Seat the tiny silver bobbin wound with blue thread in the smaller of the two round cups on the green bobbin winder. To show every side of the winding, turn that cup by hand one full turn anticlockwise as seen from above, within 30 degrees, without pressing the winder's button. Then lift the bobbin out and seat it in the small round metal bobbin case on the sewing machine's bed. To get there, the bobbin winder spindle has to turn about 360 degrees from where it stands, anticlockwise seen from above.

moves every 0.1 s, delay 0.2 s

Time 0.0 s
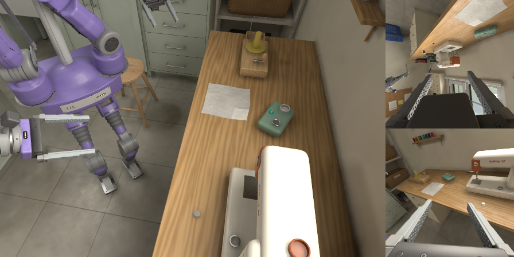C551 R437629348583541538528529409080e349582419 L477631482541532415590501543080e381585465

hold
R500496500 L500497500e500497500
R501488499e501488499 L501489499e502489499
R501479498e501478499 L501480498e504479497
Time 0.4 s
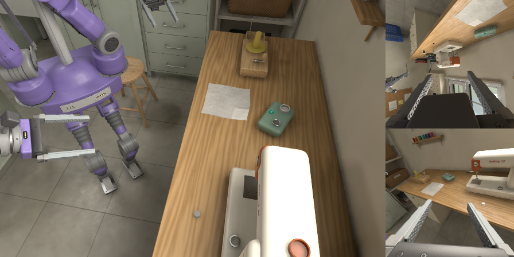C551 R437628348583541538528529409080e349581419 L476630482541532415590501543080e381585465

R501474498e501471499 L502475498e506474495
R501475498499500500500e501470499 L501475498500500500500e508473495
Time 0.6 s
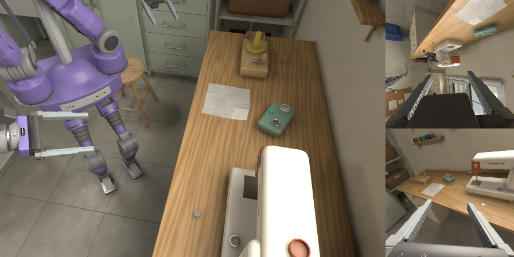C551 R437623347583541538528529408080e349577418 L477626482541532415590501543080e381581464

R500479500e501471499 L500479500e510473494
R499486502500500500500e502472497 L499485501e513472495
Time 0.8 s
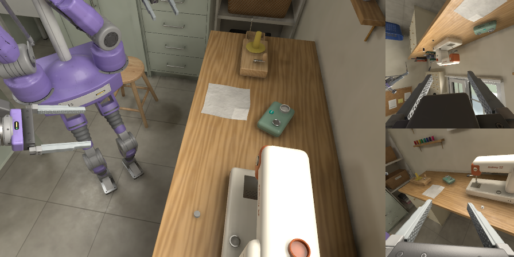C551 R437618347583541538528528408080e349570418 L477620482541532415590501543080e383575462

R499497502501500500500e502483497 L499494502e511481498
R500503501 L499500501
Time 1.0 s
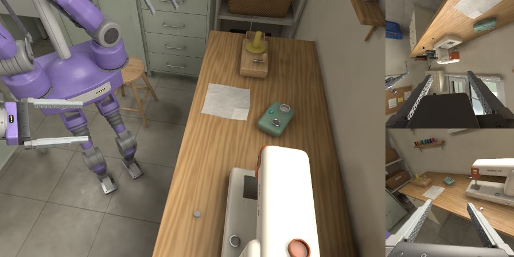C551 R437614347583541538528528408080e350564418 L477617482541532415590501544080e385570461

hold
hold
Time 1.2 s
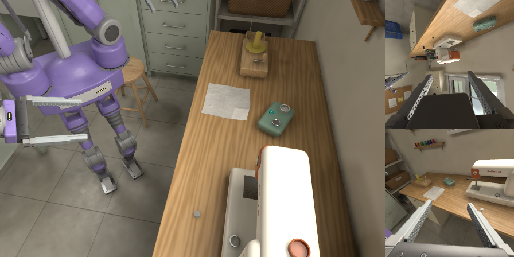C551 R438616347583541538528529408080e350563417 L477617481541532415590501543080e387567461

L499498501500500500500
L503500498
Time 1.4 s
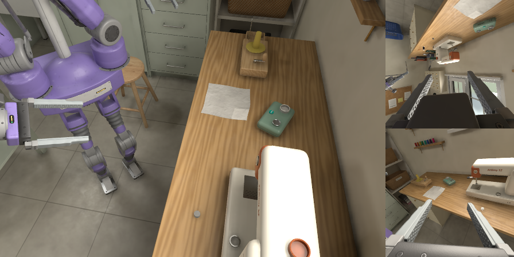C551 R437615348583541538528529408080e350563417 L476617483541532415590501543080e387568461

L511501500502503497500
L520502504503506494500
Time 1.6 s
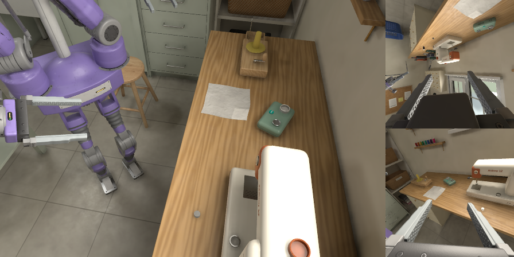C551 R437615348583541538528529408080e350563418 L477617482541532415590501543080e386568461

L533505505506511488500
R500499501 L545510499510515482500
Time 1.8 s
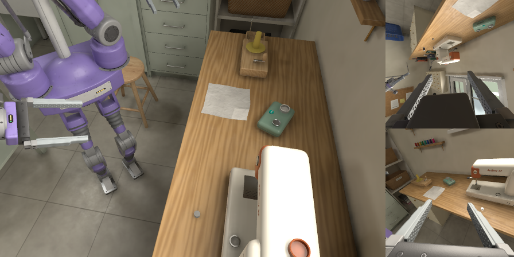C551 R437615347583541538528529408080e350563417 L481617483539533414592496539080e390564467

L548516484512519477500
L543521469514522474494
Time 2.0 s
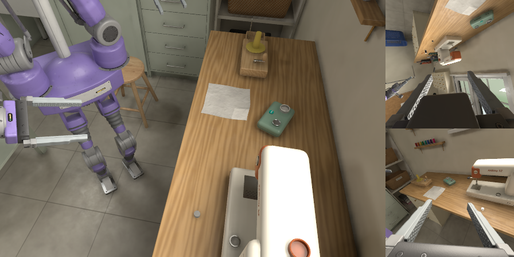C551 R437615348583541538528529408080e350563417 L490619483533534412594482528080e397560477

L530523456514523473500
L518524447514522474493
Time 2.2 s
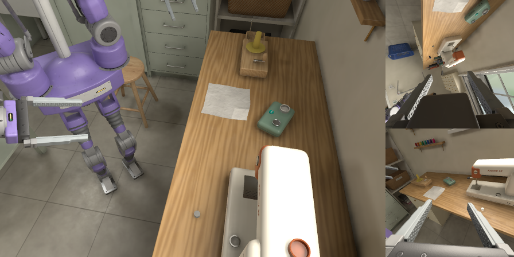C551 R437615348583541538528529408080e350563417 L499624477525536410592462510078e405558485

L507524441512519477500
L501524439511517479497
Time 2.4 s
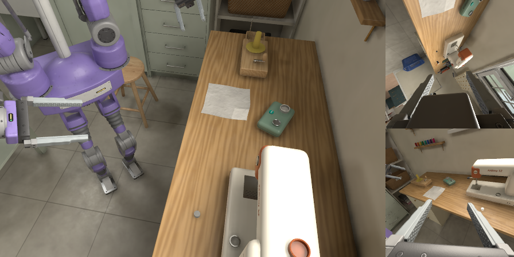C551 R437615348583541538528529408080e350563417 L503629466518541411583445491071e409557488

L497524440510516480500
L496524440510516481497
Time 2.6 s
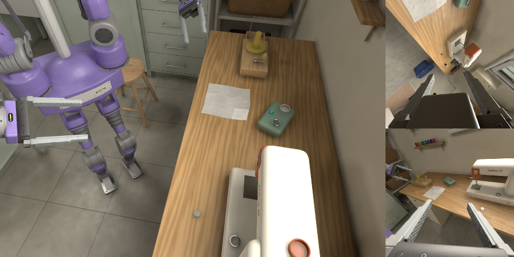C551 R437615348583541538528529408080e350563417 L504634453513546412572434476068e410557489

L497523440510516481500
L497523440510516481497
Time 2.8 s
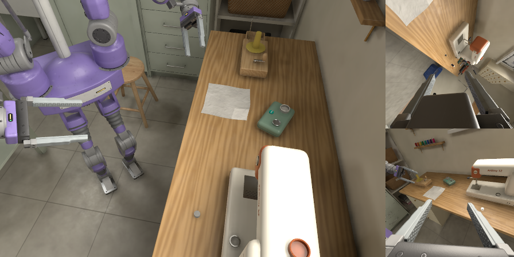C551 R437615348583541538528529408080e350563417 L503639440509550414558427464065e411557490

L497524440510515481500
L497524440510515482497
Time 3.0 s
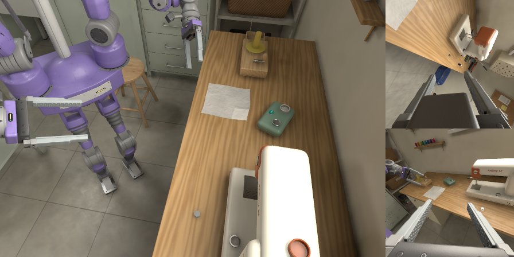C551 R437615348583541538528529408080e350563417 L503644427506555417543423452062e414557490

L497523440510516482500
L498523441510516481496
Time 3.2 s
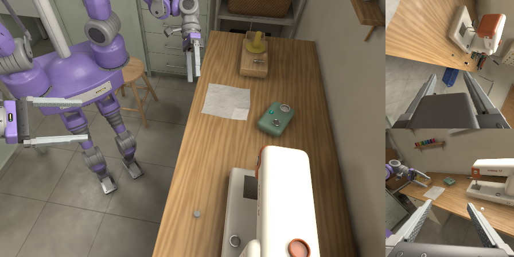C551 R437615348583541538528529408080e350563417 L502650414505560420526422443059e419557489

L498523441509516481500
L498523440509516481500
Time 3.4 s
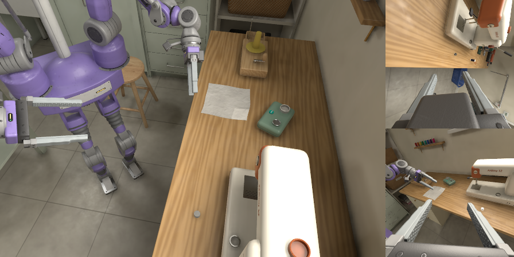C551 R437615348583541538528529408080e350563417 L501655401504565425508424435055e424559485

L499523440510516481500
L499523441510516482494
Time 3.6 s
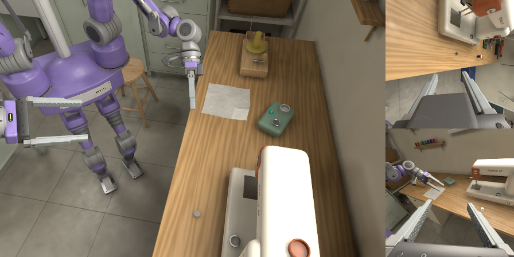C551 R437615348583541538528529408080e350563417 L501660389505570428490429430055e429560480

L499522441510516482500
L499522441509516481497
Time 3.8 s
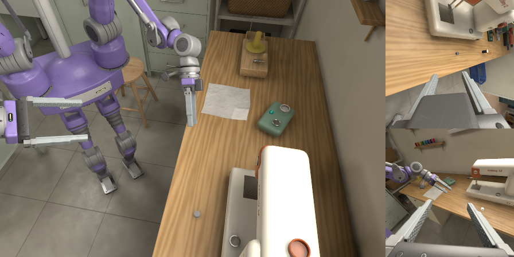C551 R437615348583541538528529408080e350563417 L500665376506574433472437428049e434563473

L499523441509516481500
L500524441510516481497
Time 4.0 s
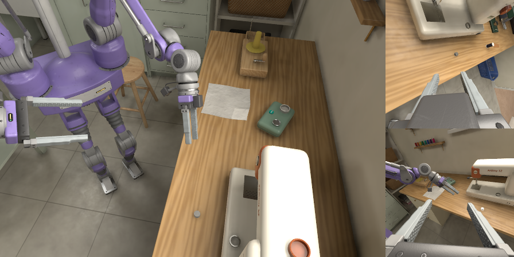C551 R437615348583541538528529408080e350563417 L500670363509578437455447428046e437568465

L502526443510516480500
L503529445511518479497
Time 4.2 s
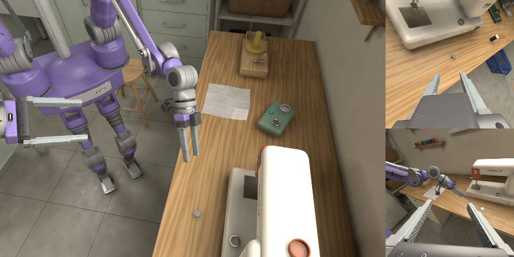C551 R437615348583541538528529408080e350563417 L500675350513580442440460431043e440573456

L505533453510517480500
L507535462509515482500
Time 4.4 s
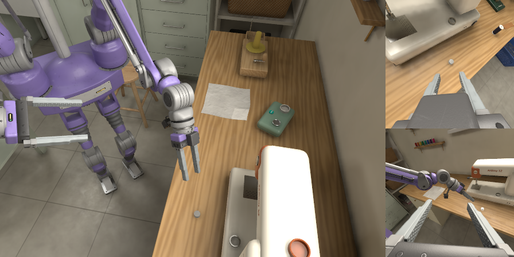C551 R437615348583541538528529408080e350563417 L500681338518582446426475437040e442580447

L507529475507512486500
L506521485505508491500
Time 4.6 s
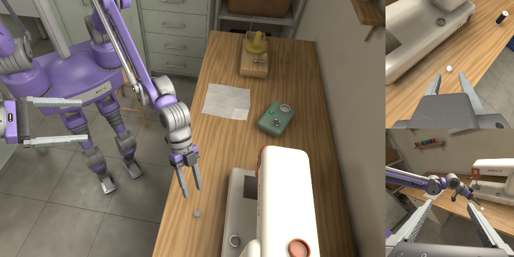C551 R437615348583541538528529408080e350563417 L502689330523583450417490445040e443588439

L503511494502504495500
hold
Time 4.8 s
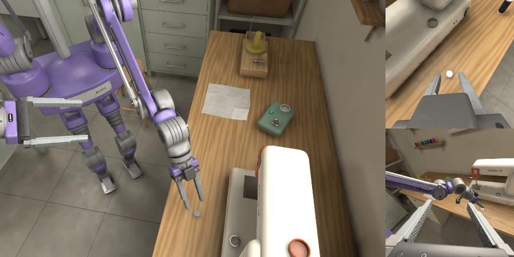C551 R437615348583541538528529408080e350563417 L503694326526583451413499451040e444593435

hold
hold
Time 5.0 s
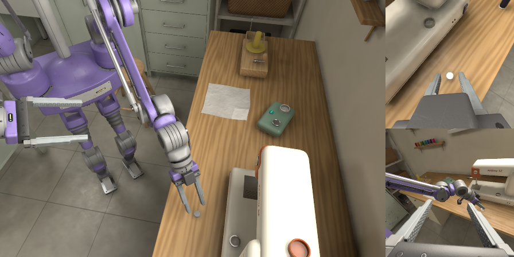C551 R437615348583541538528529408080e350563417 L503695326527583451412500452040e444594434

L503507498
L504514495
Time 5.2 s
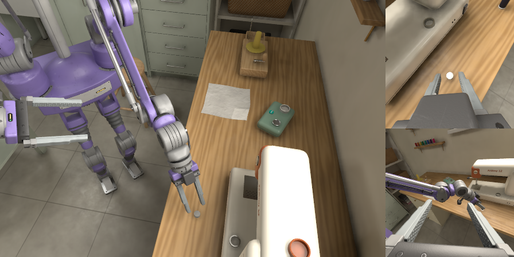C551 R437615348583541538528529408080e350563417 L503695326527583451412500452040e444594434

L504518494
L503517495
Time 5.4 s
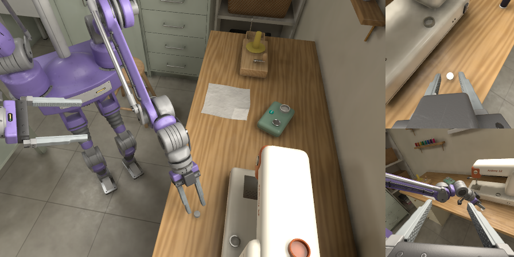C551 R437615348583541538528529408080e350563417 L504697325527583451412500452040e445596433

L502514497
L501510499
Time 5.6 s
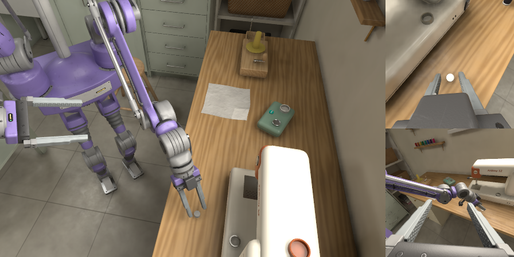C551 R437615348583541538528529408080e350563417 L505701324527583451412500452040e446599431

L500506500
hold
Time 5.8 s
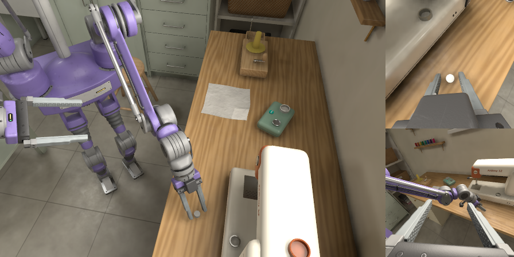C551 R437615348583541538528529408080e350563417 L505704323527583451412500452040e446601431

hold
L500500500500500500460
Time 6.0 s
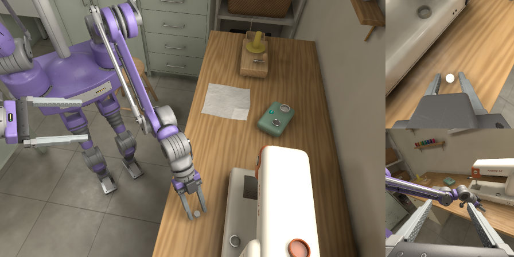C551 R437615348583541538528529408080e350563417 L505704323527583451412500452040e446601431

hold
hold
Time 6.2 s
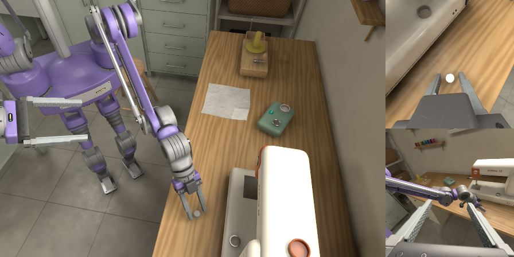C551 R437615348583541538528529408080e350563417 L505704323527583451412500452039e446601431

hold
hold
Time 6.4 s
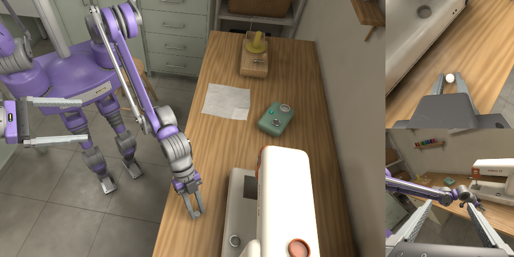C551 R437615348583541538528529408080e350563417 L505704323527583451412500452019e446601430

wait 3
L500490500
L501478502
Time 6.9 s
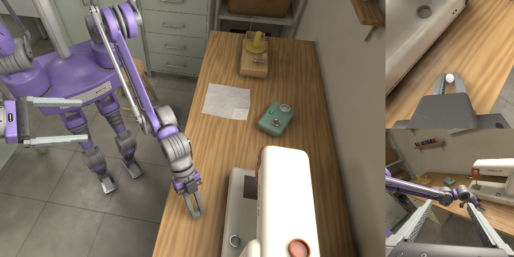C551 R437615348583541538528529408080e350563417 L505704323527583451412500452019e446601431

L505466507
L509459513
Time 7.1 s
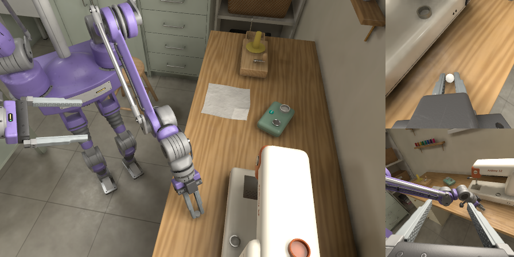C551 R437615348583541538528529408080e350563417 L505701323527583451412500452019e446599432

L516462523500503500500
L523471532500505500500
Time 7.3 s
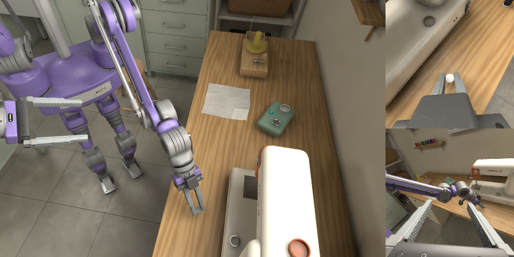C551 R437615348583541538528529408080e350563417 L506693325527583451412500452019e445593436

L528483539500506500500
L530492542500506500500
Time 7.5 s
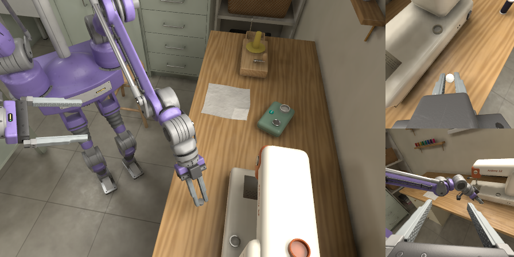C551 R437615348583541538528529408080e350563417 L510686331526583451411500454019e446588441

L530498543500506500500
L530500543500506500500
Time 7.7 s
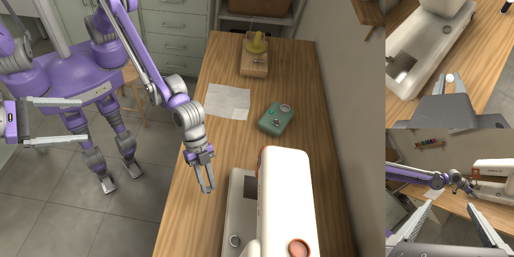C551 R437615348583541538528529408080e350563417 L516683339524583450409500458019e448585446

L531501544500506500500
L532500543501506500500
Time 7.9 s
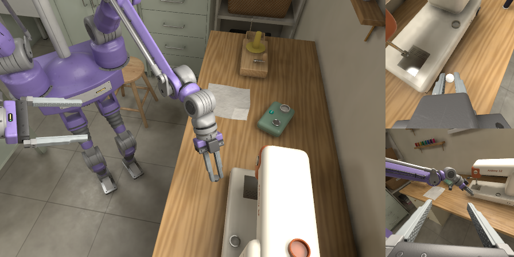C551 R437615348583541538528529408080e350563417 L523682349521583448407500462019e451583450

L533500542501506500500
L533501541500505500500
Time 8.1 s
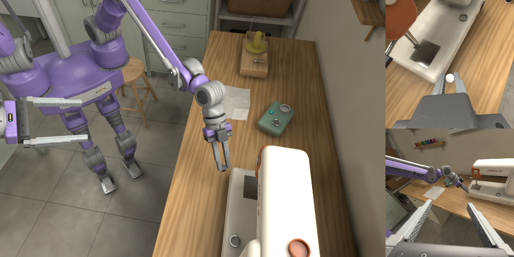C551 R437615348583541538528529408080e350563417 L530683358519583447406500466019e454583453

L534501541500505500500
L535501540500506500500
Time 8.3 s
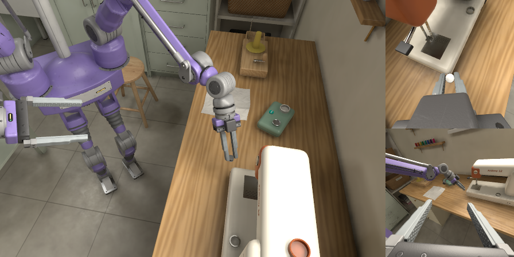C551 R437615348583541538528529408080e350563417 L537682367517583447404500471019e457583457

L536501539500506500500
L537502538500506500500
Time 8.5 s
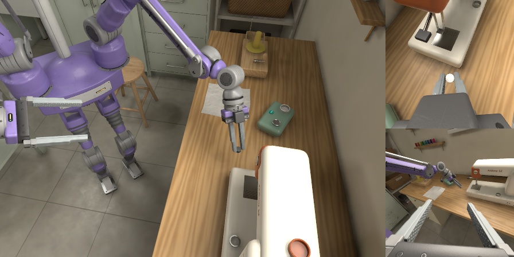C551 R437615348583541538528529408080e350563417 L544683375514583446403500474019e461584460

L538502537501505500500
L539502536501505500500
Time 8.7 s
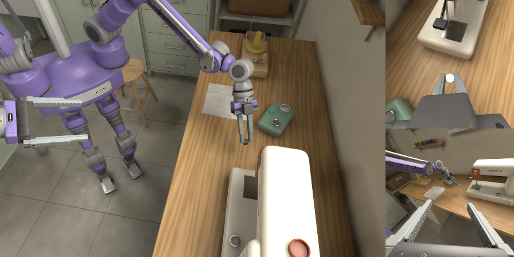C551 R437615348583541538528529408080e350563417 L552683384512583445402500479019e466587463

L540502535500506500500
L540502535500506500500
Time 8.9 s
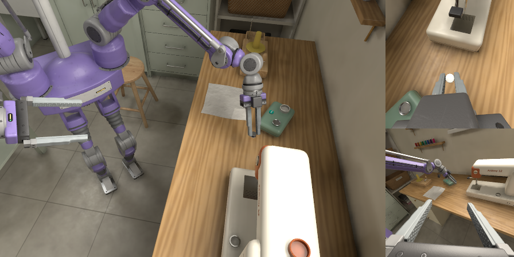C551 R437615348583541538528529408080e350563417 L560683391510583446401500483019e471591465

L539502532500505500500
L536502529500505500500
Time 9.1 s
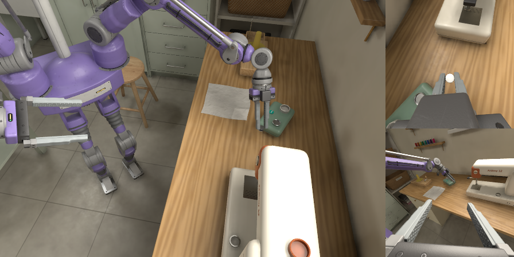C551 R437615348583541538528529408080e350563417 L569684399507583445401500488019e477596468

L528502522
L519501514500502499500
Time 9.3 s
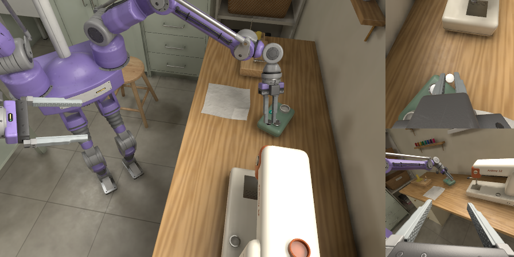C551 R437615348583541538528529408080e350563417 L577684405505583445400500491019e482603471

L509500506
L503500502
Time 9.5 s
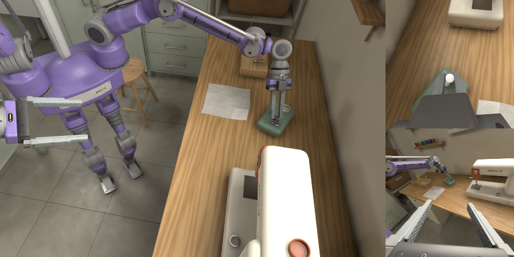C551 R437615348583541538528529408080e350563417 L583685410503583445400500494019e485608472

L500500500500500500500
hold
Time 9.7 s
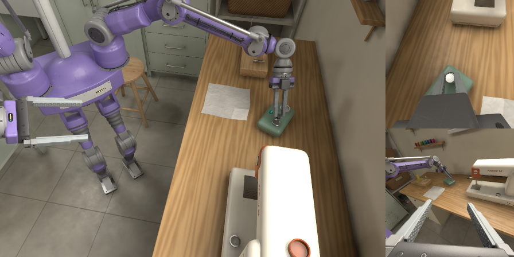C551 R437615348583541538528529408080e350563417 L584684411503583445400501494019e485609472

L500502499
L500509497
L500515495
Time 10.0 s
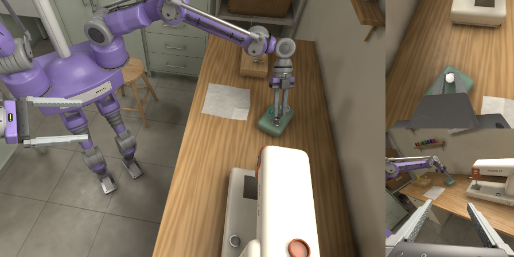C551 R437615348583541538528529408080e350563417 L584685411503583445400500495019e485609472

L500516496
L500514498500500500525
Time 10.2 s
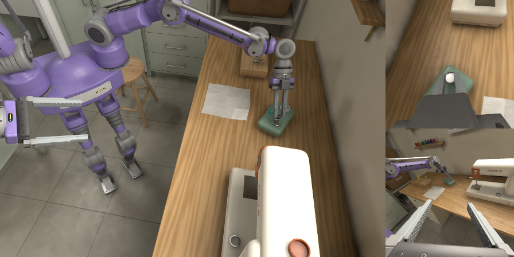C551 R437615348583541538528529408080e350563417 L584687410503583445400500495019e486611472

L500508500
hold
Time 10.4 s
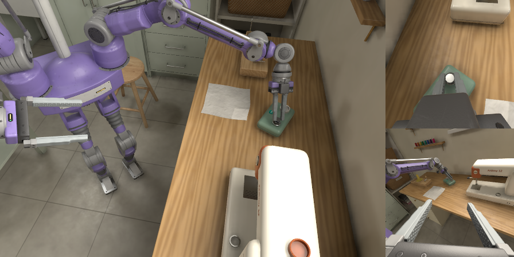C551 R437615348583541538528529408080e350563417 L584690409503583445400500495019e486612471

L500500500
hold
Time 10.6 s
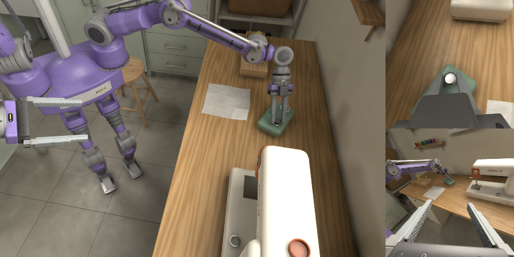C551 R437615348583541538528529408080e350563417 L584692409503583445400500495043e486612471

hold
L500504500500502501500
L500508501500503501460
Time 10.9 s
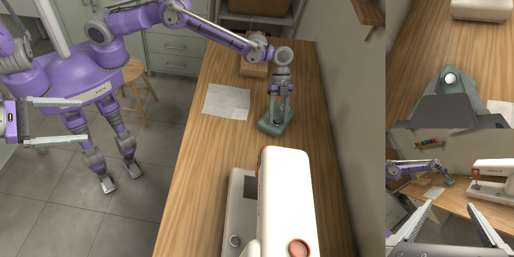C551 R437615348583541538528529408080e350563417 L584692409503583445400500495044e486612471

L501506501500502500460
L500502500500501500460
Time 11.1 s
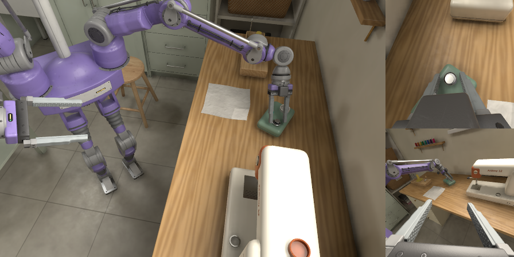C551 R437615348583541538528529408080e350563417 L584693409502583445400500496044e487615471

L500500500500500500460
L500500500
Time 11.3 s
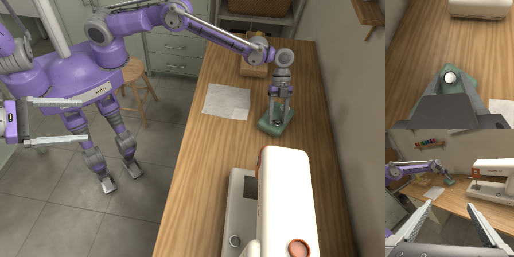C551 R437615348583541538528529408080e350563417 L585694409501583445400500497033e487615471

hold
L500500500500498500500
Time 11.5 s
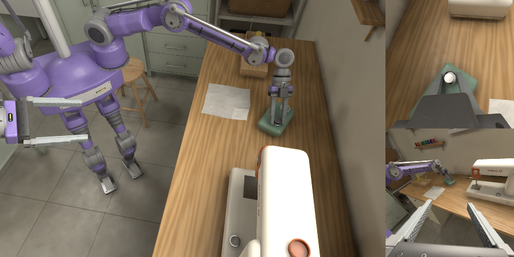C551 R437615348583541538528529408080e350563417 L584694409501583445400500497032e487615471

L500500500500490500500
L501500500500480500500
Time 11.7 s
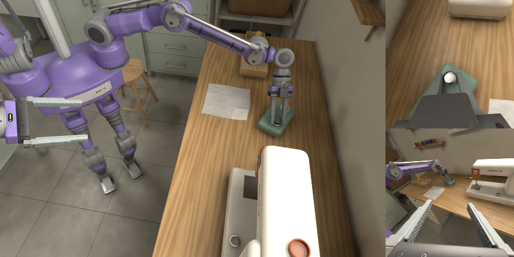C551 R437615348583541538528529408080e350563417 L585694409502583445400500496032e487615471

L501500500501471500500
L502500500501464500500
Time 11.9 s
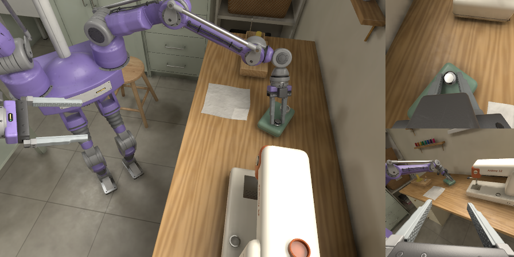C551 R437615348583541538528529408080e350563417 L585694409510583445402500482032e485609471

L501500500500461500500
L501500501500460500500
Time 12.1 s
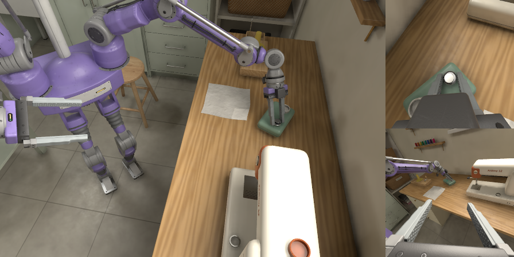C551 R437615348583541538528529408080e350563417 L585694409523584450410500457032e481602469

L501500501500461500500
L501500501500461500500
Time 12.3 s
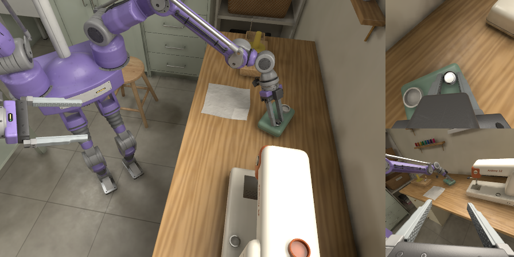C551 R437615348583541538528529408080e350563417 L585694410537583459426500433032e476597467

L501500501500460500500
L501500500500460501500
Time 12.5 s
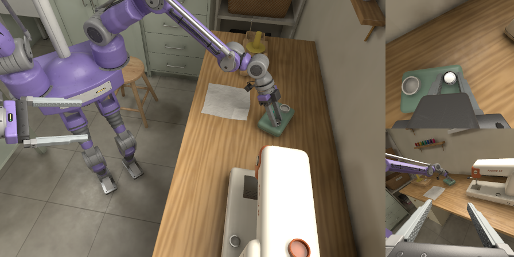C551 R437615348583541538528529408080e350563417 L585694410547583472448500414032e473595464

L501500500500460501500
L500500501500460500500
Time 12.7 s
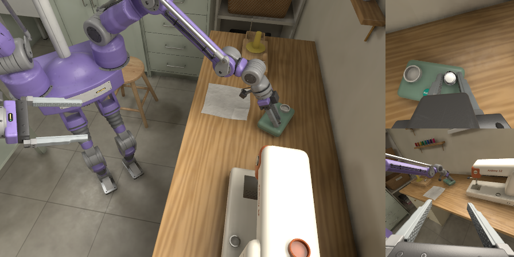C551 R437615348583541538528529408080e350563417 L586694411553584487476500403032e472595460

L500500501499460500500
L500500501500461500500
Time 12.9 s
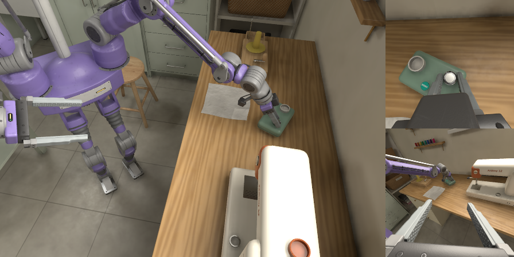C551 R437615348583541538528529408080e350563417 L586694411555584503505500400032e472599456

L500500501500467500500
L499500501500474499500
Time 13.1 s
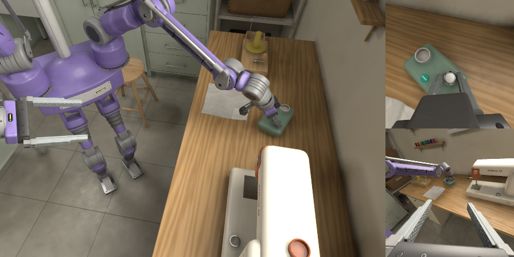C551 R437615348583541538528529408080e350563417 L586694411552584519533500406032e473605452

L499500501500485500500
hold
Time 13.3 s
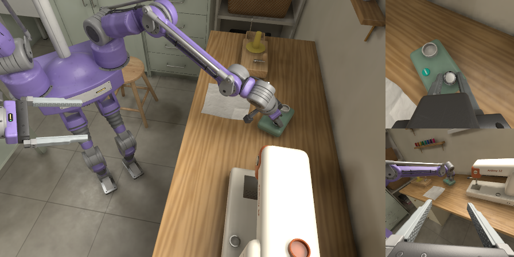C551 R437615348583541538528529408080e350563417 L586694411547583529551500414032e475611449

hold
L500500500499500500513
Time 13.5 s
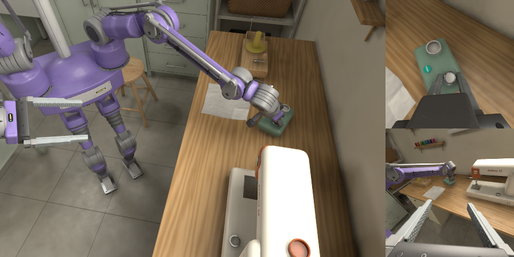C551 R437615348583541538528529408080e350563417 L585694411546583531555500417032e475613449

hold
L500501500500500500500
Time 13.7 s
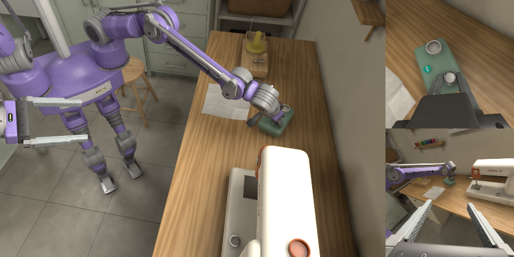C551 R437615348583541538528529408080e350563417 L585694411546583531555500417032e475613449

hold
L500500500500502500500
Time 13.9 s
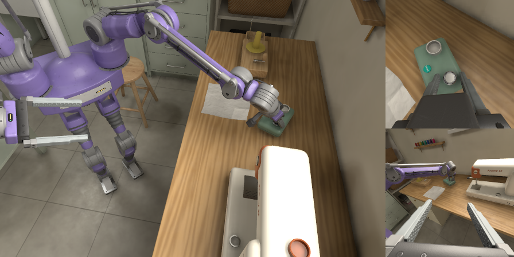C551 R437615348583541538528529408080e350563417 L585694411546583530555500417045e475613449

L501500499500514500500
L501500499500528500500
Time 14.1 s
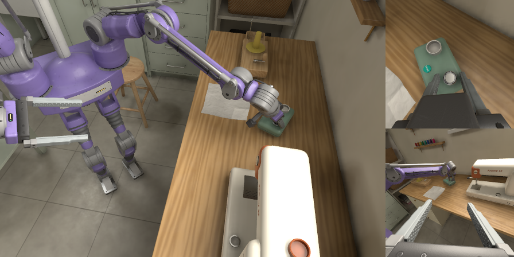C551 R437615348583541538528529408080e350563417 L585694411546583530554500416045e475613449

L500500499500540500500
L500499499500548500500
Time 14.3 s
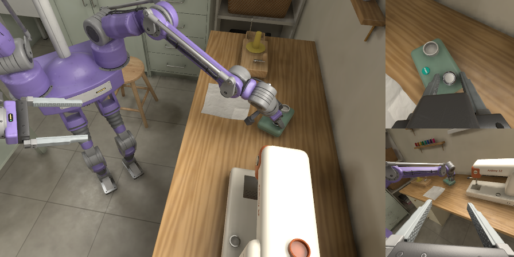C551 R437615348583541538528529408080e350563417 L586694411551583521537500407045e473606452

L500499498500549500500
L500500498500548500500
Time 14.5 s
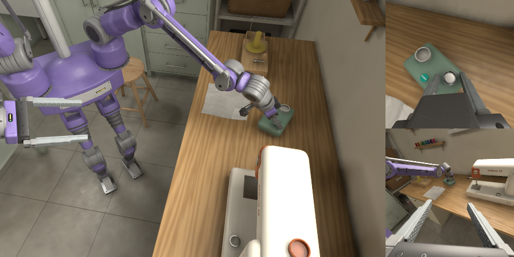C551 R437615348583541538528529408080e350563417 L586694411555583502503500400045e472598456

L500500498500547500500
L500500498500547500500
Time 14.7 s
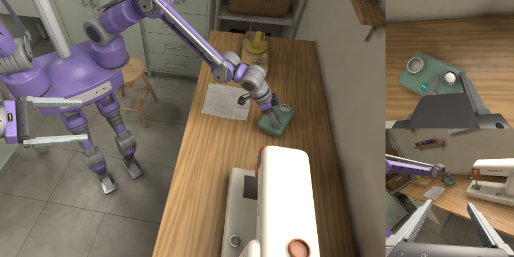C551 R437615348583541538528529408080e350563417 L586694410552583483469500405045e472595461

L499500498500547501500
L498500498500550501500
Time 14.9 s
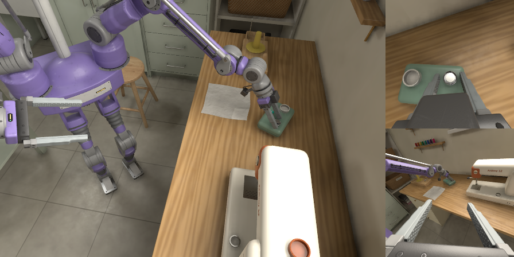C551 R437615348583541538528529408080e350563417 L585694410544583467439500421045e475595465

L498500498500551500500
L498500498499546500500
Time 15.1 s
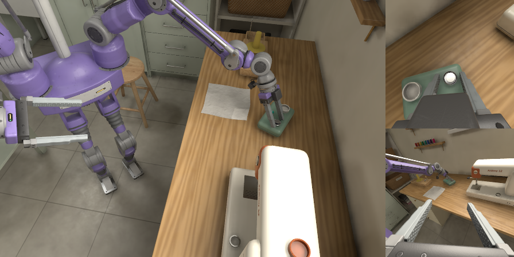C551 R437615348583541538528529408080e350563417 L585694410529584454415500447045e479600469

L498500499499536500460
L498500500499521500460
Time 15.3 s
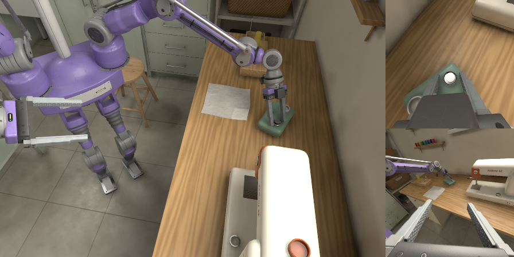C551 R437615348583541538528529408080e350563417 L585694409511584446402500479045e484608471

L499500500500507499460
L499500500
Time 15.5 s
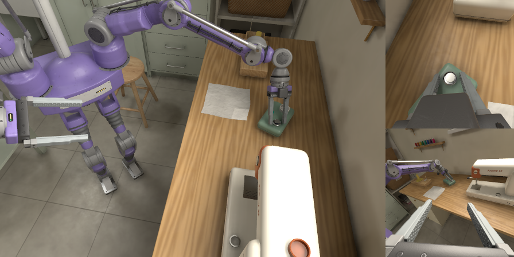C551 R437615348583541538528529408080e350563417 L585694409501583445400499497044e487615471

L499500500500500500469
hold
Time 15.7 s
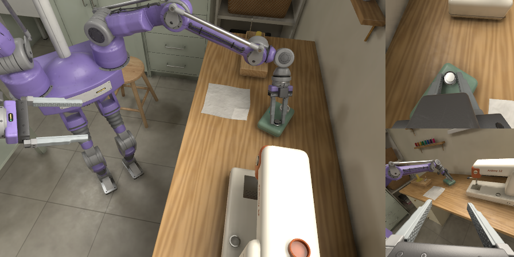C551 R437615348583541538528529408080e350563417 L584694409502583445400500497031e487615471

L501500500500498500500
L501500500500490500500
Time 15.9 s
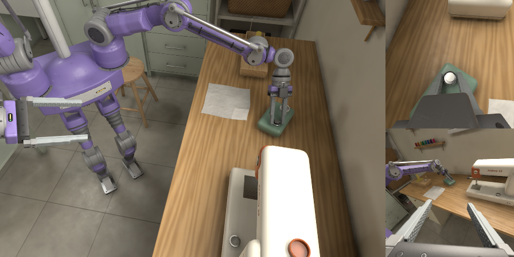C551 R437615348583541538528529408080e350563417 L584694409501583445400500498031e487615471

L501500500500480500500
L502500500501470500500
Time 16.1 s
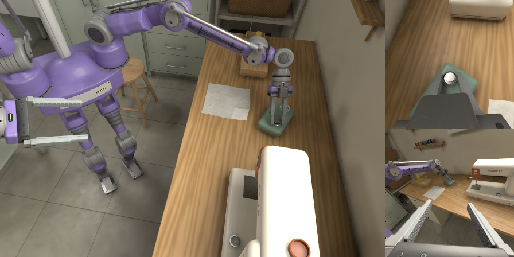C551 R437615348583541538528529408080e350563417 L584694409504583445400500492031e486613471

L502500500501464500500
L501500501500461500500
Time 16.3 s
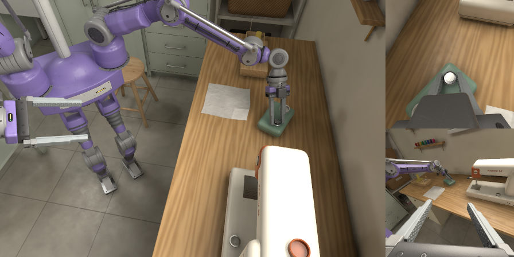C551 R437615348583541538528529408080e350563417 L585694409516583447404500471031e483605470

L501500501500460500500
L501500501500460500500
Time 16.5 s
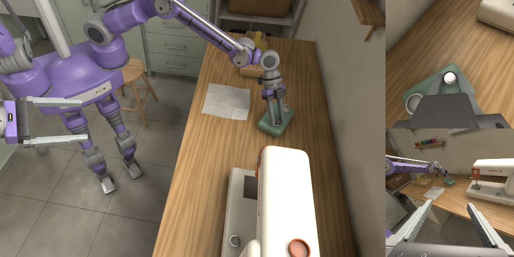C551 R437615348583541538528529408080e350563417 L585694409531583454417500444031e478599468

L501500501500461500500
L501501501500461500500
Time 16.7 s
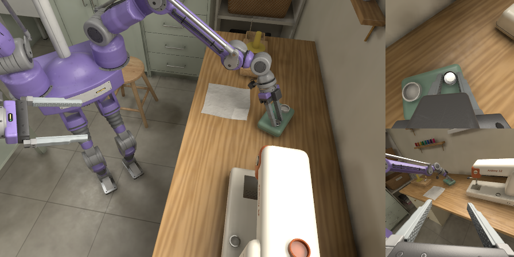C551 R437615348583541538528529408080e350563417 L585694410543583465437500422031e475595466

L501501501500460501500
L500501501499460501500
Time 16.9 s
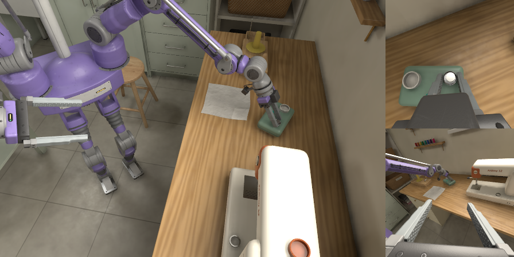C551 R437615348583541538528529408080e350563417 L586694410551583479462501408031e472595462

L500501501499460500500
L500501501499460500500
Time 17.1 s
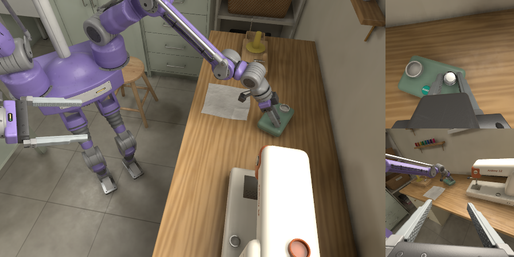C551 R437615348583541538528529408080e350563417 L586694411555583495490500400031e472597458

L500501500500461500500
L500501500500467500500
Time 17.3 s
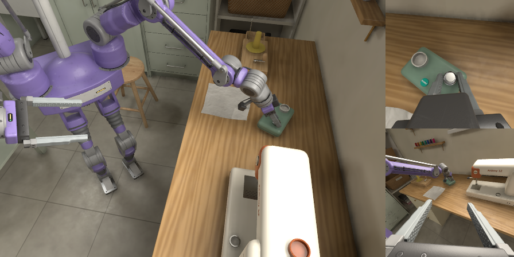C551 R437615348583541538528529408080e350563417 L586694411554583511520500402031e472601454

L500501500499474500500
L500501500499485500500
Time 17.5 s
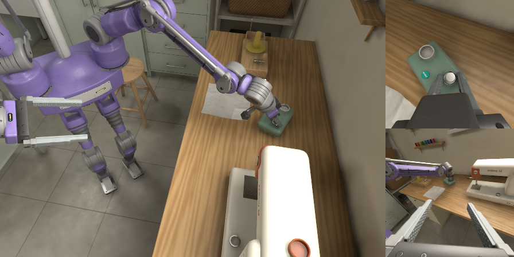C551 R437615348583541538528529408080e350563417 L586693411550583525544500410031e474608451

hold
hold
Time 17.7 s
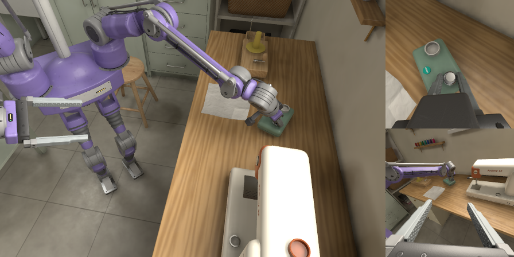C551 R437615348583541538528529408080e350563417 L585693411546583531555500417031e475613449

hold
L500501500499500500513
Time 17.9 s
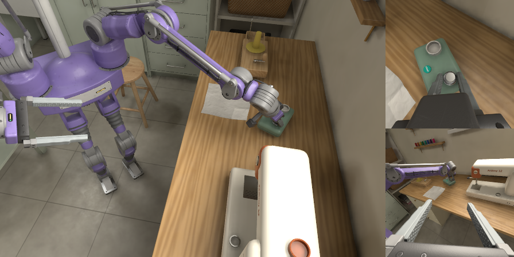C551 R437615348583541538528529408080e350563417 L585693411546583531555500417031e475613449

hold
hold
hold
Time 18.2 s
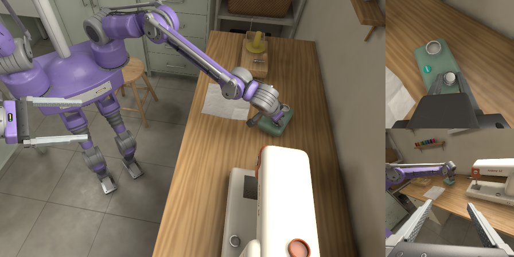C551 R437615348583541538528529408080e350563417 L585694411546583531555500417043e475613449

L500500500500502500500
L500500499500514501500
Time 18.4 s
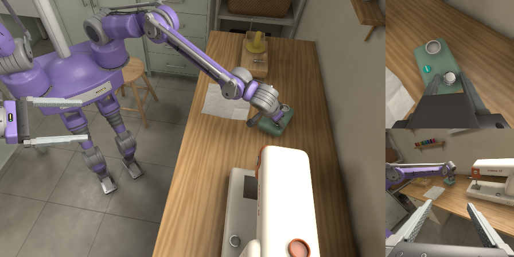C551 R437615348583541538528529408080e350563417 L586694411546583530555499417044e475613449

L501500499500528501500
L501499499500540500500
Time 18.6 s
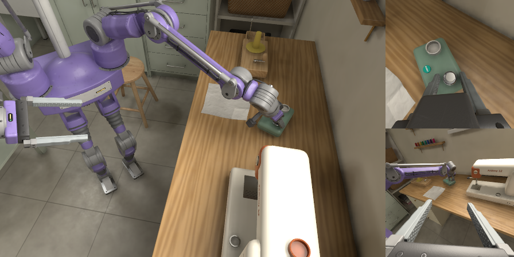C551 R437615348583541538528529408080e350563417 L586694411547583529552500415044e474610450

L500499498500548500500
L500500498500549500500
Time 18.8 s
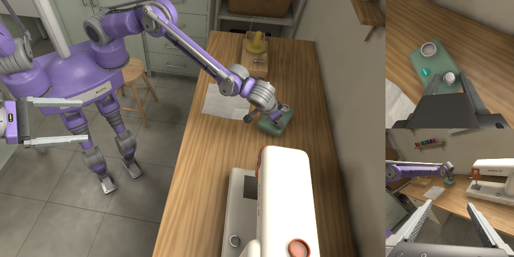C551 R437615348583541538528529408080e350563417 L586694411552584516530500405044e472602454

L500500498500548500500
L500500498500547500500
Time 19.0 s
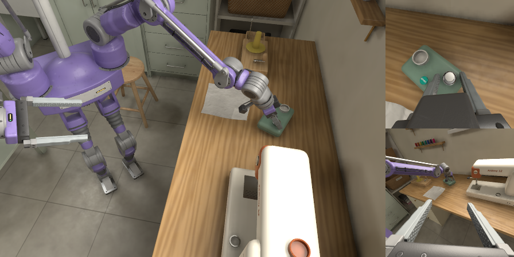C551 R437615348583541538528529408080e350563417 L586694410555584497494500400044e472596459

L499500498500547500500
L498500498500548500500
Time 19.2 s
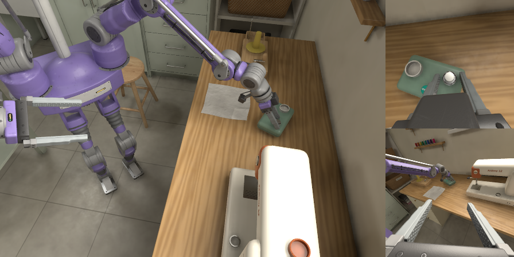C551 R437615348583541538528529408080e350563417 L586694410550584479461500408044e473595463

L498500498500550500500
L498500498500551500500
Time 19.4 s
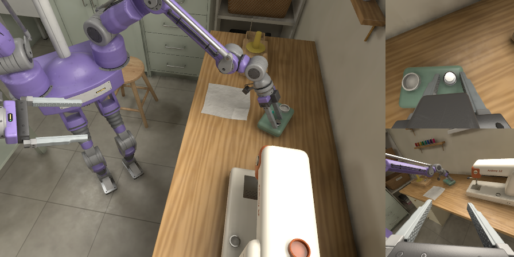C551 R437615348583541538528529408080e350563417 L585694410540584463432500426044e476597467

L498500499499545500500
L498500499499536500460
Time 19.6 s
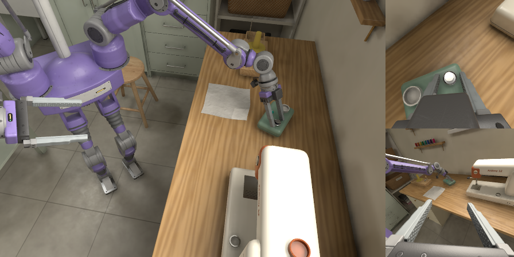C551 R437615348583541538528529408080e350563417 L585694409524584451410500455044e482604470

L498500500500521500460
L499500500500508500460
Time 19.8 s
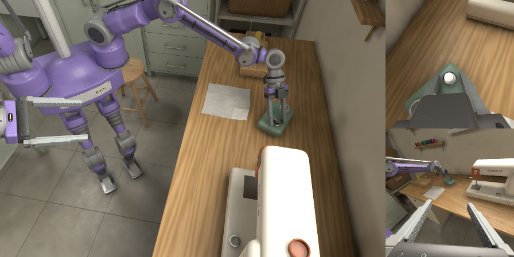C551 R437615348583541538528529408080e350563417 L585694409508583446401500485044e486612471

L500500500500501500463
hold
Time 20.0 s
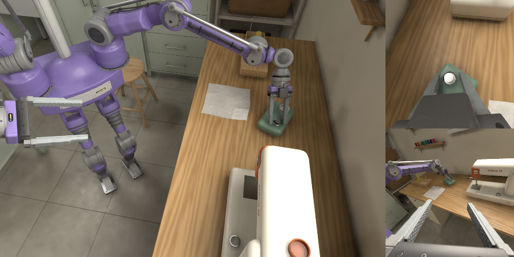C551 R437615348583541538528529408080e350563417 L584694409501584445400500497032e487615471

hold
L500500500500498500500
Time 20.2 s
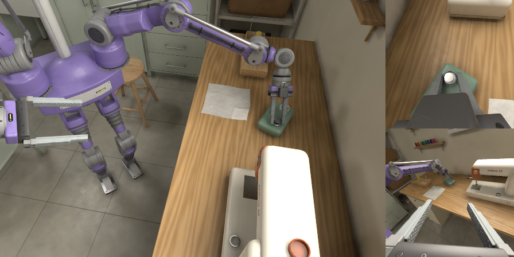C551 R437615348583541538528529408080e350563417 L584694409501584445400500498031e487615471

L501500500500490500500
L501500500500480500500
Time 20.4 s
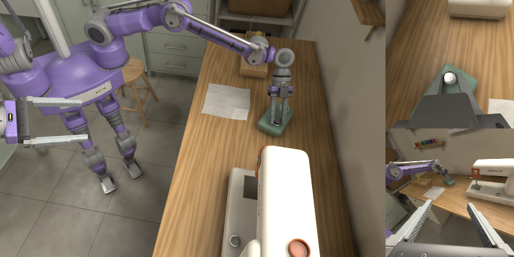C551 R437615348583541538528529408080e350563417 L584694409502584445400500497031e487615471

L501500500500470500500
L502501500500464500500
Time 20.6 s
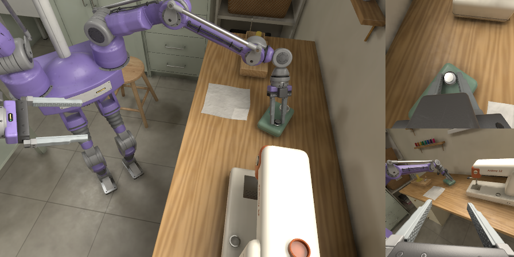C551 R437615348583541538528529408080e350563417 L585694409509583446401500483031e485609471

L501501501500461500500
L501501501500460500500
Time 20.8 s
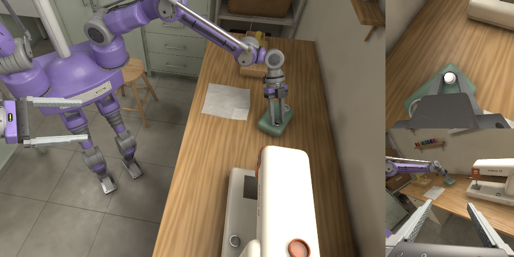C551 R437615348583541538528529408080e350563417 L585694409523583450410500457031e481602469

L501501501501460501500
L501501501500461501500
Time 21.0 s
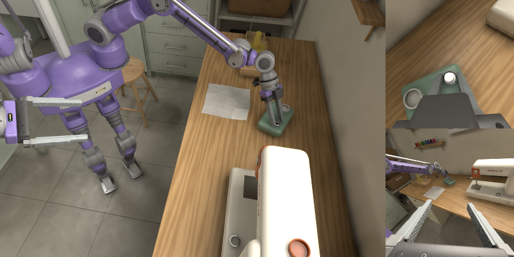C551 R437615348583541538528529408080e350563417 L585694410538583459426500433031e476597467

L501501501500461500500
L501501501500460501500
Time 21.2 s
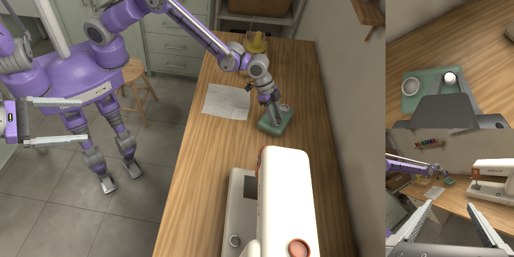C551 R437615348583541538528529408080e350563417 L585694410548583472449500414031e473595464

L500501500500460501500
L500501500499460500500
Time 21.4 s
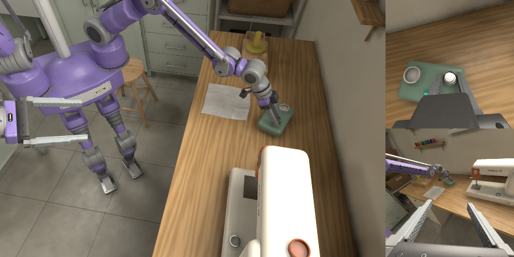C551 R437615348583541538528529408080e350563417 L586694411554583487476500403031e472595460

L500501500499460500500
L500501501499461501500
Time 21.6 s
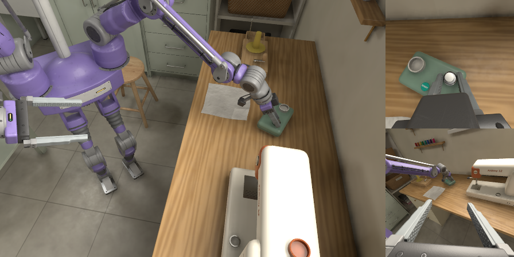C551 R437615348583541538528529408080e350563417 L586693411555583503505500400031e471598456

L500501500500467500500
L500501500500474500513
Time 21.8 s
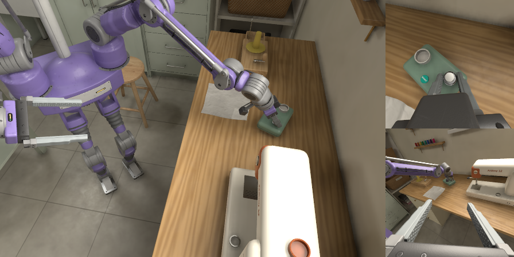C551 R437615348583541538528529408080e350563417 L585693411552584518533500406031e473604452

L500501500499486500500
L500501500499495500500
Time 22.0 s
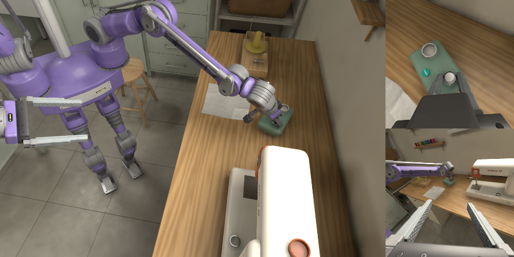C551 R437615348583541538528529408080e350563417 L585693411547583529552500414031e475611449

hold
L500499500501500499500
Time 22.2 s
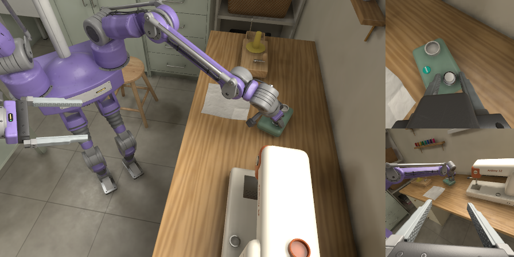C551 R437615348583541538528529408080e350563417 L585694411546584530555500417044e475613449

L501497500505501494500
L500493500508501488500
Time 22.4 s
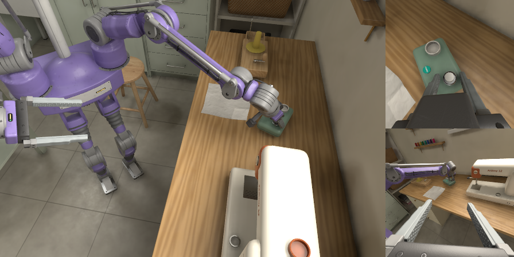C551 R437615348583541538528529408080e350563417 L585693411546583531556500417044e475613449

L499491499509501486500
L499491499508500487500
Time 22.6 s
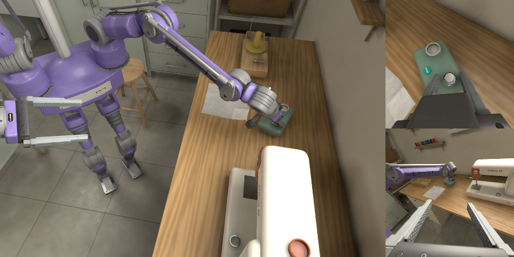C551 R437615348583541538528529408080e350563417 L586692411553577535555500416044e473611448

L500495499505500492500
hold
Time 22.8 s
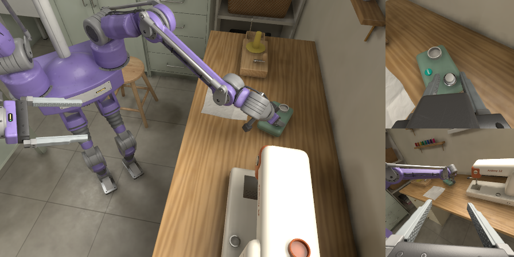C551 R437615348583541538528529408080e350563417 L585690411561569539555499416044e472611446

L501500501501500500500
hold
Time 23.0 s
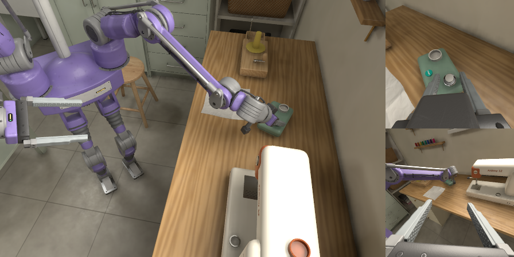C551 R437615348583541538528529408080e350563417 L585690411562567540555499416044e471611446

hold
L500502501
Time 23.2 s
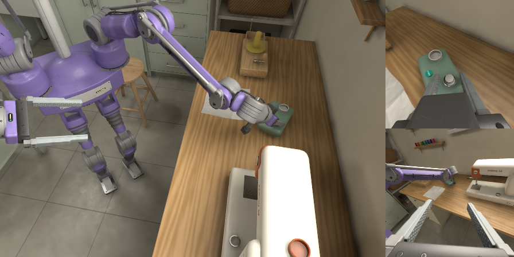C551 R437615348583541538528529408080e350563417 L585690411562567540555500416044e471611445

L501503501500500500460
L501502501500500500460
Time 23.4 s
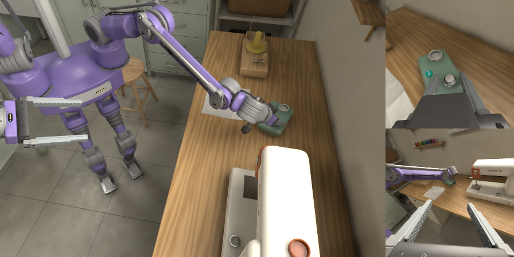C551 R437615348583541538528529408080e350563417 L585690411562567540555500416044e471611445

L500501500500500500460
L500500500500500500461
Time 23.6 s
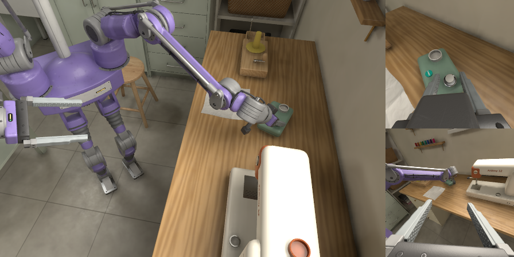C551 R437615348583541538528529408080e350563417 L586691411562567540555500416039e472611445

L500500500
hold
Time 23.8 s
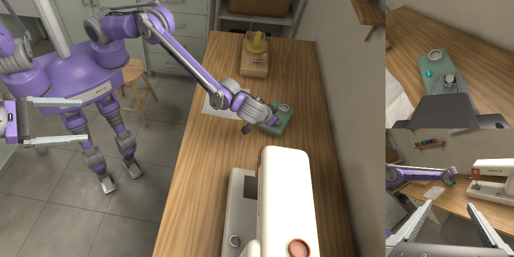C551 R437615348583541538528529408080e350563417 L586691411562567540555500416019e472611445

hold
hold
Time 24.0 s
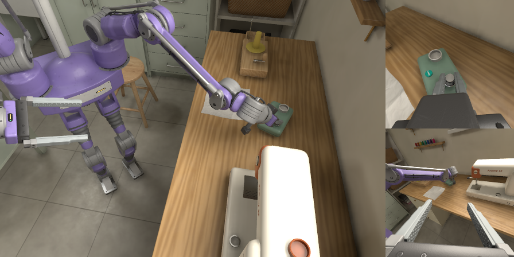C551 R437615348583541538528529408080e350563417 L586691411562567540555500416019e472611445

L499490499
L496479497
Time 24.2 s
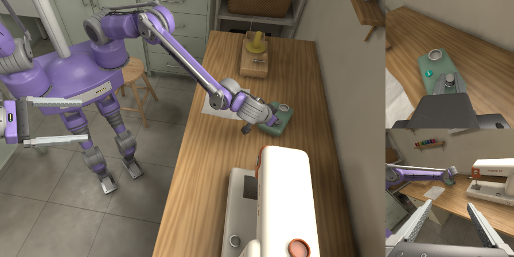C551 R437615348583541538528529408080e350563417 L586691411562567540555500416019e472611445

L486472491500503500500
L476472483500507500500
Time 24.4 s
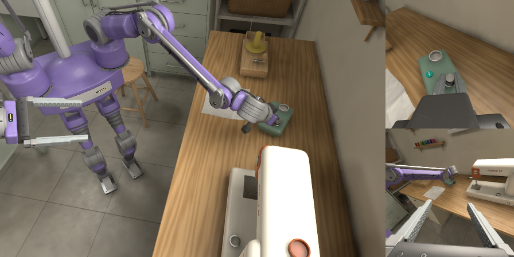C551 R437615348583541538528529408080e350563417 L585686411562567540555500416019e471609446

L467479475500512500500
L462487471500516500500
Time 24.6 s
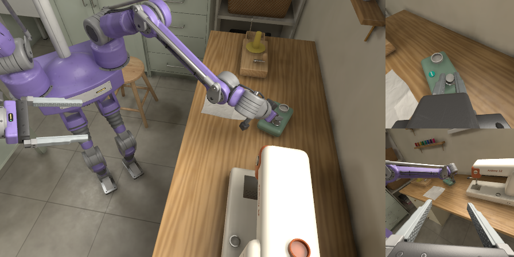C551 R437615348583541538528529408080e350563417 L580680408564567537550500414019e467602446

L458495469500517500500
L456499468500516500500
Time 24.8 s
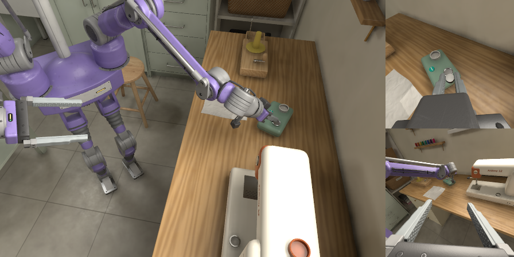C551 R437615348583541538528529408080e350563417 L572677402568567530540500408019e461594447

L456500465500516500500
L458500462500516501500
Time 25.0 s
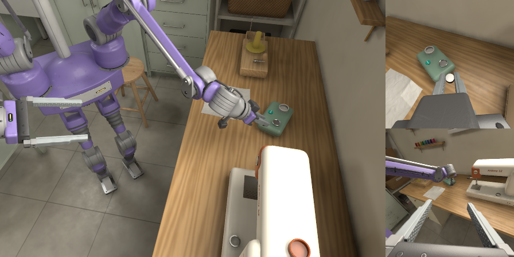C551 R437615348583541538528529408080e350563417 L563677395571567521529500404019e455589447

L462500458500516501500
L465501455500516500500
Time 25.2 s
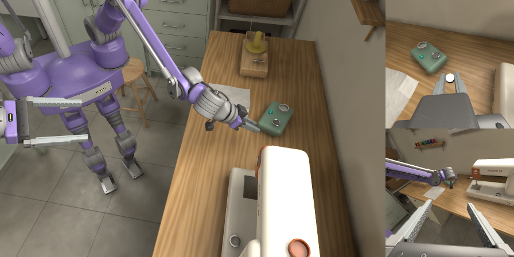C551 R437615348583541538528529408080e350563417 L553677387573567512517500401019e451586447

L470501452500517500500
L475501450500518500500
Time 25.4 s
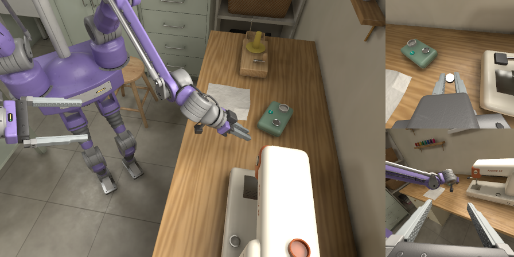C551 R437615348583541538528529408080e350563417 L545677377574567504505500400019e447585445

L480501447500518500500
L483502445500518500500
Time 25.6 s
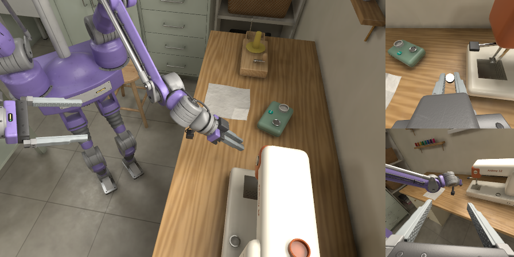C551 R437615348583541538528529408080e350563417 L540677367574567494492500400019e445585443

L486502444500518500500
L489502443499518501500
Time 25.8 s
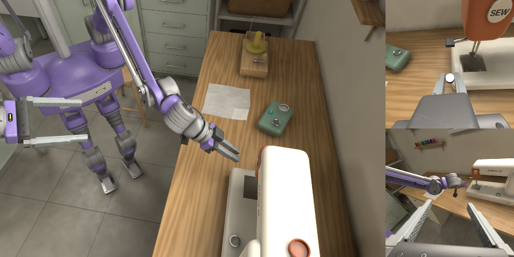C551 R437615348583541538528529408080e350563417 L536678355573567485479501402019e444587441

L492501442499518501500
L495501443500517500500
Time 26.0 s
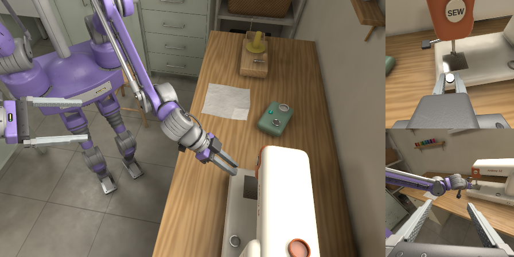C551 R437615348583541538528529408080e350563417 L533678343570567475466500406019e444591437

L496501443500517499500
L496502443499517500500
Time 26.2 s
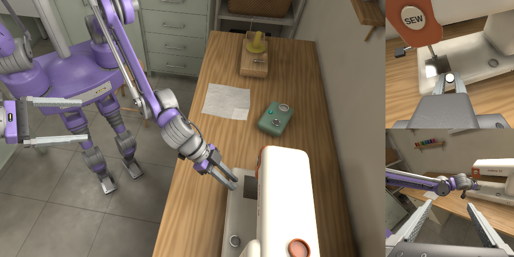C551 R437615348583541538528529408080e350563417 L532678331566568467455500411019e445596434

L496502445499516500500
L497501449499514500500
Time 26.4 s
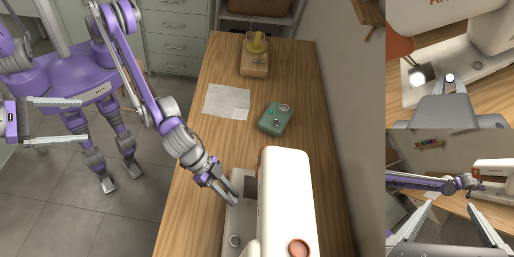C551 R437615348583541538528529408080e350563417 L531679318561567459444500417019e446602430

L498501461500511500500
L499501474500508500500
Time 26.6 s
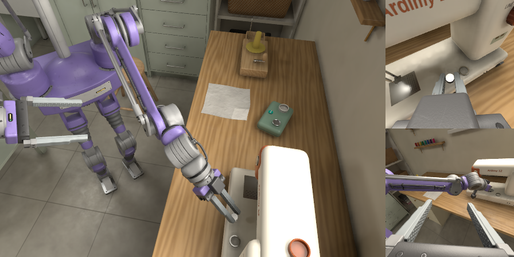C551 R437615348583541538528529408080e350563417 L530679307557567453436500423019e448611426

L499500488
L500500497
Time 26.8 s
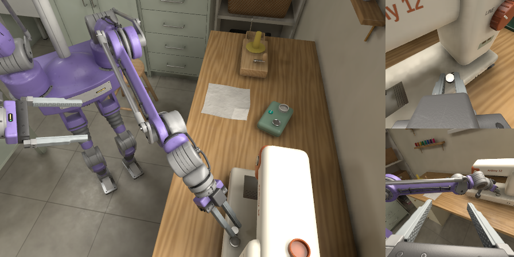C551 R437615348583541538528529408080e350563417 L529679301553568449431500428019e448619423

L500500500499500500500
hold
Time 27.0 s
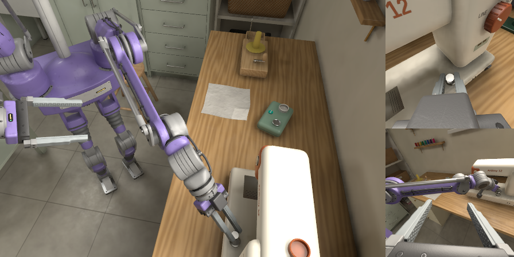C551 R437615348583541538528529408080e350563417 L529679300553567449430500428019e448620423

hold
L502506499
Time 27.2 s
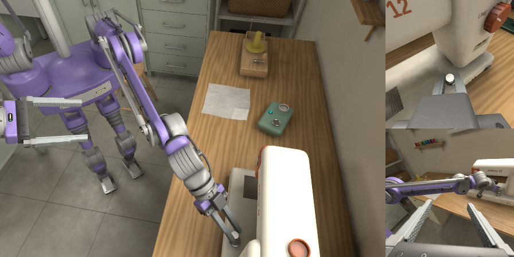C551 R437615348583541538528529408080e350563417 L529679300553567448430500428019e449619423

L503512497
L503515497
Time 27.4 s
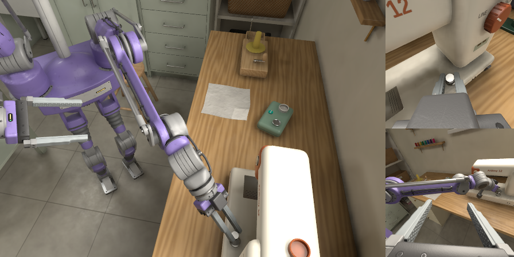C551 R437615348583541538528529408080e350563417 L530680300553567448430500428019e449620423

L503514498
L502512499
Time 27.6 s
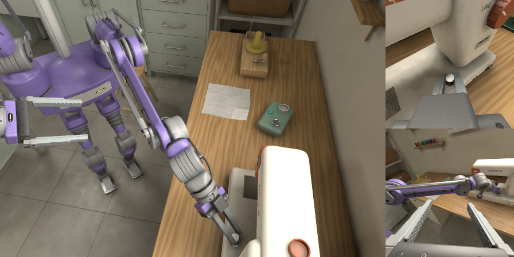C551 R437615348583541538528529408080e350563417 L530683299553567448430500428019e449624422

L501510500500500500515
L500505500
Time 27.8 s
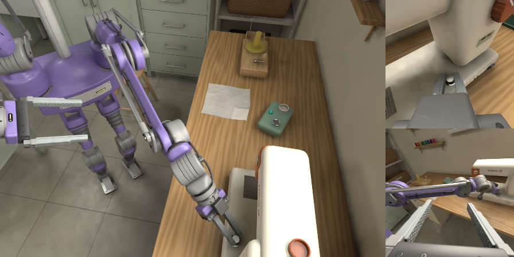C551 R437615348583541538528529408080e350563417 L531686299553567448430500428019e449626422

hold
hold
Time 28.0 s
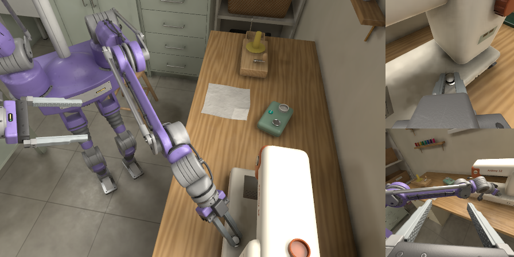C551 R437615348583541538528529408080e350563417 L531687299553567448430500428024e450627422

hold
hold
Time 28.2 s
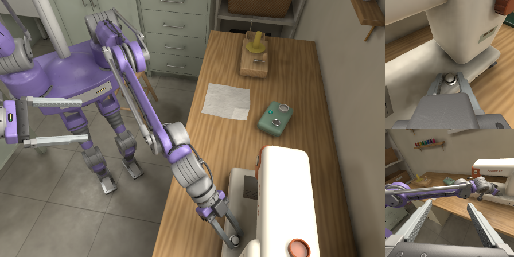C551 R437615348583541538528529408080e350563417 L531687299553567448430500428034e450627422

L497494502
L493486505500500500510
L486479509
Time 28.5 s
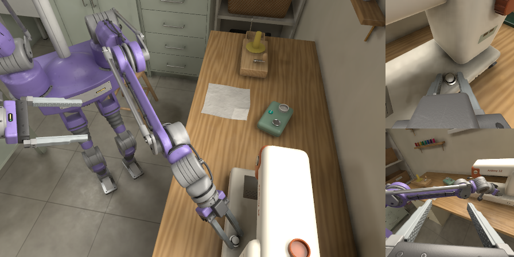C551 R437615348583541538528529408080e350563417 L530686299553567448430500428034e449626422

L478475513500500500527
L471474515
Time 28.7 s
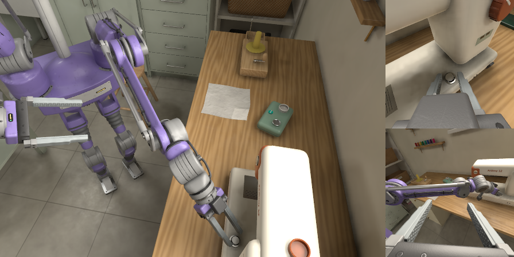C551 R437615348583541538528529408080e350563417 L528682301553567448430500428044e448618424

L468476515500500500517
L469479514
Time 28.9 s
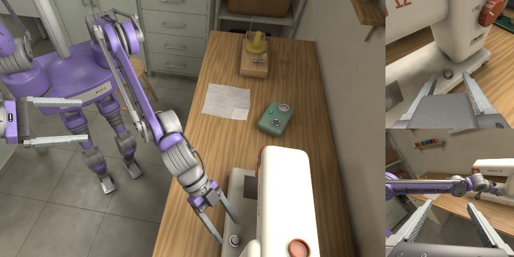C551 R437615348583541538528529408080e350563417 L522676304553567448430500428062e445607426

L472481513501500500505
L479486510
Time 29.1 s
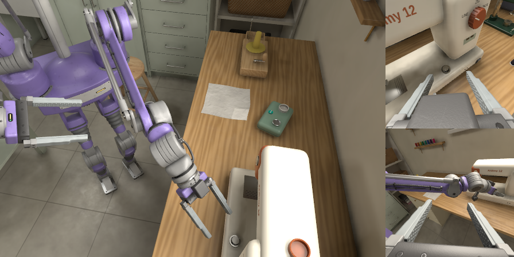C551 R437615348583541538528529408080e350563417 L515672307553567448430499428075e441598430

L487491506
L494496502
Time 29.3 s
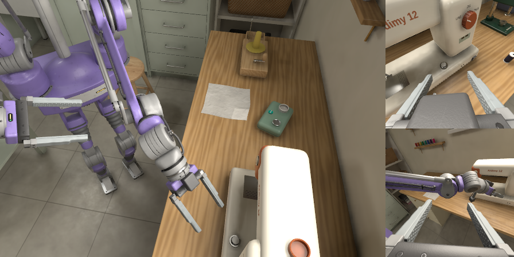C551 R437615348583541538528529408080e350563417 L510668310553567448430500428080e439593432

L498499500
hold
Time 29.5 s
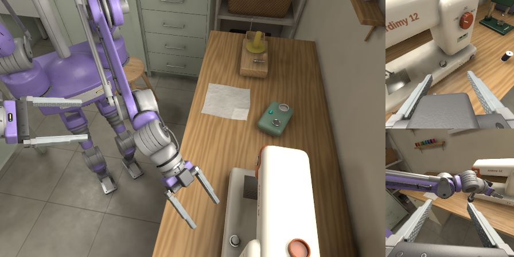C551 R437615348583541538528529408080e350563417 L509667311553567448430500428080e438592433

hold
hold
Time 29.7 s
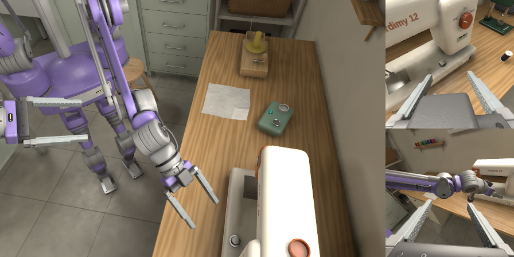C551 R437615348583541538528529408080e350563417 L508667311553567448430500428080e438592433

hold
hold
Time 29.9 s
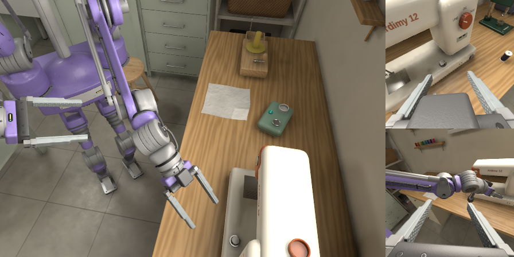C551 R437615348583541538528529408080e350563417 L508667311553567448430500428080e438592433

hold
hold
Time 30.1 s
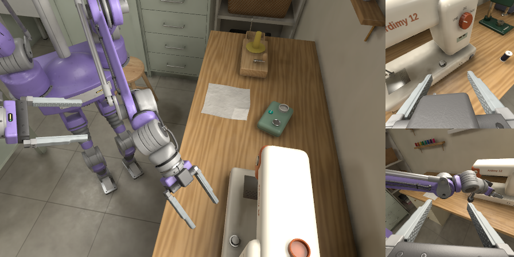C551 R437615348583541538528529408080e350563417 L508667311553567448430500428080e438592433

hold
hold
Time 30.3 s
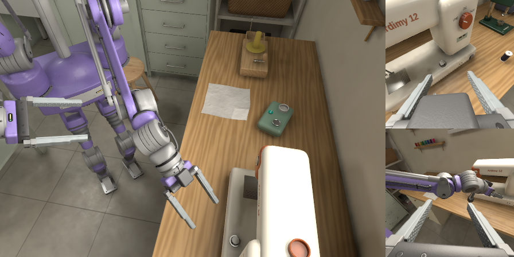C551 R437615348583541538528529408080e350563417 L508667311553567448430500428080e438592433

done
